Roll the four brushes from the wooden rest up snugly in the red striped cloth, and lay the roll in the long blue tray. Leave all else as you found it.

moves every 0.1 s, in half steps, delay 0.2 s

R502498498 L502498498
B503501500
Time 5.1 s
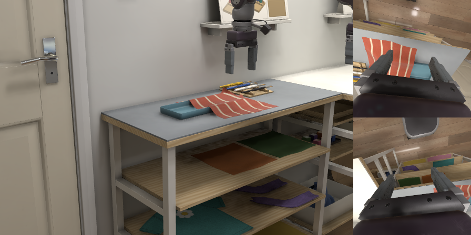C517 R657563626501600499423500437094e693456595 L555567613500600501423500436094e595477567

B513504500
B525509500
B537513499
B547517499
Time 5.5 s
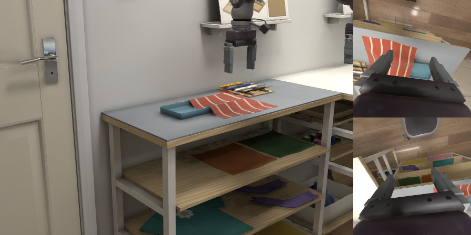C517 R655563627500600500423500437094e691456596 L553566614499600501423500436094e593477568

B556519499
B560521499
B561521499
B560521499
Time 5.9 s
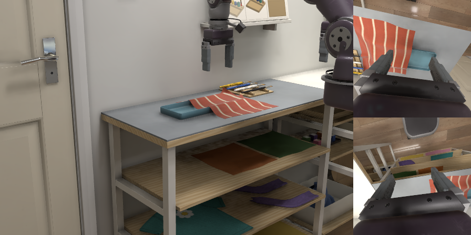C517 R636563639501600499422500437094e674456606 L534567627500600501423500437094e576477579

B556519499
B549517499
R504498498 B539513500
B528510500
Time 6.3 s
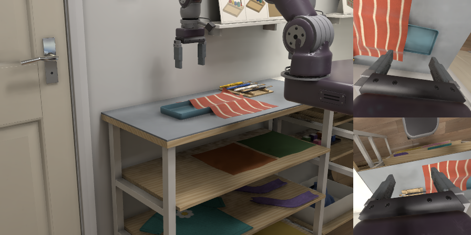C517 R613563653501600499422500437094e652456620 L511567641500600500423500437094e554476593

B515505500
hold
L506496498
hold
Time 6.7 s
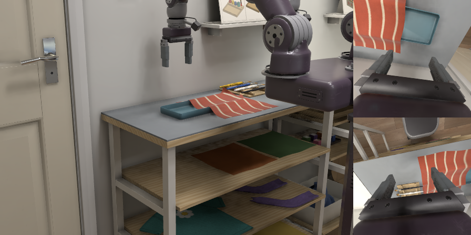C517 R604563659501600499422500437094e641455627 L502567647500600500423500437094e543476600

hold
hold
hold
hold
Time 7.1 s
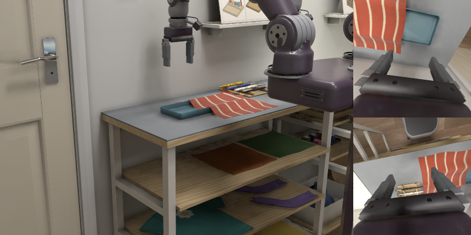C517 R605563659501600499422500437094e641456627 L503567646500600500423500437094e543477600

hold
hold
hold
R501504524510476499500 L485504483500514506500
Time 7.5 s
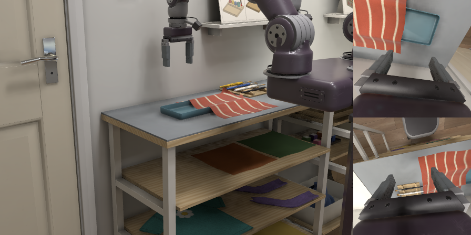C517 R605563659501600499422500437094e641456627 L503567646500600501423500437094e543477600

R503510550520450499500 L470512464501530512494
R502514572528428496500 L457518442499546516500
R499514582532412494500 L448518433497558520489
R493512583533402490500 L450520427495566522500
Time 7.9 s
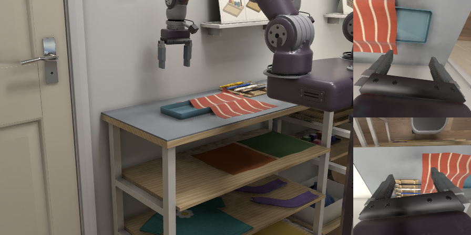C517 R605565666500600508439507421094e640456628 L499569642494600501414496448094e542476598

R487510579533400488500 L456520426493570522496
R480508571533402486500 L464520428491572523500
R476508564533402486500 L470518434489572523495
R471508554531400486500 L480516437489570523500
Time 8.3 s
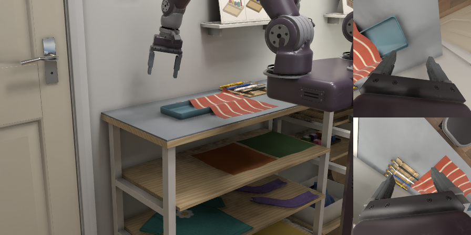C517 R603568683494596528504528404094e637458633 L488574627480598504402480494078e541473591

R467508544529400484500 L487514443487570521495
R464508534531400484500 L495516448485570521500
R461510526531400484500 L499516454485570521495
R463512516529402484500 L506514460487570521500
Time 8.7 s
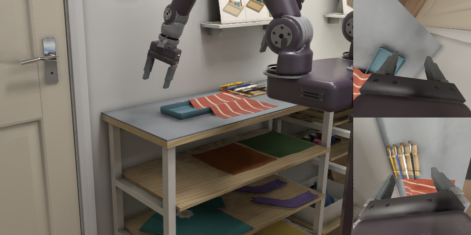C517 R596570693479590538567541438094e634461639 L484578614468594509417468545068e540471584

R462512506529402486500 L510512465487570521494
R462516498529400488500 L516514471487568521500
R465518490529400488500 L523514477485568523493
R469522480529400490500 L527514482485568525500
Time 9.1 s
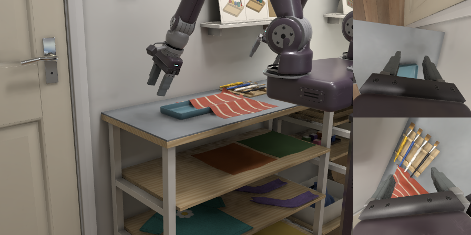C517 R588574696462586535592538507094e634467642 L485581606461590518455464582057e541471578

R470522474528398494500 L529516488487568525492
R476524467526398496500 L532516496487568525500
R482528461526398498500e499516516 L534516504488568527493e533530478
R489530457524400503500 L533516512488566531500
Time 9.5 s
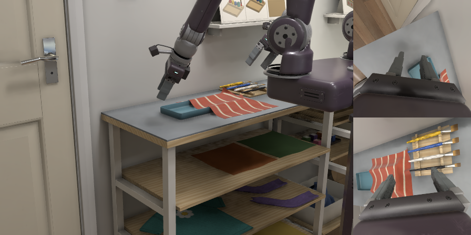C517 R581579692447583518564525573094e634474646 L490584604457585530507470595042e551478570

R494530458522398507500 L529516522490564533500e500514498
R500532462519398509500 L523514543490564537500
R504536468517400509500 L514516559492558537500e481522519
R497538490513410509500 L502510570496542528500
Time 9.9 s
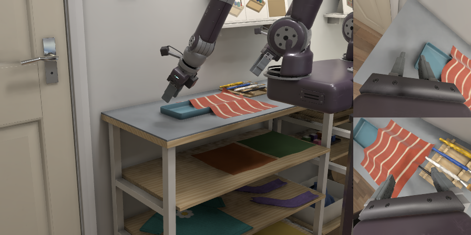C517 R578585684442581490496510599094e633481653 L496588607456578544555485582035e556484567

R487538511507426510500 L494506568499526518500e472516538
R481530521502454506500 L493504554501512510500
R479516523502482502500 L496500536
R487504513502496500500 L501498516
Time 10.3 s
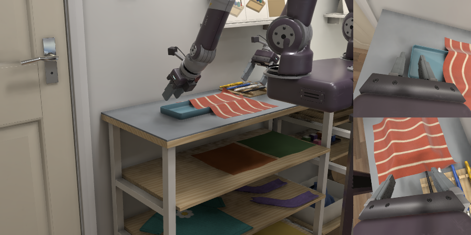C517 R577593683451579462439501580094e627493665 L496590622455571554577500564035e552488572

L502496504
hold
hold
R487512489 L494520500
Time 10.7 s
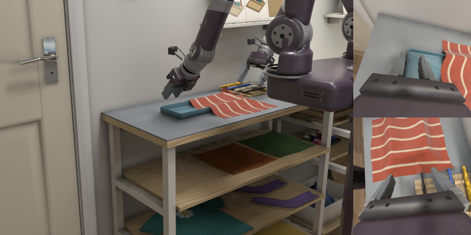C517 R575594685453579460436500577094e624497668 L495590625455571554577500564035e551489575

R475524475 L490540499
R468532468 L492550498
R468532466 L494546498
R472532470 L498540498e477532513
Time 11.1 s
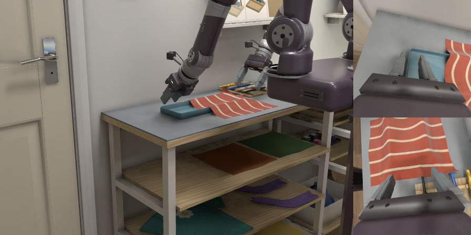C517 R571598682453579461436500577094e622499668 L494595625455571554577500564035e549493576

R479532475 L502532498500500502482e475524516
R487532485 L502520498
R496530494 L502508500500500500500
R502518498
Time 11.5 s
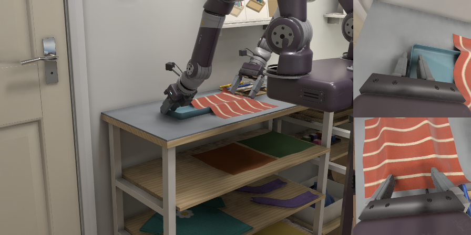C517 R565605677453579461436500577094e618503666 L493604625455571554577500564017e544499579

hold
hold
L500498500500500500482
hold
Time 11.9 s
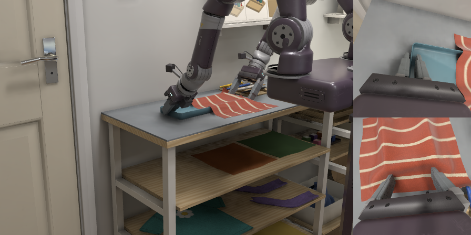C517 R565607677453579460436501577094e617506667 L493604625455571554577500564017e543500579

L502500500
hold
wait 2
L483498483
L464498464
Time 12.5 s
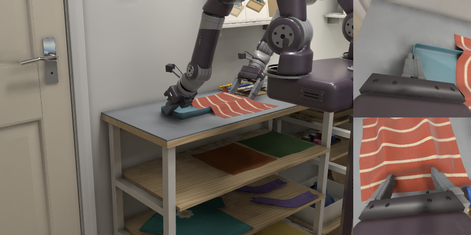C517 R565607677453579460436501577094e617506667 L493604625455571554577500564002e543500579

L453498455
L453498453
L453498453
L453498453
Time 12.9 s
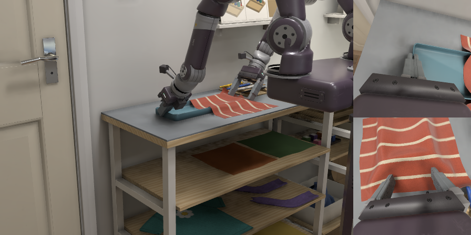C517 R565607677453579460436501577094e617506667 L487604619455571555577500563003e539500576

L453498453
L453496453
L453496453
L453496453
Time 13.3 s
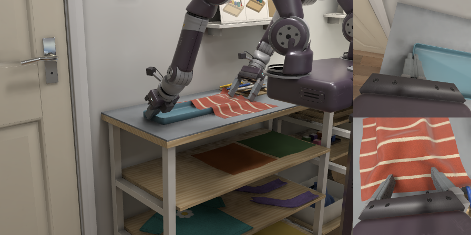C517 R565607677453579460436501577094e617506667 L477604609455571554577500563003e532501570

L455498455
L453496455
L453496453
L453496453
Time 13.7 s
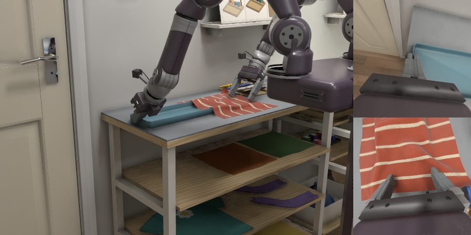C517 R565607677453579460436501577094e617506667 L467604599455571554577500563003e525502563

L457498456
L462496462502498500512
R502502500 L477494475
R502494500 L493494490500498500511
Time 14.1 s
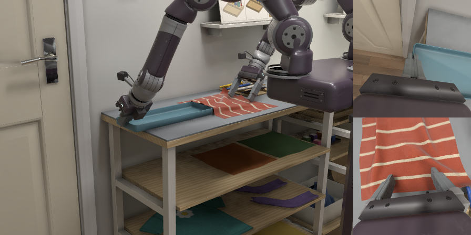C517 R565607677453579460436501577094e617506667 L457604589455571554577500563003e520504557

R504490500 L502494500
R504482500 L504488502
R504460498 L504462500500500502500
R506442502500500502486 L508438502500504502500
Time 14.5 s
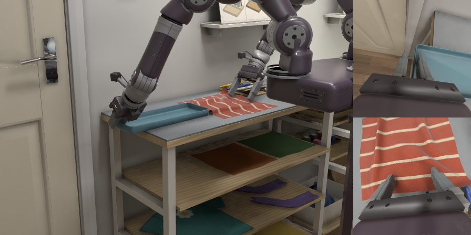C517 R565606677453579461436501577094e617505666 L454604586455571554577500564026e518505555

R521440523498500504500 L541438510498518500500
R541452548494500506479 L575454522496534500503
R556472569492500508500 L600476530496546500500
R565490578491500511480 L612494533496552498500
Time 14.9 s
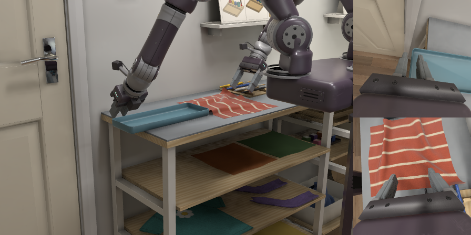C517 R566597678452578461437500577080e620498665 L457594587457571556580500561026e522496555

R569500582491502511500 L618504533496554498500
R567500578491502511489 L620504531496556498500
R558500567493500510500 L620504529496556498500
R545500551494500508500 L620504527496556498503
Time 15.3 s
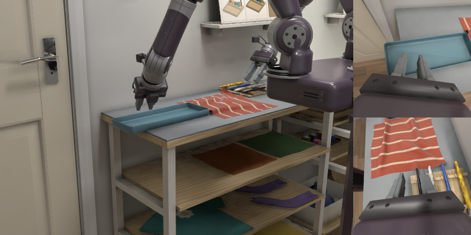C517 R579593694446572456437500578039e629502675 L479591593478573564595503530029e527490556

R524500529 L620506527496556498500
L620506525496556498500
R500498498 L620504525496556498500
L618504523496556498503
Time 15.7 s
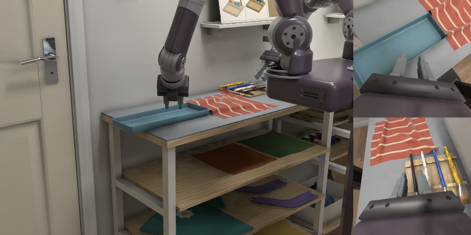C517 R588593705442567453437500578028e636509682 L503593599503576565600503492032e531487559

L618504523496556498500
L615504521496554498500
L603504518498548498500
L585502513498540498500
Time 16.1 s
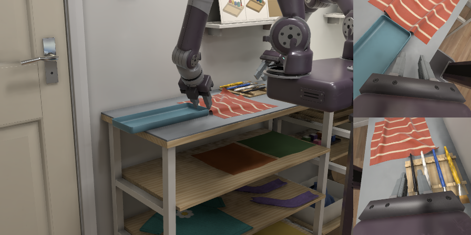C517 R588593705442567454437500578028e636509682 L527594605527578556589502454035e536485566

L552502505498524498500
L520500501
hold
hold
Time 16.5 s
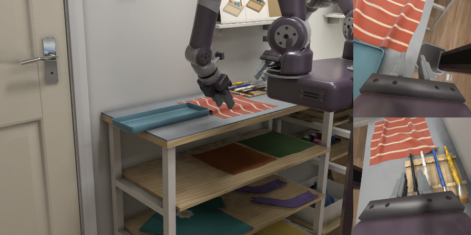C517 R588593705442567454437500578028e636509682 L544595608542579545573500432035e540484573

hold
hold
R502498498
L502498498
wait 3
R491520490 L518506529500502500494
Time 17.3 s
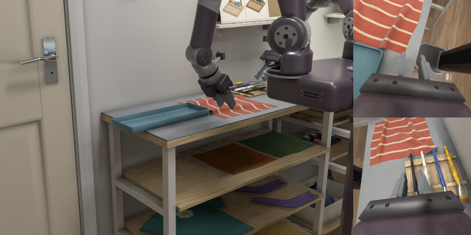C517 R588593705442567454437500578028e636509682 L544595608542579544573500431035e540484573

R483544485 L534516562500502500486
R485554487 L543522584
R494546494 L545524587502500500494
R498526496 L543528582
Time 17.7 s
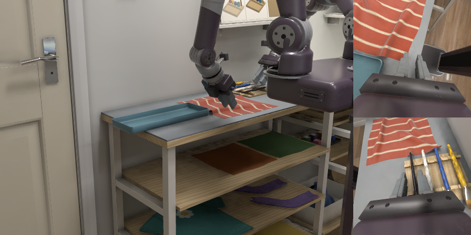C517 R586599703442567453437500578028e634512682 L549597616543579544572499431021e541485578

R500508496500500500472 L538534566502500502500
L522540539
R500492498 L509540514502500500500
R498466494 L500524500
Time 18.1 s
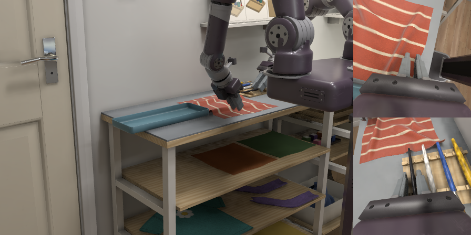C517 R585604703442567453437500578010e633516683 L557604632543579543572500430015e546491590

R500500498 L502500502
L502500500
L502500502500500500500
hold
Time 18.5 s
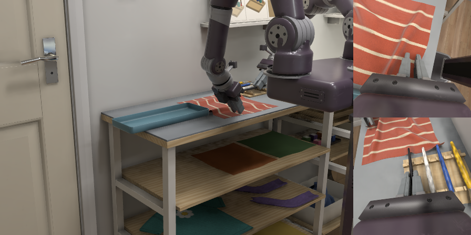C517 R585604702442567453437500578009e633515683 L557606633543579544572500430015e546494592

hold
R498466492 L504502492
R491440481 L509506485
R473446450 L515506477e507508488
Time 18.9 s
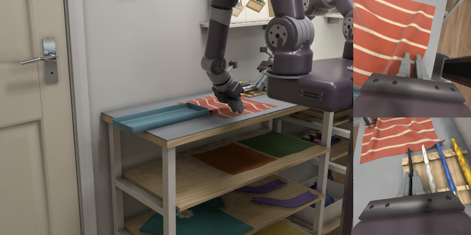C517 R585604702442567453437500578009e633516683 L557606633543579544572500430015e546495592

R455470415 L518502473500500498500e513504483
R444486395 L515480479e523486475
R439494389 L503456486498500498507e524466471
R441498389 L482446473
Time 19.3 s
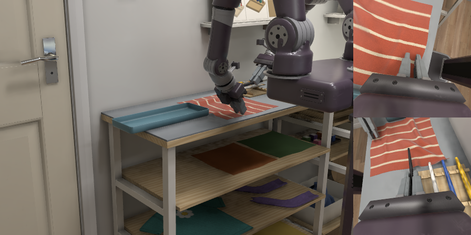C517 R578595690442567454437500578009e630505676 L560606630543578545572500431015e548495590

R441500391 L463456452500500500509
R439500391 L448470435
R442498393 L441482425500500500506
R450498407 L448490431
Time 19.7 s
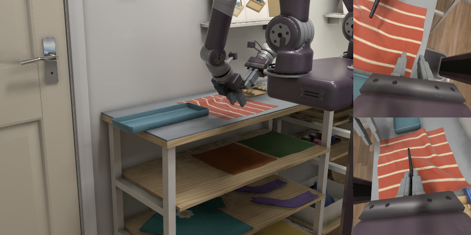C517 R566595668443567454437500578009e622498665 L555596623543578545572500431030e550487582

R462498426 L461494446
R480498459 L478496469
R493498486
R502498498500498502500
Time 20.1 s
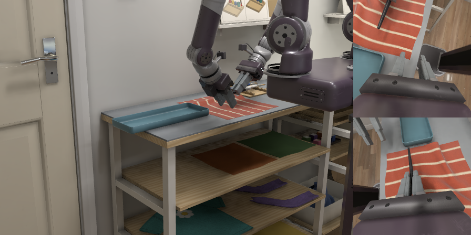C517 R556595650443568454437500578009e615496654 L544594610543578545572500431036e544485573

R502498500
hold
R502502498
R502522496500502500500
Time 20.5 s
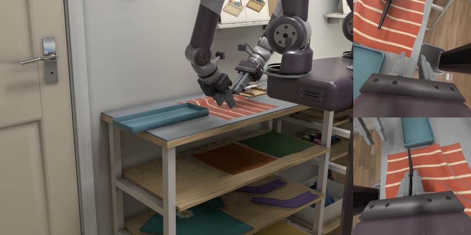C517 R556595650443567453437500577009e615496653 L544594609543579544572500431036e543485573

R502544492
R504552492500504500500
R504548492500504500510
R504530494500502500508
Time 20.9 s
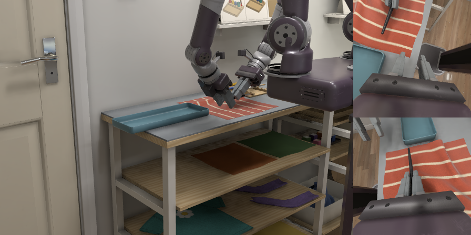C517 R556601649442567453437500578009e613500654 L544594609543579544572500431036e543485573

hold
hold
R502492500
R502468500
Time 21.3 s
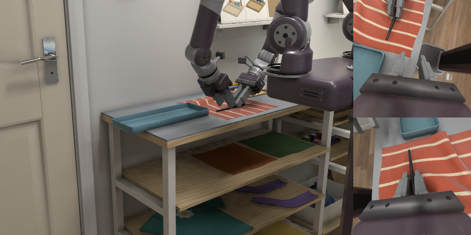C517 R556606648442567454438500579017e612505655 L544594609543579544572500431036e543485573

R504442506
R516436533502500502500
R530450566504498504503
R542472594506498506500
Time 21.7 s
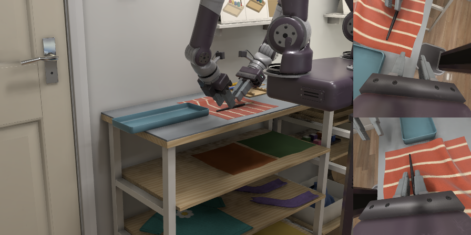C517 R557598649442567454438500579017e614500653 L544594609543579544572500431036e543485573

R545488610506498506500
R547496613506498506500
R549498613508498506505
R551498613508500506500
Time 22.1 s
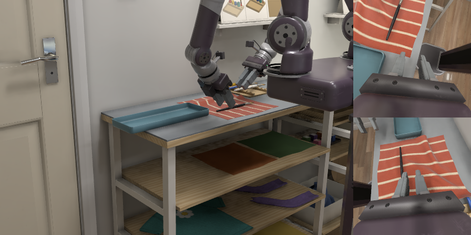C517 R565593669439567456438494578020e621497661 L544594609543579545572500431036e543485573

R551498615508500506500
R549498615508498504500
R547498611508498504503
R542500596506500504500
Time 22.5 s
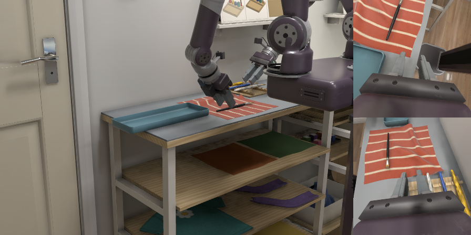C517 R575593693437566459437488577025e628502673 L544594609543579545572500431036e543485573

R532500574506500504500
R518500541
R507498514
R502498500
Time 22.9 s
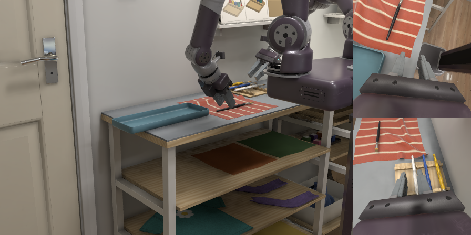C517 R582593711436566461437483576028e634510682 L544594610543579544572500431036e543485573

hold
R498502498498502498500
R488520493489504491500
R477540487479506485500
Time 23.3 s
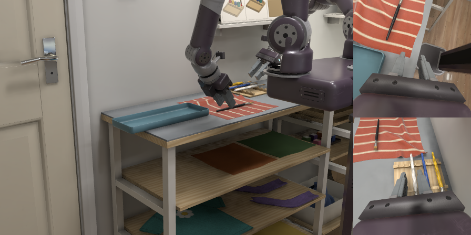C517 R583593711436566461437483576028e635511683 L544594609543579544572500431036e543485573

R479550487481506485500
R487548491487504491500
R496528494
R500510496500502498472
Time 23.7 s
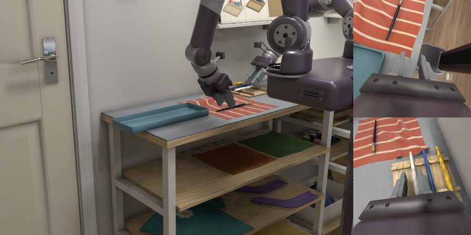C517 R579601710440567456439498579028e631518684 L544594610543579544572500431036e543485573

hold
R500498498500500500500
hold
R502494500502500502500
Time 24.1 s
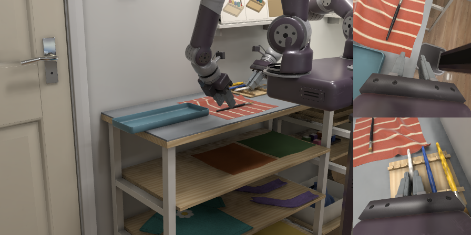C517 R578604709441567455440500580011e630521685 L544594609543579544572500431036e543485573

R502474500513500509500
R498456492521500517500
R486452463521500515500
R472460432513498509500
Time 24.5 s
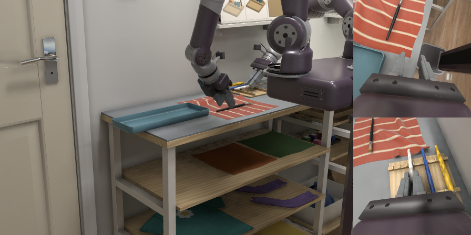C517 R578601709438567459440493580011e631519684 L544594610543579544572500431036e543485573

R461476408502498502500
R454490395494498496500
R451498389490498495500
R451500387490498495500
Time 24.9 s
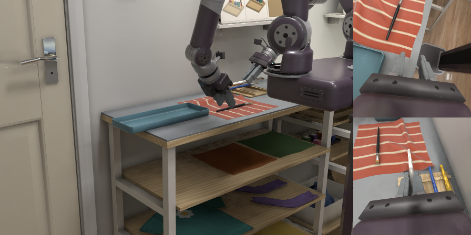C517 R572595695435567464440484579011e629505675 L544594609543579544572500431036e543485573

R451498387490498493500
R451498387490498493500
R451502389490498495500
R456510398490498495500
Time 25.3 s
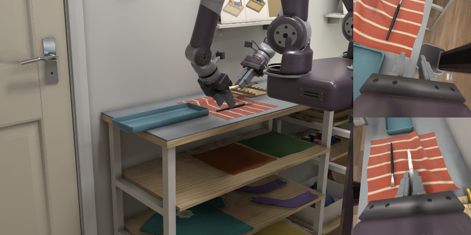C517 R561595672439568459439492579011e621499665 L544594609543579544572500431036e543485573

R470528426492500496500
R481546457494500498500
R493554480
R498548494
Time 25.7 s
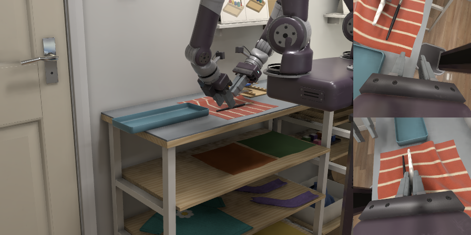C517 R553599654441567455438499579011e614499656 L544594609543579544572500431036e543485573

R502530498
hold
hold
hold
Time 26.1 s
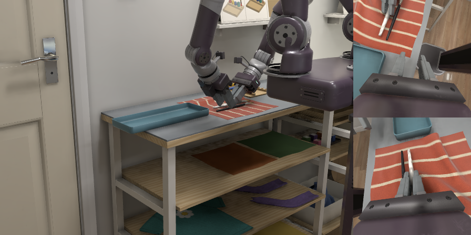C517 R553607652441566454438500579011e610507657 L544594609543579544572500431036e543485573

R502504500500500498510
R502504500500500498506
hold
hold
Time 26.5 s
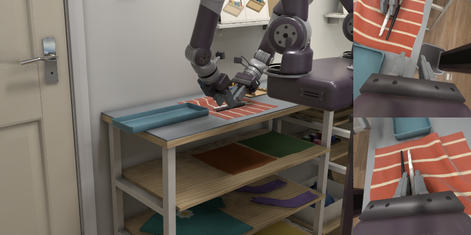C517 R552607653441567454438500579020e610507657 L544594609543579544572500431036e543485573

R502498498
R502472498
R504442504502500500500
R514432531504500504500
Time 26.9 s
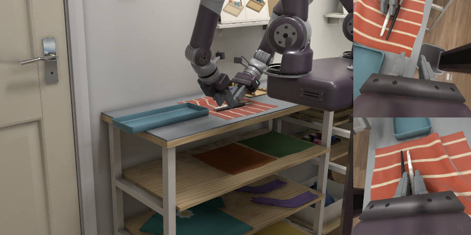C517 R553606652442567454438500579017e610507657 L544594609543579544572500431036e543485573

R526442563506500506504
R535466592508500508500
R543486610510500507500
R545496618512500507500
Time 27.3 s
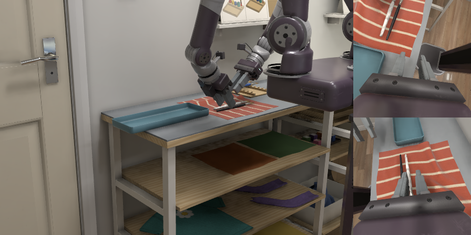C517 R556594661440567457439496579021e615498657 L544594609543579545572500431036e543485573

R545498620513500509504
R545498620513500509500
R545498620513500509500
R545498620513502509500
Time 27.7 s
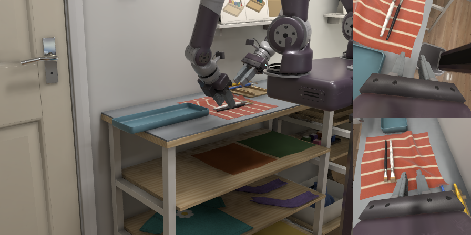C517 R565593685435566462439485578025e623501668 L544594609543579545572500431036e543485573

R545498616513502509503
R540498600512502507500
R531498578510500505500
R517498545
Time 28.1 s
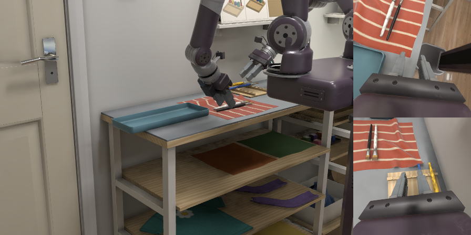C517 R574593710431564467441475577028e630509679 L544594610543579545572500431036e543485573

hold
hold
hold
hold
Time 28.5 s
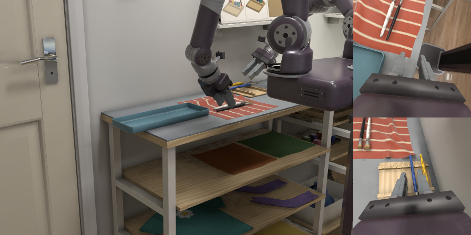C517 R577593718430564469441472576028e633514683 L544594610543579544572500431036e543485573

R490518499487500491500
R480540499477498483500
R480554499479498483500
R486548501487500489500
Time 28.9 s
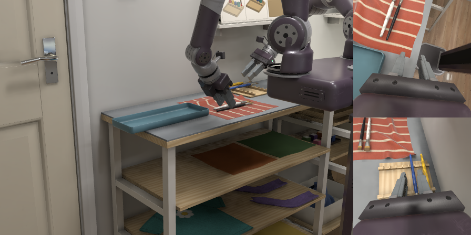C517 R575595718432565465440478577028e632515684 L544594609543579545572500431036e543485573

R494528498
R500508496500500498472
hold
R500498498
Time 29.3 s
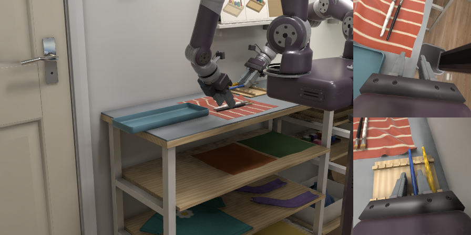C517 R573604718437567459438489578028e628527687 L544594610543579544572500431036e543485573

hold
R500494500502500502500
R500474498511500511500
R500454492521500517500
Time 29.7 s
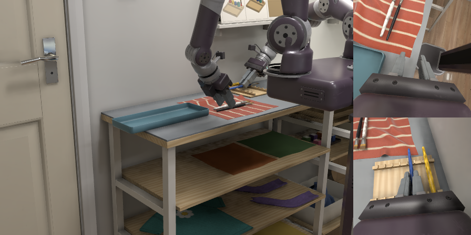C517 R572604718438567459438489578010e628527687 L544594610543579544572500431036e543485573

R492450460519500515500
R483462423510500507500
R474480397498500500500
R469492384490498495500
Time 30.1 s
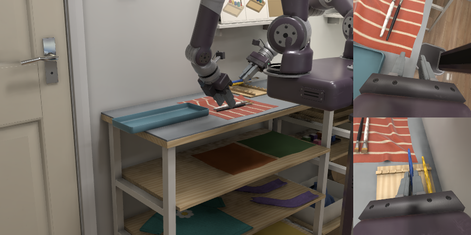C517 R571596713431565468440474576010e630516683 L544594610543579544572500431036e543485573

R469498378487498491500
R469498378485500489500
R469498378485500489500
R469500378485500491500
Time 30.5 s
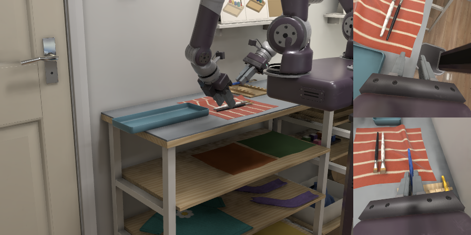C517 R565595689434566464439481577010e625504672 L544594610543579544572500431036e543485573

R469500378485498491500
R469500382485498491500
R474512395488500493500
R479528417490500495500
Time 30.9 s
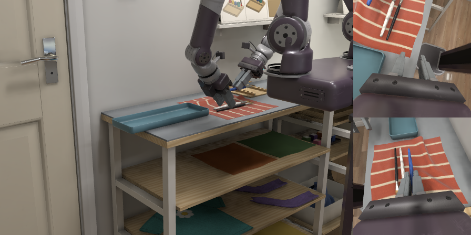C517 R558595664439567458438493578010e619498661 L544594609543579544572500431036e543485573

R489542453
R497546484
R500530498
hold
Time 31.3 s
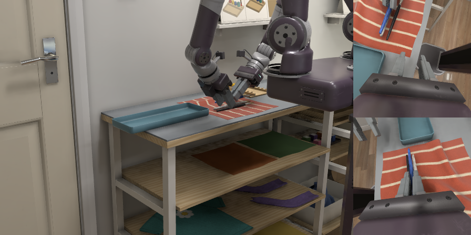C517 R555602650442567454438500578010e613501654 L544594609543579544572500431036e543485573

hold
R502500498
R502500500500500498510
R502500500500500498507
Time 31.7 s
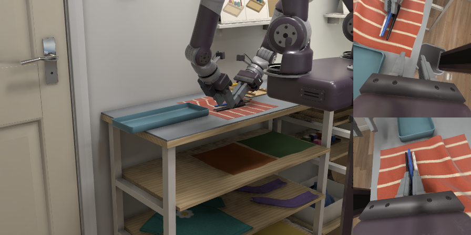C517 R554604650441567454438499579010e612504655 L544594609543579545572500431036e543485573

hold
hold
R502490500
R502460502
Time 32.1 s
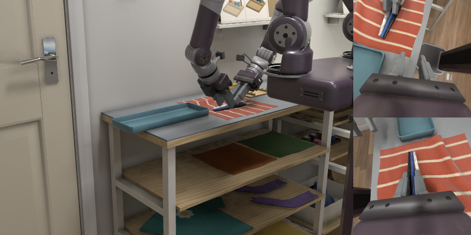C517 R555604650442567454438500579017e612504655 L544594609543579544572500431036e543485573

R505438520502500504500
R516448559508500508500
R526470599513500509504
R529488620515500511500
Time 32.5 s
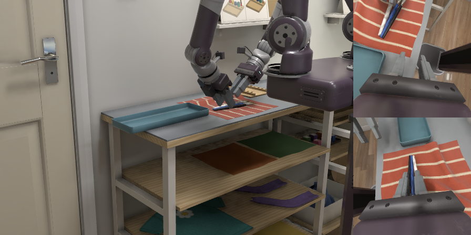C517 R555596653441567455438498579017e614498654 L544594609543579545572500431036e543485573

R530496626517500513504
R530498626517498513500
R532498626519500513500
R532498626519500513500
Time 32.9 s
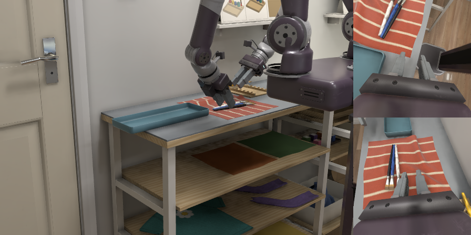C517 R561594678435566462439484578022e621499664 L544594610543579544572500431036e543485573

R532498626519500513504
R532498626517500513500
R529498620517502513500
R524498603515502511500
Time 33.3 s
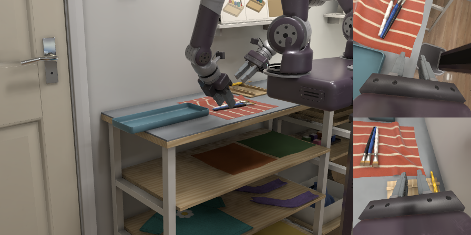C517 R567593704429564470440469574026e627507675 L544594609543579545572500431036e543485573

R519498577513502509500
R510500541
hold
hold
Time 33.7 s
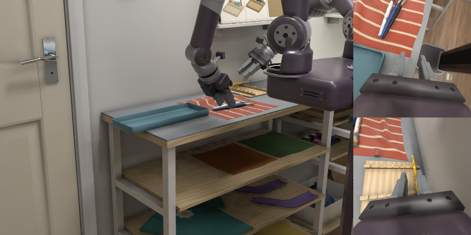C517 R572593724425561475443459571026e632517684 L544594610543579544572500431036e543485573

hold
hold
R482518501489500491500
R468536504479498483497
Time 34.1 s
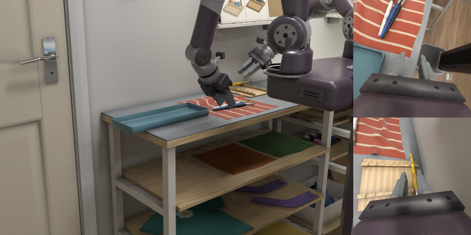C517 R572593725424561476444458571026e633519684 L544594609543579544572500431036e543485573

R468548506481498485500
R478544505487500491500
R490526503
R498508500500502498476
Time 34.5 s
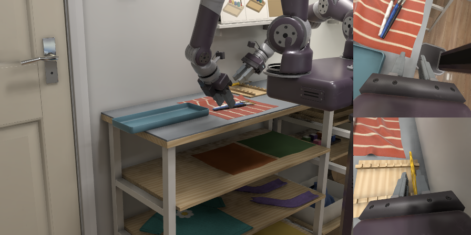C517 R567601726431564467439472575023e628529687 L544594610543579544572500431036e543485573

hold
hold
hold
R500494498502500504500
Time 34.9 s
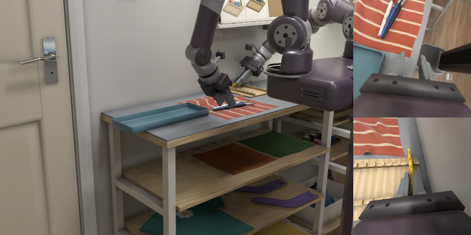C517 R566604726431565467439474575011e627534688 L544594609543579544572500431036e543485573

R500472498513500511500
R499452490521500517500
R495450454517500513500
R489464413504500504500
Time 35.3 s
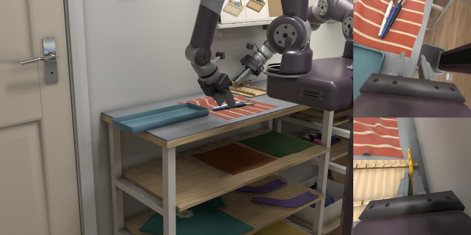C517 R565600726428563471441467574011e628531687 L544594610543579544572500431036e543485573

R483482385492500494500
R478494373485498489500
R478500369481498485500
R478500369479498485500
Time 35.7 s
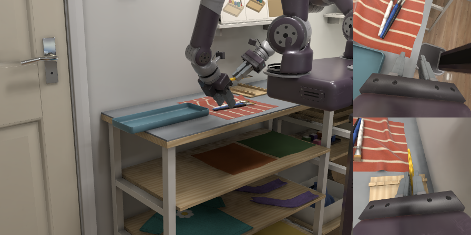C517 R563594708427563473443464574011e627513678 L544594609543579544572500431036e543485573

R480500369479498485500
R478498369479498485500
R478498369479500485500
R478502371481500485500
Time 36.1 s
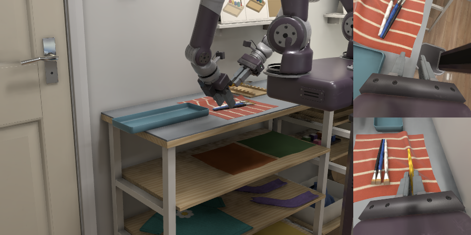C517 R558595681434566465439481577011e622503667 L544594609543579544572500431036e543485573

R481512385481498487500
R486524405483498491500
R493538442490500495500
R497546476
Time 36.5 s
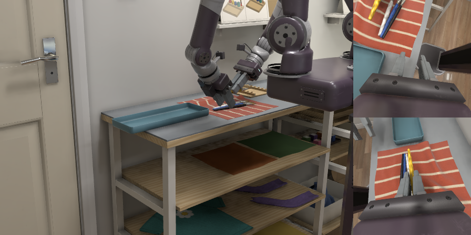C517 R554596657441567456438497579011e616499657 L544594609543579544572500431036e543485573

R500532496
hold
hold
hold
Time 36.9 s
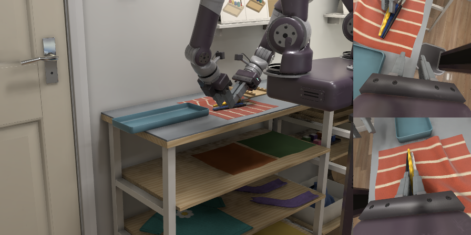C517 R553604652442567454438500579011e612504655 L544594610543579544572500431036e543485573

hold
R500498500500500500510 L513516513500502500500
R502494500500500500506 L526532527
R504470500 L530540530500502500500
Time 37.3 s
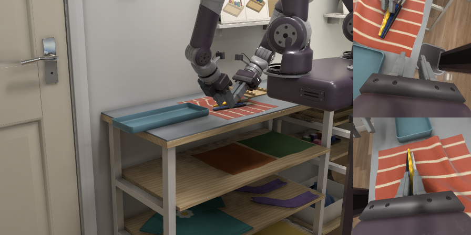C517 R553604652442567454438500579013e612504655 L544595610543579545572500431036e543485573

R510446499500500500504 L526540527500502500500
R540448498502502496500 L517538517
R570466498504504494503 L510534507
R590486499506506492500 L504520502
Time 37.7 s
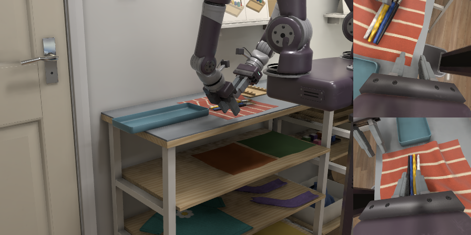C517 R555597652442567455439500579021e614500654 L549603616544579543571499429036e542491579

R598498500506506492505
R600504502506506492500 L502506500
R600504500505506490504
R600504500505506490500
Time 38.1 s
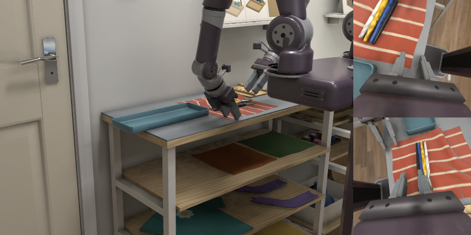C517 R573594652443572460442500582029e624491652 L550606616544578544571500429036e541495580

R598504500505506490500
R588504499505506490500
R572502500504506492500
R542502498
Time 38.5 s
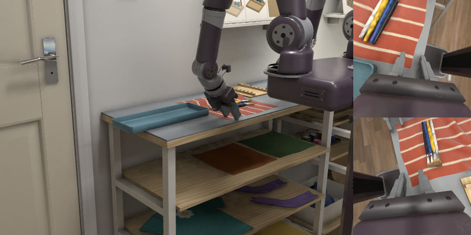C517 R594595652446577466447499585033e635486650 L550606616544578544571500429036e541495580

R516502499500500496503
hold
hold
hold
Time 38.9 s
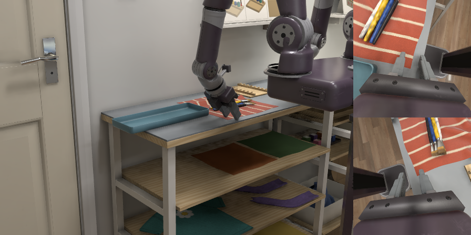C517 R601595652447579468448500586036e640484650 L550606616544578544571501429036e541495580

hold
R482514495
R463532492
R457540489
R461540490
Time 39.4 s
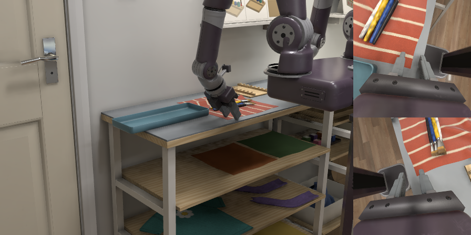C517 R600596652448579468448500586036e639485650 L550606616543578544571501429036e541495580

R474538494
R488534497502500502490 L502506500498500500490
R496522500 L500506502
R498508504500500502479 L500506502498500498483
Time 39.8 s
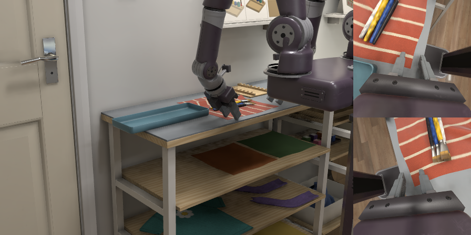C517 R592605650448579468448501585036e632493652 L550606616544578544571500429036e542495580

R500504502e502508498
R500504500500500498492e502506494 L502506500498500498492
R500504502e500506496 L502506502
R500504500500500498495e498504500 L502506502498500500495
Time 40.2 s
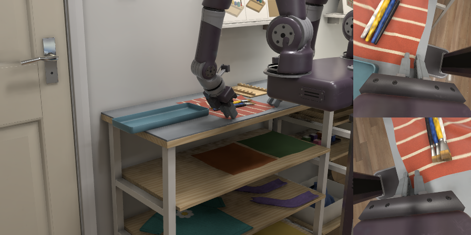C517 R591607650447578468448500585015e632495652 L549606617544578544571500429016e541495580

R498504500e498504502
R498504500e496504502 L502506502
Re498504502
hold
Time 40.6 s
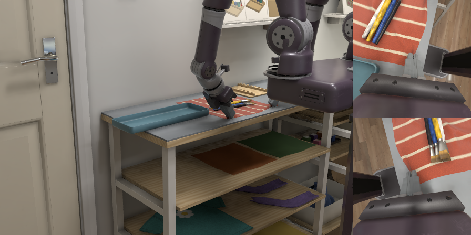C517 R591607651447579468448499585002e632495652 L549606617543579544571501430002e542495580

hold
R492484506 L495482512
R485464515 L487460525
R477454523 L476452535
R474458530 L470460542
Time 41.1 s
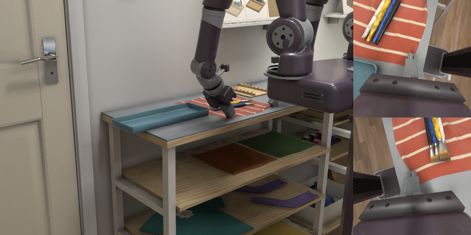C517 R590606651448579468448500585001e632495651 L548605618543579544571500430002e542494581

R468470538 L461474550
R465480544 L459486555
R467494544 L459498553
R468506542 L463506548502500500500
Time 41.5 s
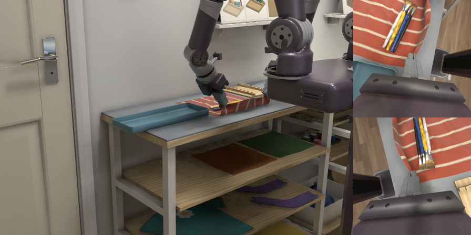C517 R585598658448579468448500585001e631489652 L542597627543579543571500429002e542490584

R472516538500502502500 L467514544
R474520534 L468520540
R476520531 L470524538
R478520527502500500513 L472522536500500502513
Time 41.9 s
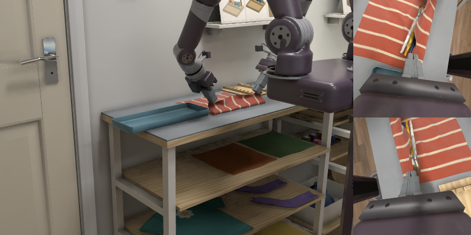C517 R578599667448579468448500585001e627493657 L534598638544579543570499429002e537495590

R485512517 L481514523
R494504506500500500520 L492504508502498500511
R500498502 L498498500502498500500
R504494502 L498494498
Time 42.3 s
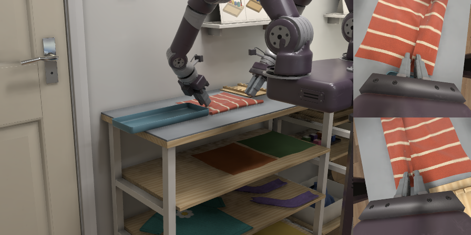C517 R573603673448579468448500585014e623498661 L528603645544579543570499429015e534501594

R515476509 L491480490
R525460519500502502504 L481466481500498500504
R514458541500508504500 L467458488502494500500
R490468563498516506506 L454464505504488498506
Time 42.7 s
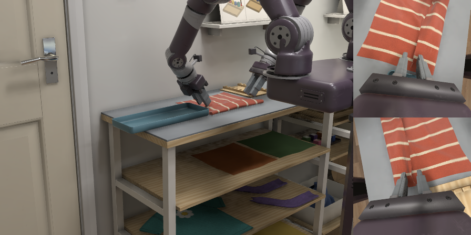C517 R574601674448579468448500585026e624497662 L527601645544578544571499429026e533500593

R463484580496522506500 L444480533506480496500
R447498587496524508505 L439496554508474494506
R441504590497524510500 L438504562510470493500
R443502586497526510504 L440504562510470495503
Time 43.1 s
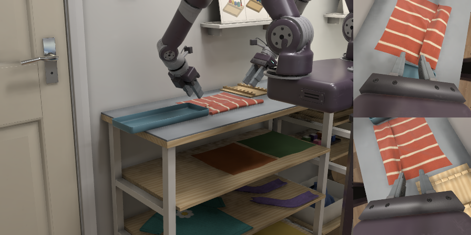C517 R572595686442577473457500590036e627496665 L518594646541577549577500436036e531498591

R452500573498522508500 L451502551508476496500
R463500556498518508500 L464502538506482498500
R480500531 L479500521504488500500
R493498510
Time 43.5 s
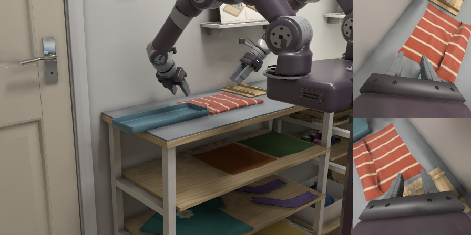C517 R561596704434572481472501596045e623504672 L505595658534572561587499451045e526506594

R500498500502502502500
hold
hold
R479512491 L507514520
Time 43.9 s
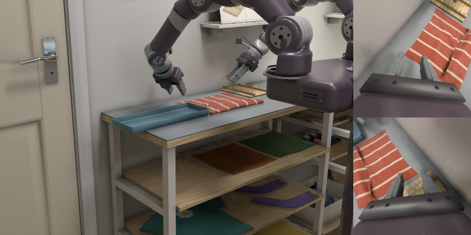C517 R558596708431571483477500597045e622507674 L503595661531571563590500456045e526507595

R459524484 L514526539
R451534479 L517534547
R455534481 L515534543
R471534486 L512536527
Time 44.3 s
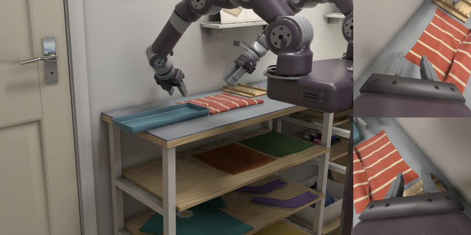C517 R554599707431571484477500597045e619510673 L504598665531571563590500456045e526510597

R488532493500500500487 L507532510502500500488
R498520496 L506520500
R502506496500502500482 L504508498500498500487
R502502494 L506508498
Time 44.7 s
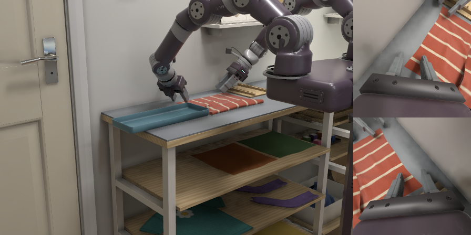C517 R547606704431571483477500597038e615516673 L506606671532570563590499456033e526518602

R500502494500500500490 L502508500500500502490
L504508498
R502500496500500500495 L502508500498500502494
R502500496500500500495 L502508498498498502494
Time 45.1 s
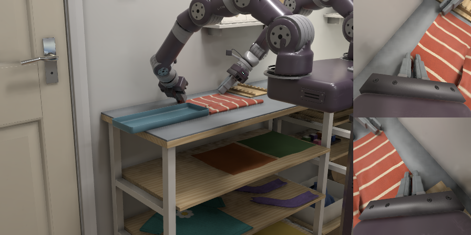C517 R547607703431571484477500597009e614517673 L507606671532570564590499456012e526518602

R502500498 L500508498
R502500498
hold
hold
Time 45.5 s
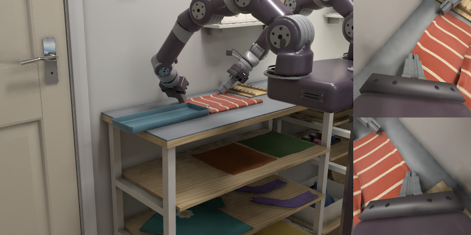C517 R547607702431570484477500597002e615517672 L508606671532570564590499456002e527517602

R515474481 L513484481
R530448462 L526458464
R541426449502496500500 L537432452500504502500
R549422441502490500500 L545424443500510500500
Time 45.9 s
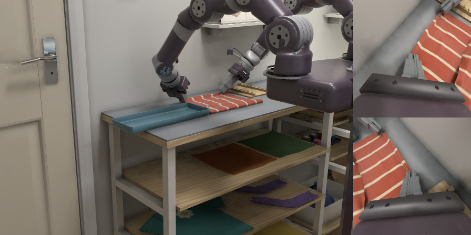C517 R549604700431570484477500597002e615514671 L509604669531570564590499456002e527515601

R550428437500486498500 L548428439500514500500
R552438433498482498500 L548438437498518500500
R558452426498480498500 L554452431498520500500
R562466422500480500500 L560464424498522498500
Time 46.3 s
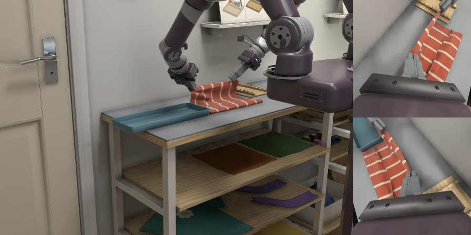C517 R558590688432571480471500596002e622497663 L518590657535570562587500451002e533499594

R565480418498480498500 L563478420498520496500
R567492416494484496500 L563490418496516494500
R565510418486494493500 L563508420491508488500
R564526422481502489500 L562524422485500485500
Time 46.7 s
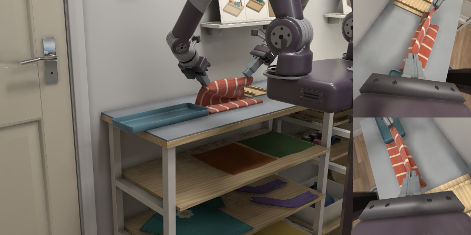C517 R571584672436571471459501591002e629487655 L530583642543570556580499440002e539489586

R558538428479506487500 L556534429483496483500
R552544435481508489500 L550538435485492485500
R545546445485508491500 L543542445487492489500
R537546454490508493500 L537544454489492491500
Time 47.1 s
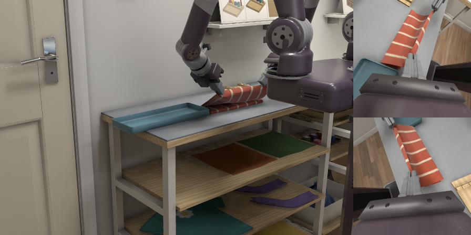C517 R583589656440571463461515591002e633486652 L542589627550570550579485441002e540487581

R532546462494508494500 L532542462492494492500
R528542468496506496516 L526536468494494496516
R519524479 L517522477496496498500
R511508487498502498528 L509508485498498500528
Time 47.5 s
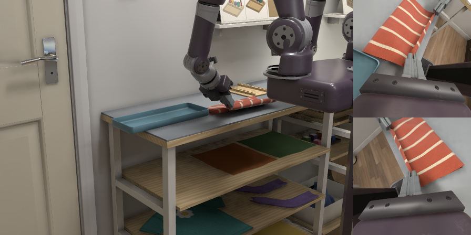C517 R590599647440571462468523592002e634491653 L549598618552570549581476447002e538492579

R506500492 L506500492
R508496496 L504496494
R519478513500498500500 L485478487500502500500
R528460532502496500511 L465460482500504502511
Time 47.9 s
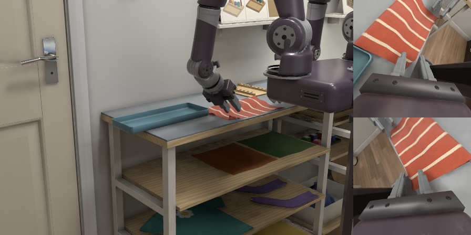C517 R592601645441571461469524592031e634493653 L551600616551571549582476448032e538493578

R515460553510486501500 L448458499501514512500
R496472570518476503513 L441472524501526522513
R477486580524468503500 L440486544502534528500
R465496582526466502510 L445496553502534530510
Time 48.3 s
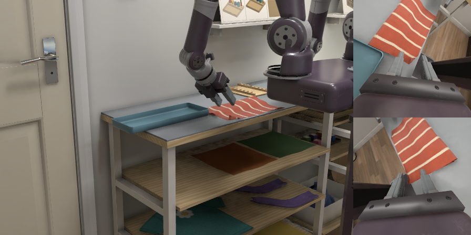C517 R595595653443572461463520591055e638488654 L543593614551573545580481443055e538489576

R464500572524468503500 L451498551502532530500
R471500560522472503500 L457498545504530526500
R484500535514484503500 L473498526503518516500
R495500512506494502500
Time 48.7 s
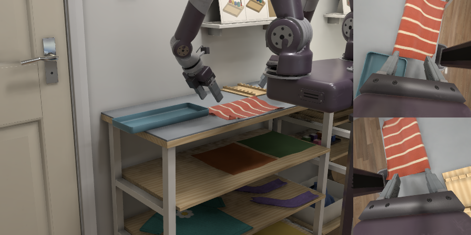C517 R589594669451578461442504581065e634489659 L531593625544583534566496425066e538488583

L502498498
hold
R502498498
hold
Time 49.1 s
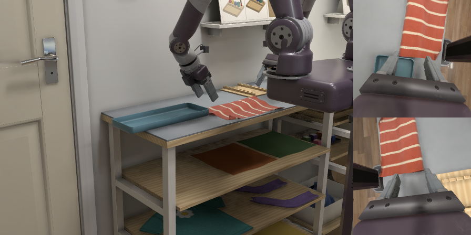C517 R587594672452579462438500578065e632490661 L529592627542585533562500421066e538488585

R492508492500500500505 L506510506500500500506
R473522484 L517528519
R461536476500500500509 L524544527500500500505
R459542476 L524548527
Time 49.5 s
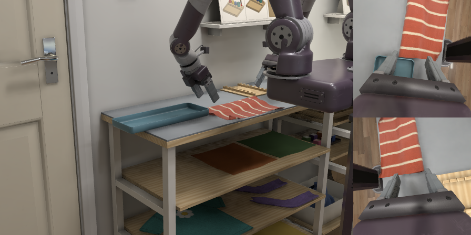C517 R586596671452579462438500578070e631491661 L530594628542585533562500421072e538489586

R469542482 L519546519
R485540489 L511540509
R498530494500502502480 L504528502502500502479
R502514496 L504514498
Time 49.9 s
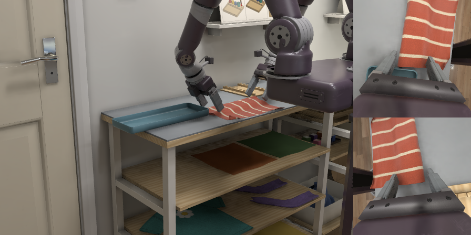C517 R578605667452579462438500578074e625497661 L534604634542585532561499421077e538496591

R504504496502500500462 L504504494500500500463
R500504498502500500500 L502504498
R498504502502500500490 L498504500500500502490
R500504500502500502490 L500504500500500502490
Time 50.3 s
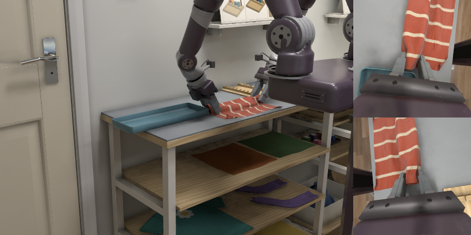C517 R579607666452579461438501578034e624500662 L535606633543584532562499421034e537498592

R500504500502500502490 L500504500502500502490
R502504500502502500490 L502504498502500502490
R502504500502500500490 L500504500500500502491
R500504500502500500493 L500504500500500502492
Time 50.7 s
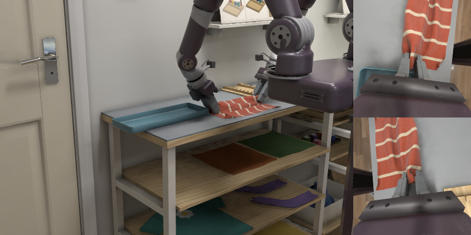C517 R579607665452579461438500578015e624500662 L536606632543584533561499421015e537498592

R500504502500500500493 L498504502500500502495
R498504502
hold
hold
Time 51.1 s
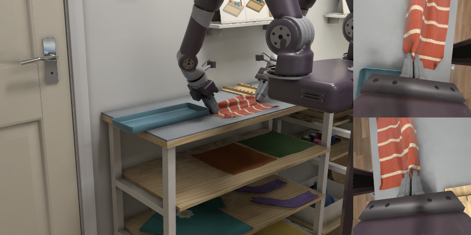C517 R580607665452578461438501579007e625500662 L536606632542585532561500421006e537498592

hold
R498472502 L498472502504500498500
R498440502500500502500 L498440502506500494500
R500416500498500504495 L500416500508500492500
R504408496498500504500 L504410498507500490500
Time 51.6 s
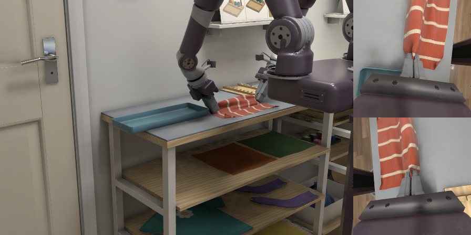C517 R579605665452579461438501579006e625498661 L536605632543584533561500421005e537497591

R502406496496500504500 L502406498507500490500
R496410494496498504500 L496410496507500490500
R477416489496498504500 L477416491507498490500
R455426481496500504500 L457428485507496490500
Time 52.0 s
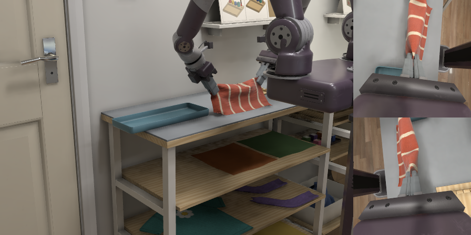C517 R579587665449577461439500579003e630486655 L535587632548579537561500421005e541486586

R430454472 L432454472506494494500
R412480465498498502500 L414482465502492496500
R404496462 L404498462500492498500
R402502462 L402504462500492500500
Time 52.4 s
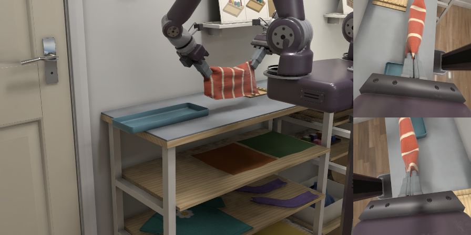C517 R571573662448575459438500579003e629479649 L527572629551575543564500423005e539481580

R403504460 L402504462500492502500
R403502460 L403504460500490502500
R404502462 L403504460500490502500
R404502462 L402506462500490500500
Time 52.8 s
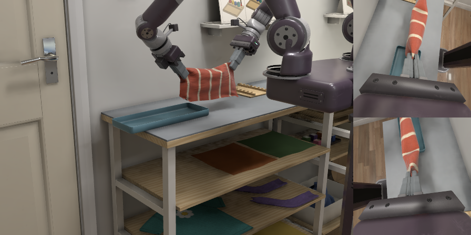C517 R550573654449575458437501578003e618482646 L506573621550574546568500426005e528487576

R402504462500500502500 L402506462500490500500
R402504462 L402506462500490502500
R404502462 L404504462500490502500
R406502464500500504500 L406504464498492502500
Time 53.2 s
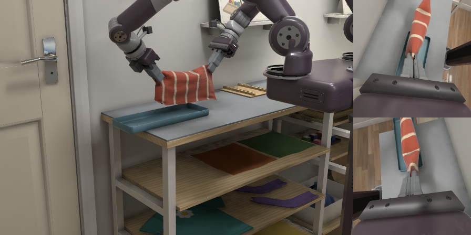C517 R529574646449575458437501578003e606487643 L486574613547573549573499431005e517497571

R416502467 L414504467500492502500
R430502474 L430504474500492502500
R461500484 L461502484
hold
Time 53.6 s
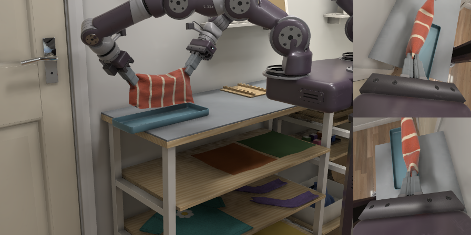C517 R509575638449575458437500577003e594496640 L466575605544574551576500435005e506512567

hold
L506496500
hold
hold
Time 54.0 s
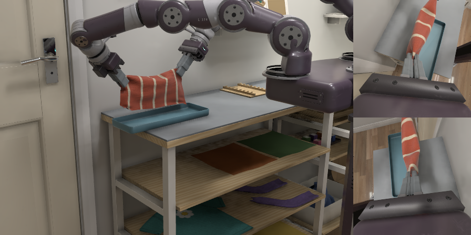C517 R504576636448575458437500578003e591498639 L460575603542574552578500437005e503519565

R502500500
hold
hold
hold
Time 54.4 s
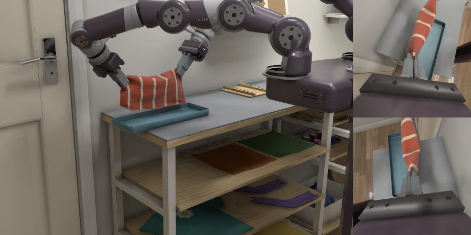C517 R504576637448575458437500578003e591499640 L460575603542574552578500437005e503519565

R502498500
hold
R508512496 L510510493
R517536485 L519534483
R525552475 L527550474
R528554468 L530554468
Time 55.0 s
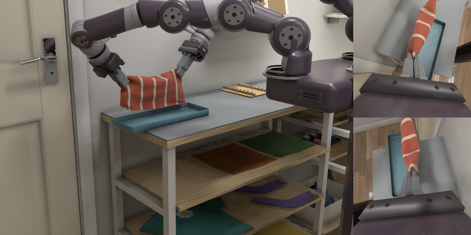C517 R504577636448575458437500578003e591499640 L461576603542574552578500437005e503519565

R532552466 L532550466
R532548466 L532548464
R530546468498498500500 L530546466
R528546470 L528544468
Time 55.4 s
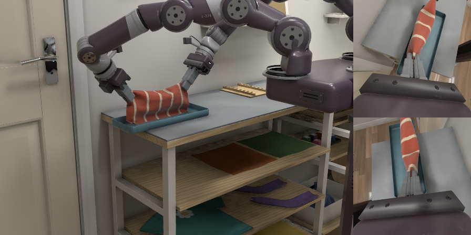C517 R509588630448575458437500578003e591502637 L466587597542574552578500437005e505518562

R523542477494508496500 L523540477496492494500
R515534485485522487500 L515534485487478485500
R508524494475536479500 L508526494478464473500
R500516502464550472500 L502514502470450466500
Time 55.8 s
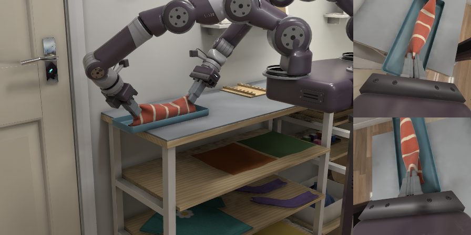C517 R514598624448574457438502579003e592506635 L471597591542574552579498439005e506519558

R496508508460560466500 L496506508466442460500
R497504510458562464500 L495502510465438458500
R494500508456562465500 L495500510465438458500
R492498508456562465500 L494500508463436456500
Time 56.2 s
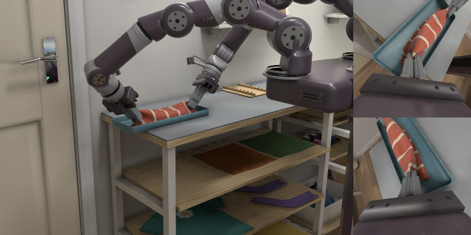C517 R515602624448574458471531590003e589508635 L471601590542574552590469471005e505521559

R495498510456562465500 L495498510463436456500
R495500510458562464500 L495498510463438458490
R496500508466550472500 L494498506472452468500
R502500506483526487500 L496498502487474483500
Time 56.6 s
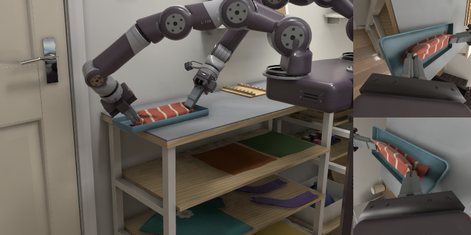C517 R513603626449574457522560577003e587507637 L470602593542574552577440523005e504523560

R504498504496508496500
R506498504
hold
hold
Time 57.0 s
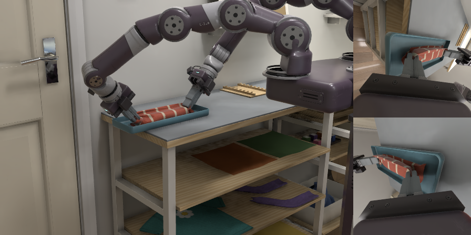C517 R511603627448574457545566560003e586508638 L469603594543574552559433546004e503524561

hold
R506496504502500500512 L498492496500500502511
R506494504500500500525 L500490496500500502524
R506492502 L500490496
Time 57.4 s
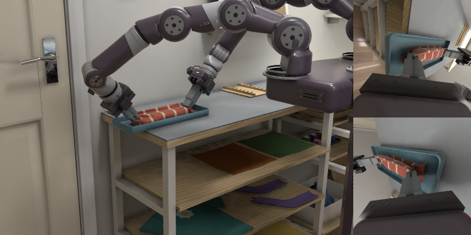C517 R511603627449574457545566560003e586508638 L469602594543574552559433546004e503524561

R506490502 L502492496
R517476511502500502500 L497484490
R525460521504498504500 L491474484
R519460523511486511500 L487468481
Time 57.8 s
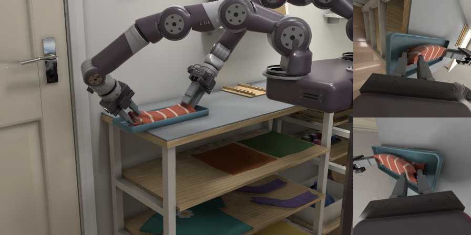C517 R512601628449574457545566560028e586507638 L468601593542574552559434546028e503523560

R505472520519472521500 L487468481
R491482517526464527500 L487470479
R485490513530462530500 L487468477500500500503
R481494509532458534500 L492466472
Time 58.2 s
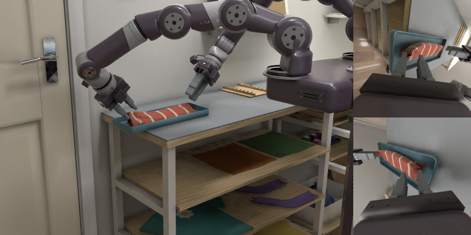C517 R515595632446573458530564571028e590501640 L465595589542574552559434546028e503522558

R476494507532456536503 L498464470500500500506
R474496508532454536500 L504462468
R474498508534454538500 L510462465500500500508
R474498508534454538500 L516464463
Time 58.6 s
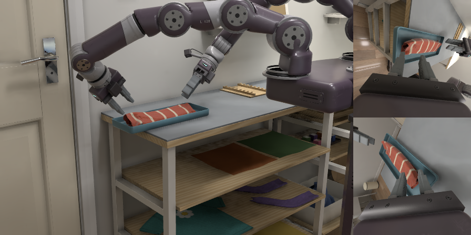C517 R509594634442569456491548587031e590505641 L463588583542574552559434546037e503520555

R474498508534454538500 L518466461500500500505
R474498508534454538500 L516470465
R476498507532456536500 L512476473
R484498505519472523500 L509484487
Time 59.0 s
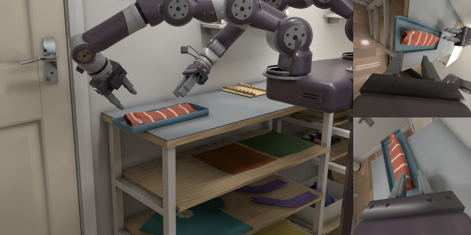C517 R503594636440564452451518585031e588512643 L466581576542574553559434546050e505513551

R496498502509490510500e502518500 Le500498498
hold
hold
hold
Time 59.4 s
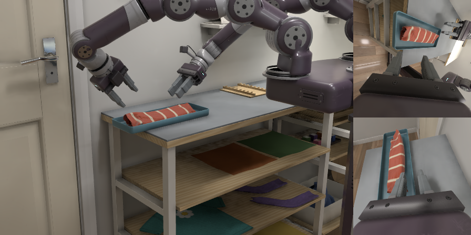C517 R500594637440562450436500577031e588517644 L467579573542574553559434546050e506510549

hold
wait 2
R504496500 L504496500
hold
hold
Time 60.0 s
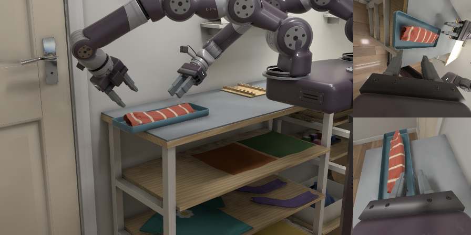C517 R500594637439562450436500577031e588518644 L467579573542574552559434546050e506510549

L504498500
hold
R498510494
R489532489
R487548487
R493550490
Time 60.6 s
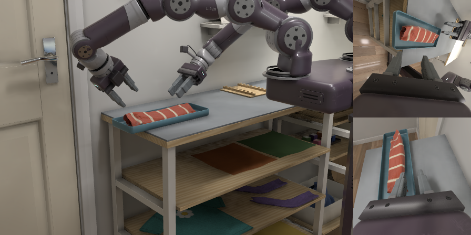C517 R500594636439562450436500577031e588518644 L467579573542574552559434546050e506510549

R500536496
R504516500
hold
hold
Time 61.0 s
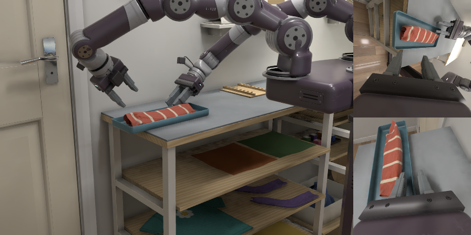C517 R498604635440562450436500577031e585527643 L467579573542574552559434546050e506510549

R502498500500500500485
hold
hold
R504498500
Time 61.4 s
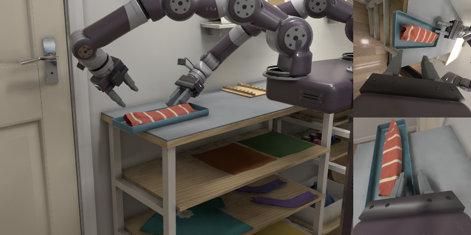C517 R498605635439562450436500577030e585528643 L467579573542574552559434546050e506510549

R504498500500500500484
hold
hold
hold
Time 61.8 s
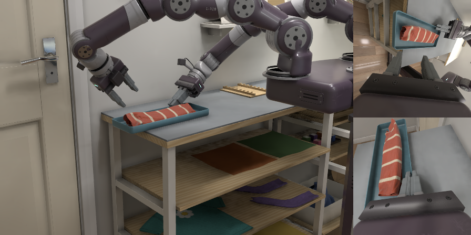C517 R498605635440562450436500577002e585528643 L467579573542574552559434546050e506510549

R513498509
R532498528
R547498545
R555498551
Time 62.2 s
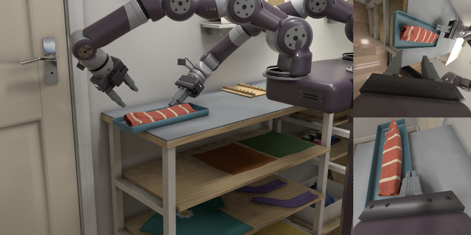C517 R499605635440562450436500577002e586527644 L467579573542574552559434546050e506510549

R555498553
R555498551
R555498551
R555498553
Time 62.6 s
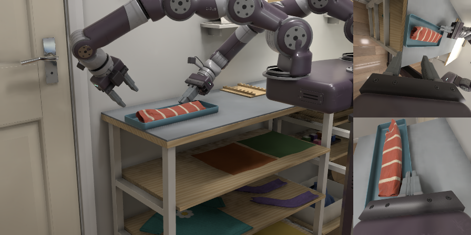C517 R509605645439562450437500577003e591524650 L467579573542574552559434546050e506510549

R555498553
R555498551
R555498551
R553496553
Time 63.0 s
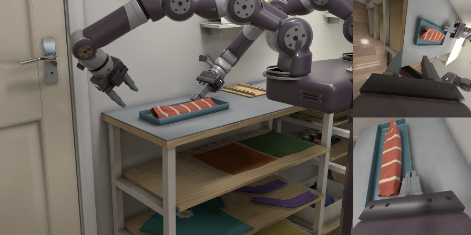C517 R520605656439562450436500577003e597521656 L467579573542574552559434546050e506510549

R551496551
R549498545
R536498532500500500513
R519496515
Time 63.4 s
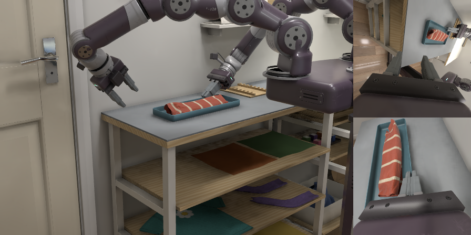C517 R531605667439562450436500577003e603520663 L467579573542574552559434546050e506510549

R506494504500500500512
hold
R504480498
R512450495
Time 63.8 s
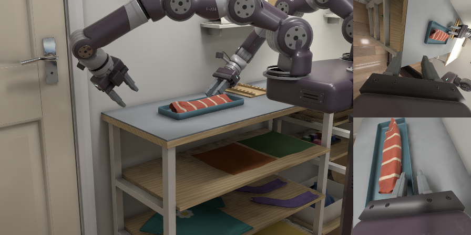C517 R535604672439562450436500577028e605520666 L467579573542574552559434546050e506510549

R531430488500500500508
R561430478
R584438471498498500508
R594442468
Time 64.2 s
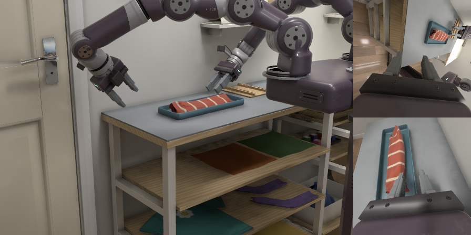C517 R538596671439562450437500577036e608511664 L467579573542574552559434546050e506510549

R590448469498498500506
R580454471
R559466478
R529484490
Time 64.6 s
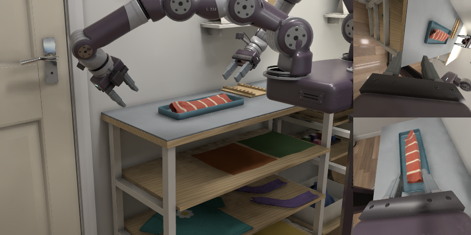C517 R555584664439562450437500577050e620496659 L467579573542574552559434546050e506510549

R510496495
hold
R502498500500500500500
hold
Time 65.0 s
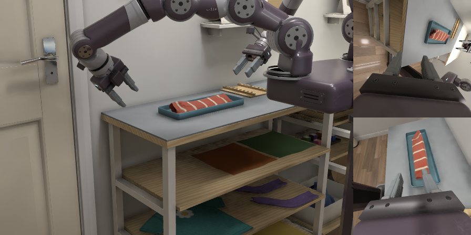C517 R563580662439562450436500577050e624491656 L467579573542574552559434546050e506510549

hold
hold
hold
hold
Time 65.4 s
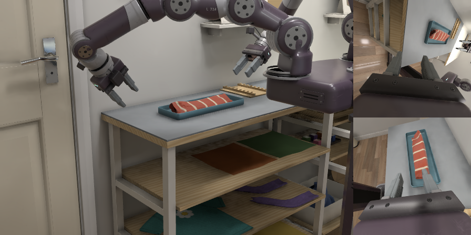C517 R563580662439562450436500577050e624490656 L467579573542574552559434546050e506510549

hold
hold
hold
hold
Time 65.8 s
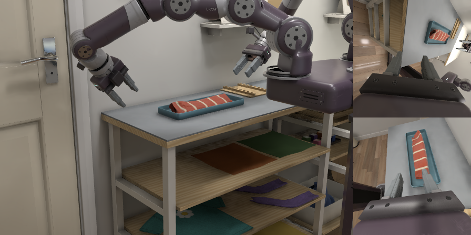C517 R563580662439562450436500577050e624490656 L467579573542574552559434546050e506510549

hold
hold
hold
hold
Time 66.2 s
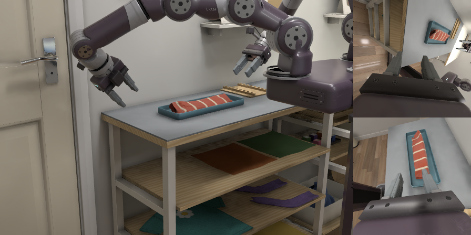C517 R563580662439562450436500577050e624490656 L467579573542574552559434546050e506510549

done
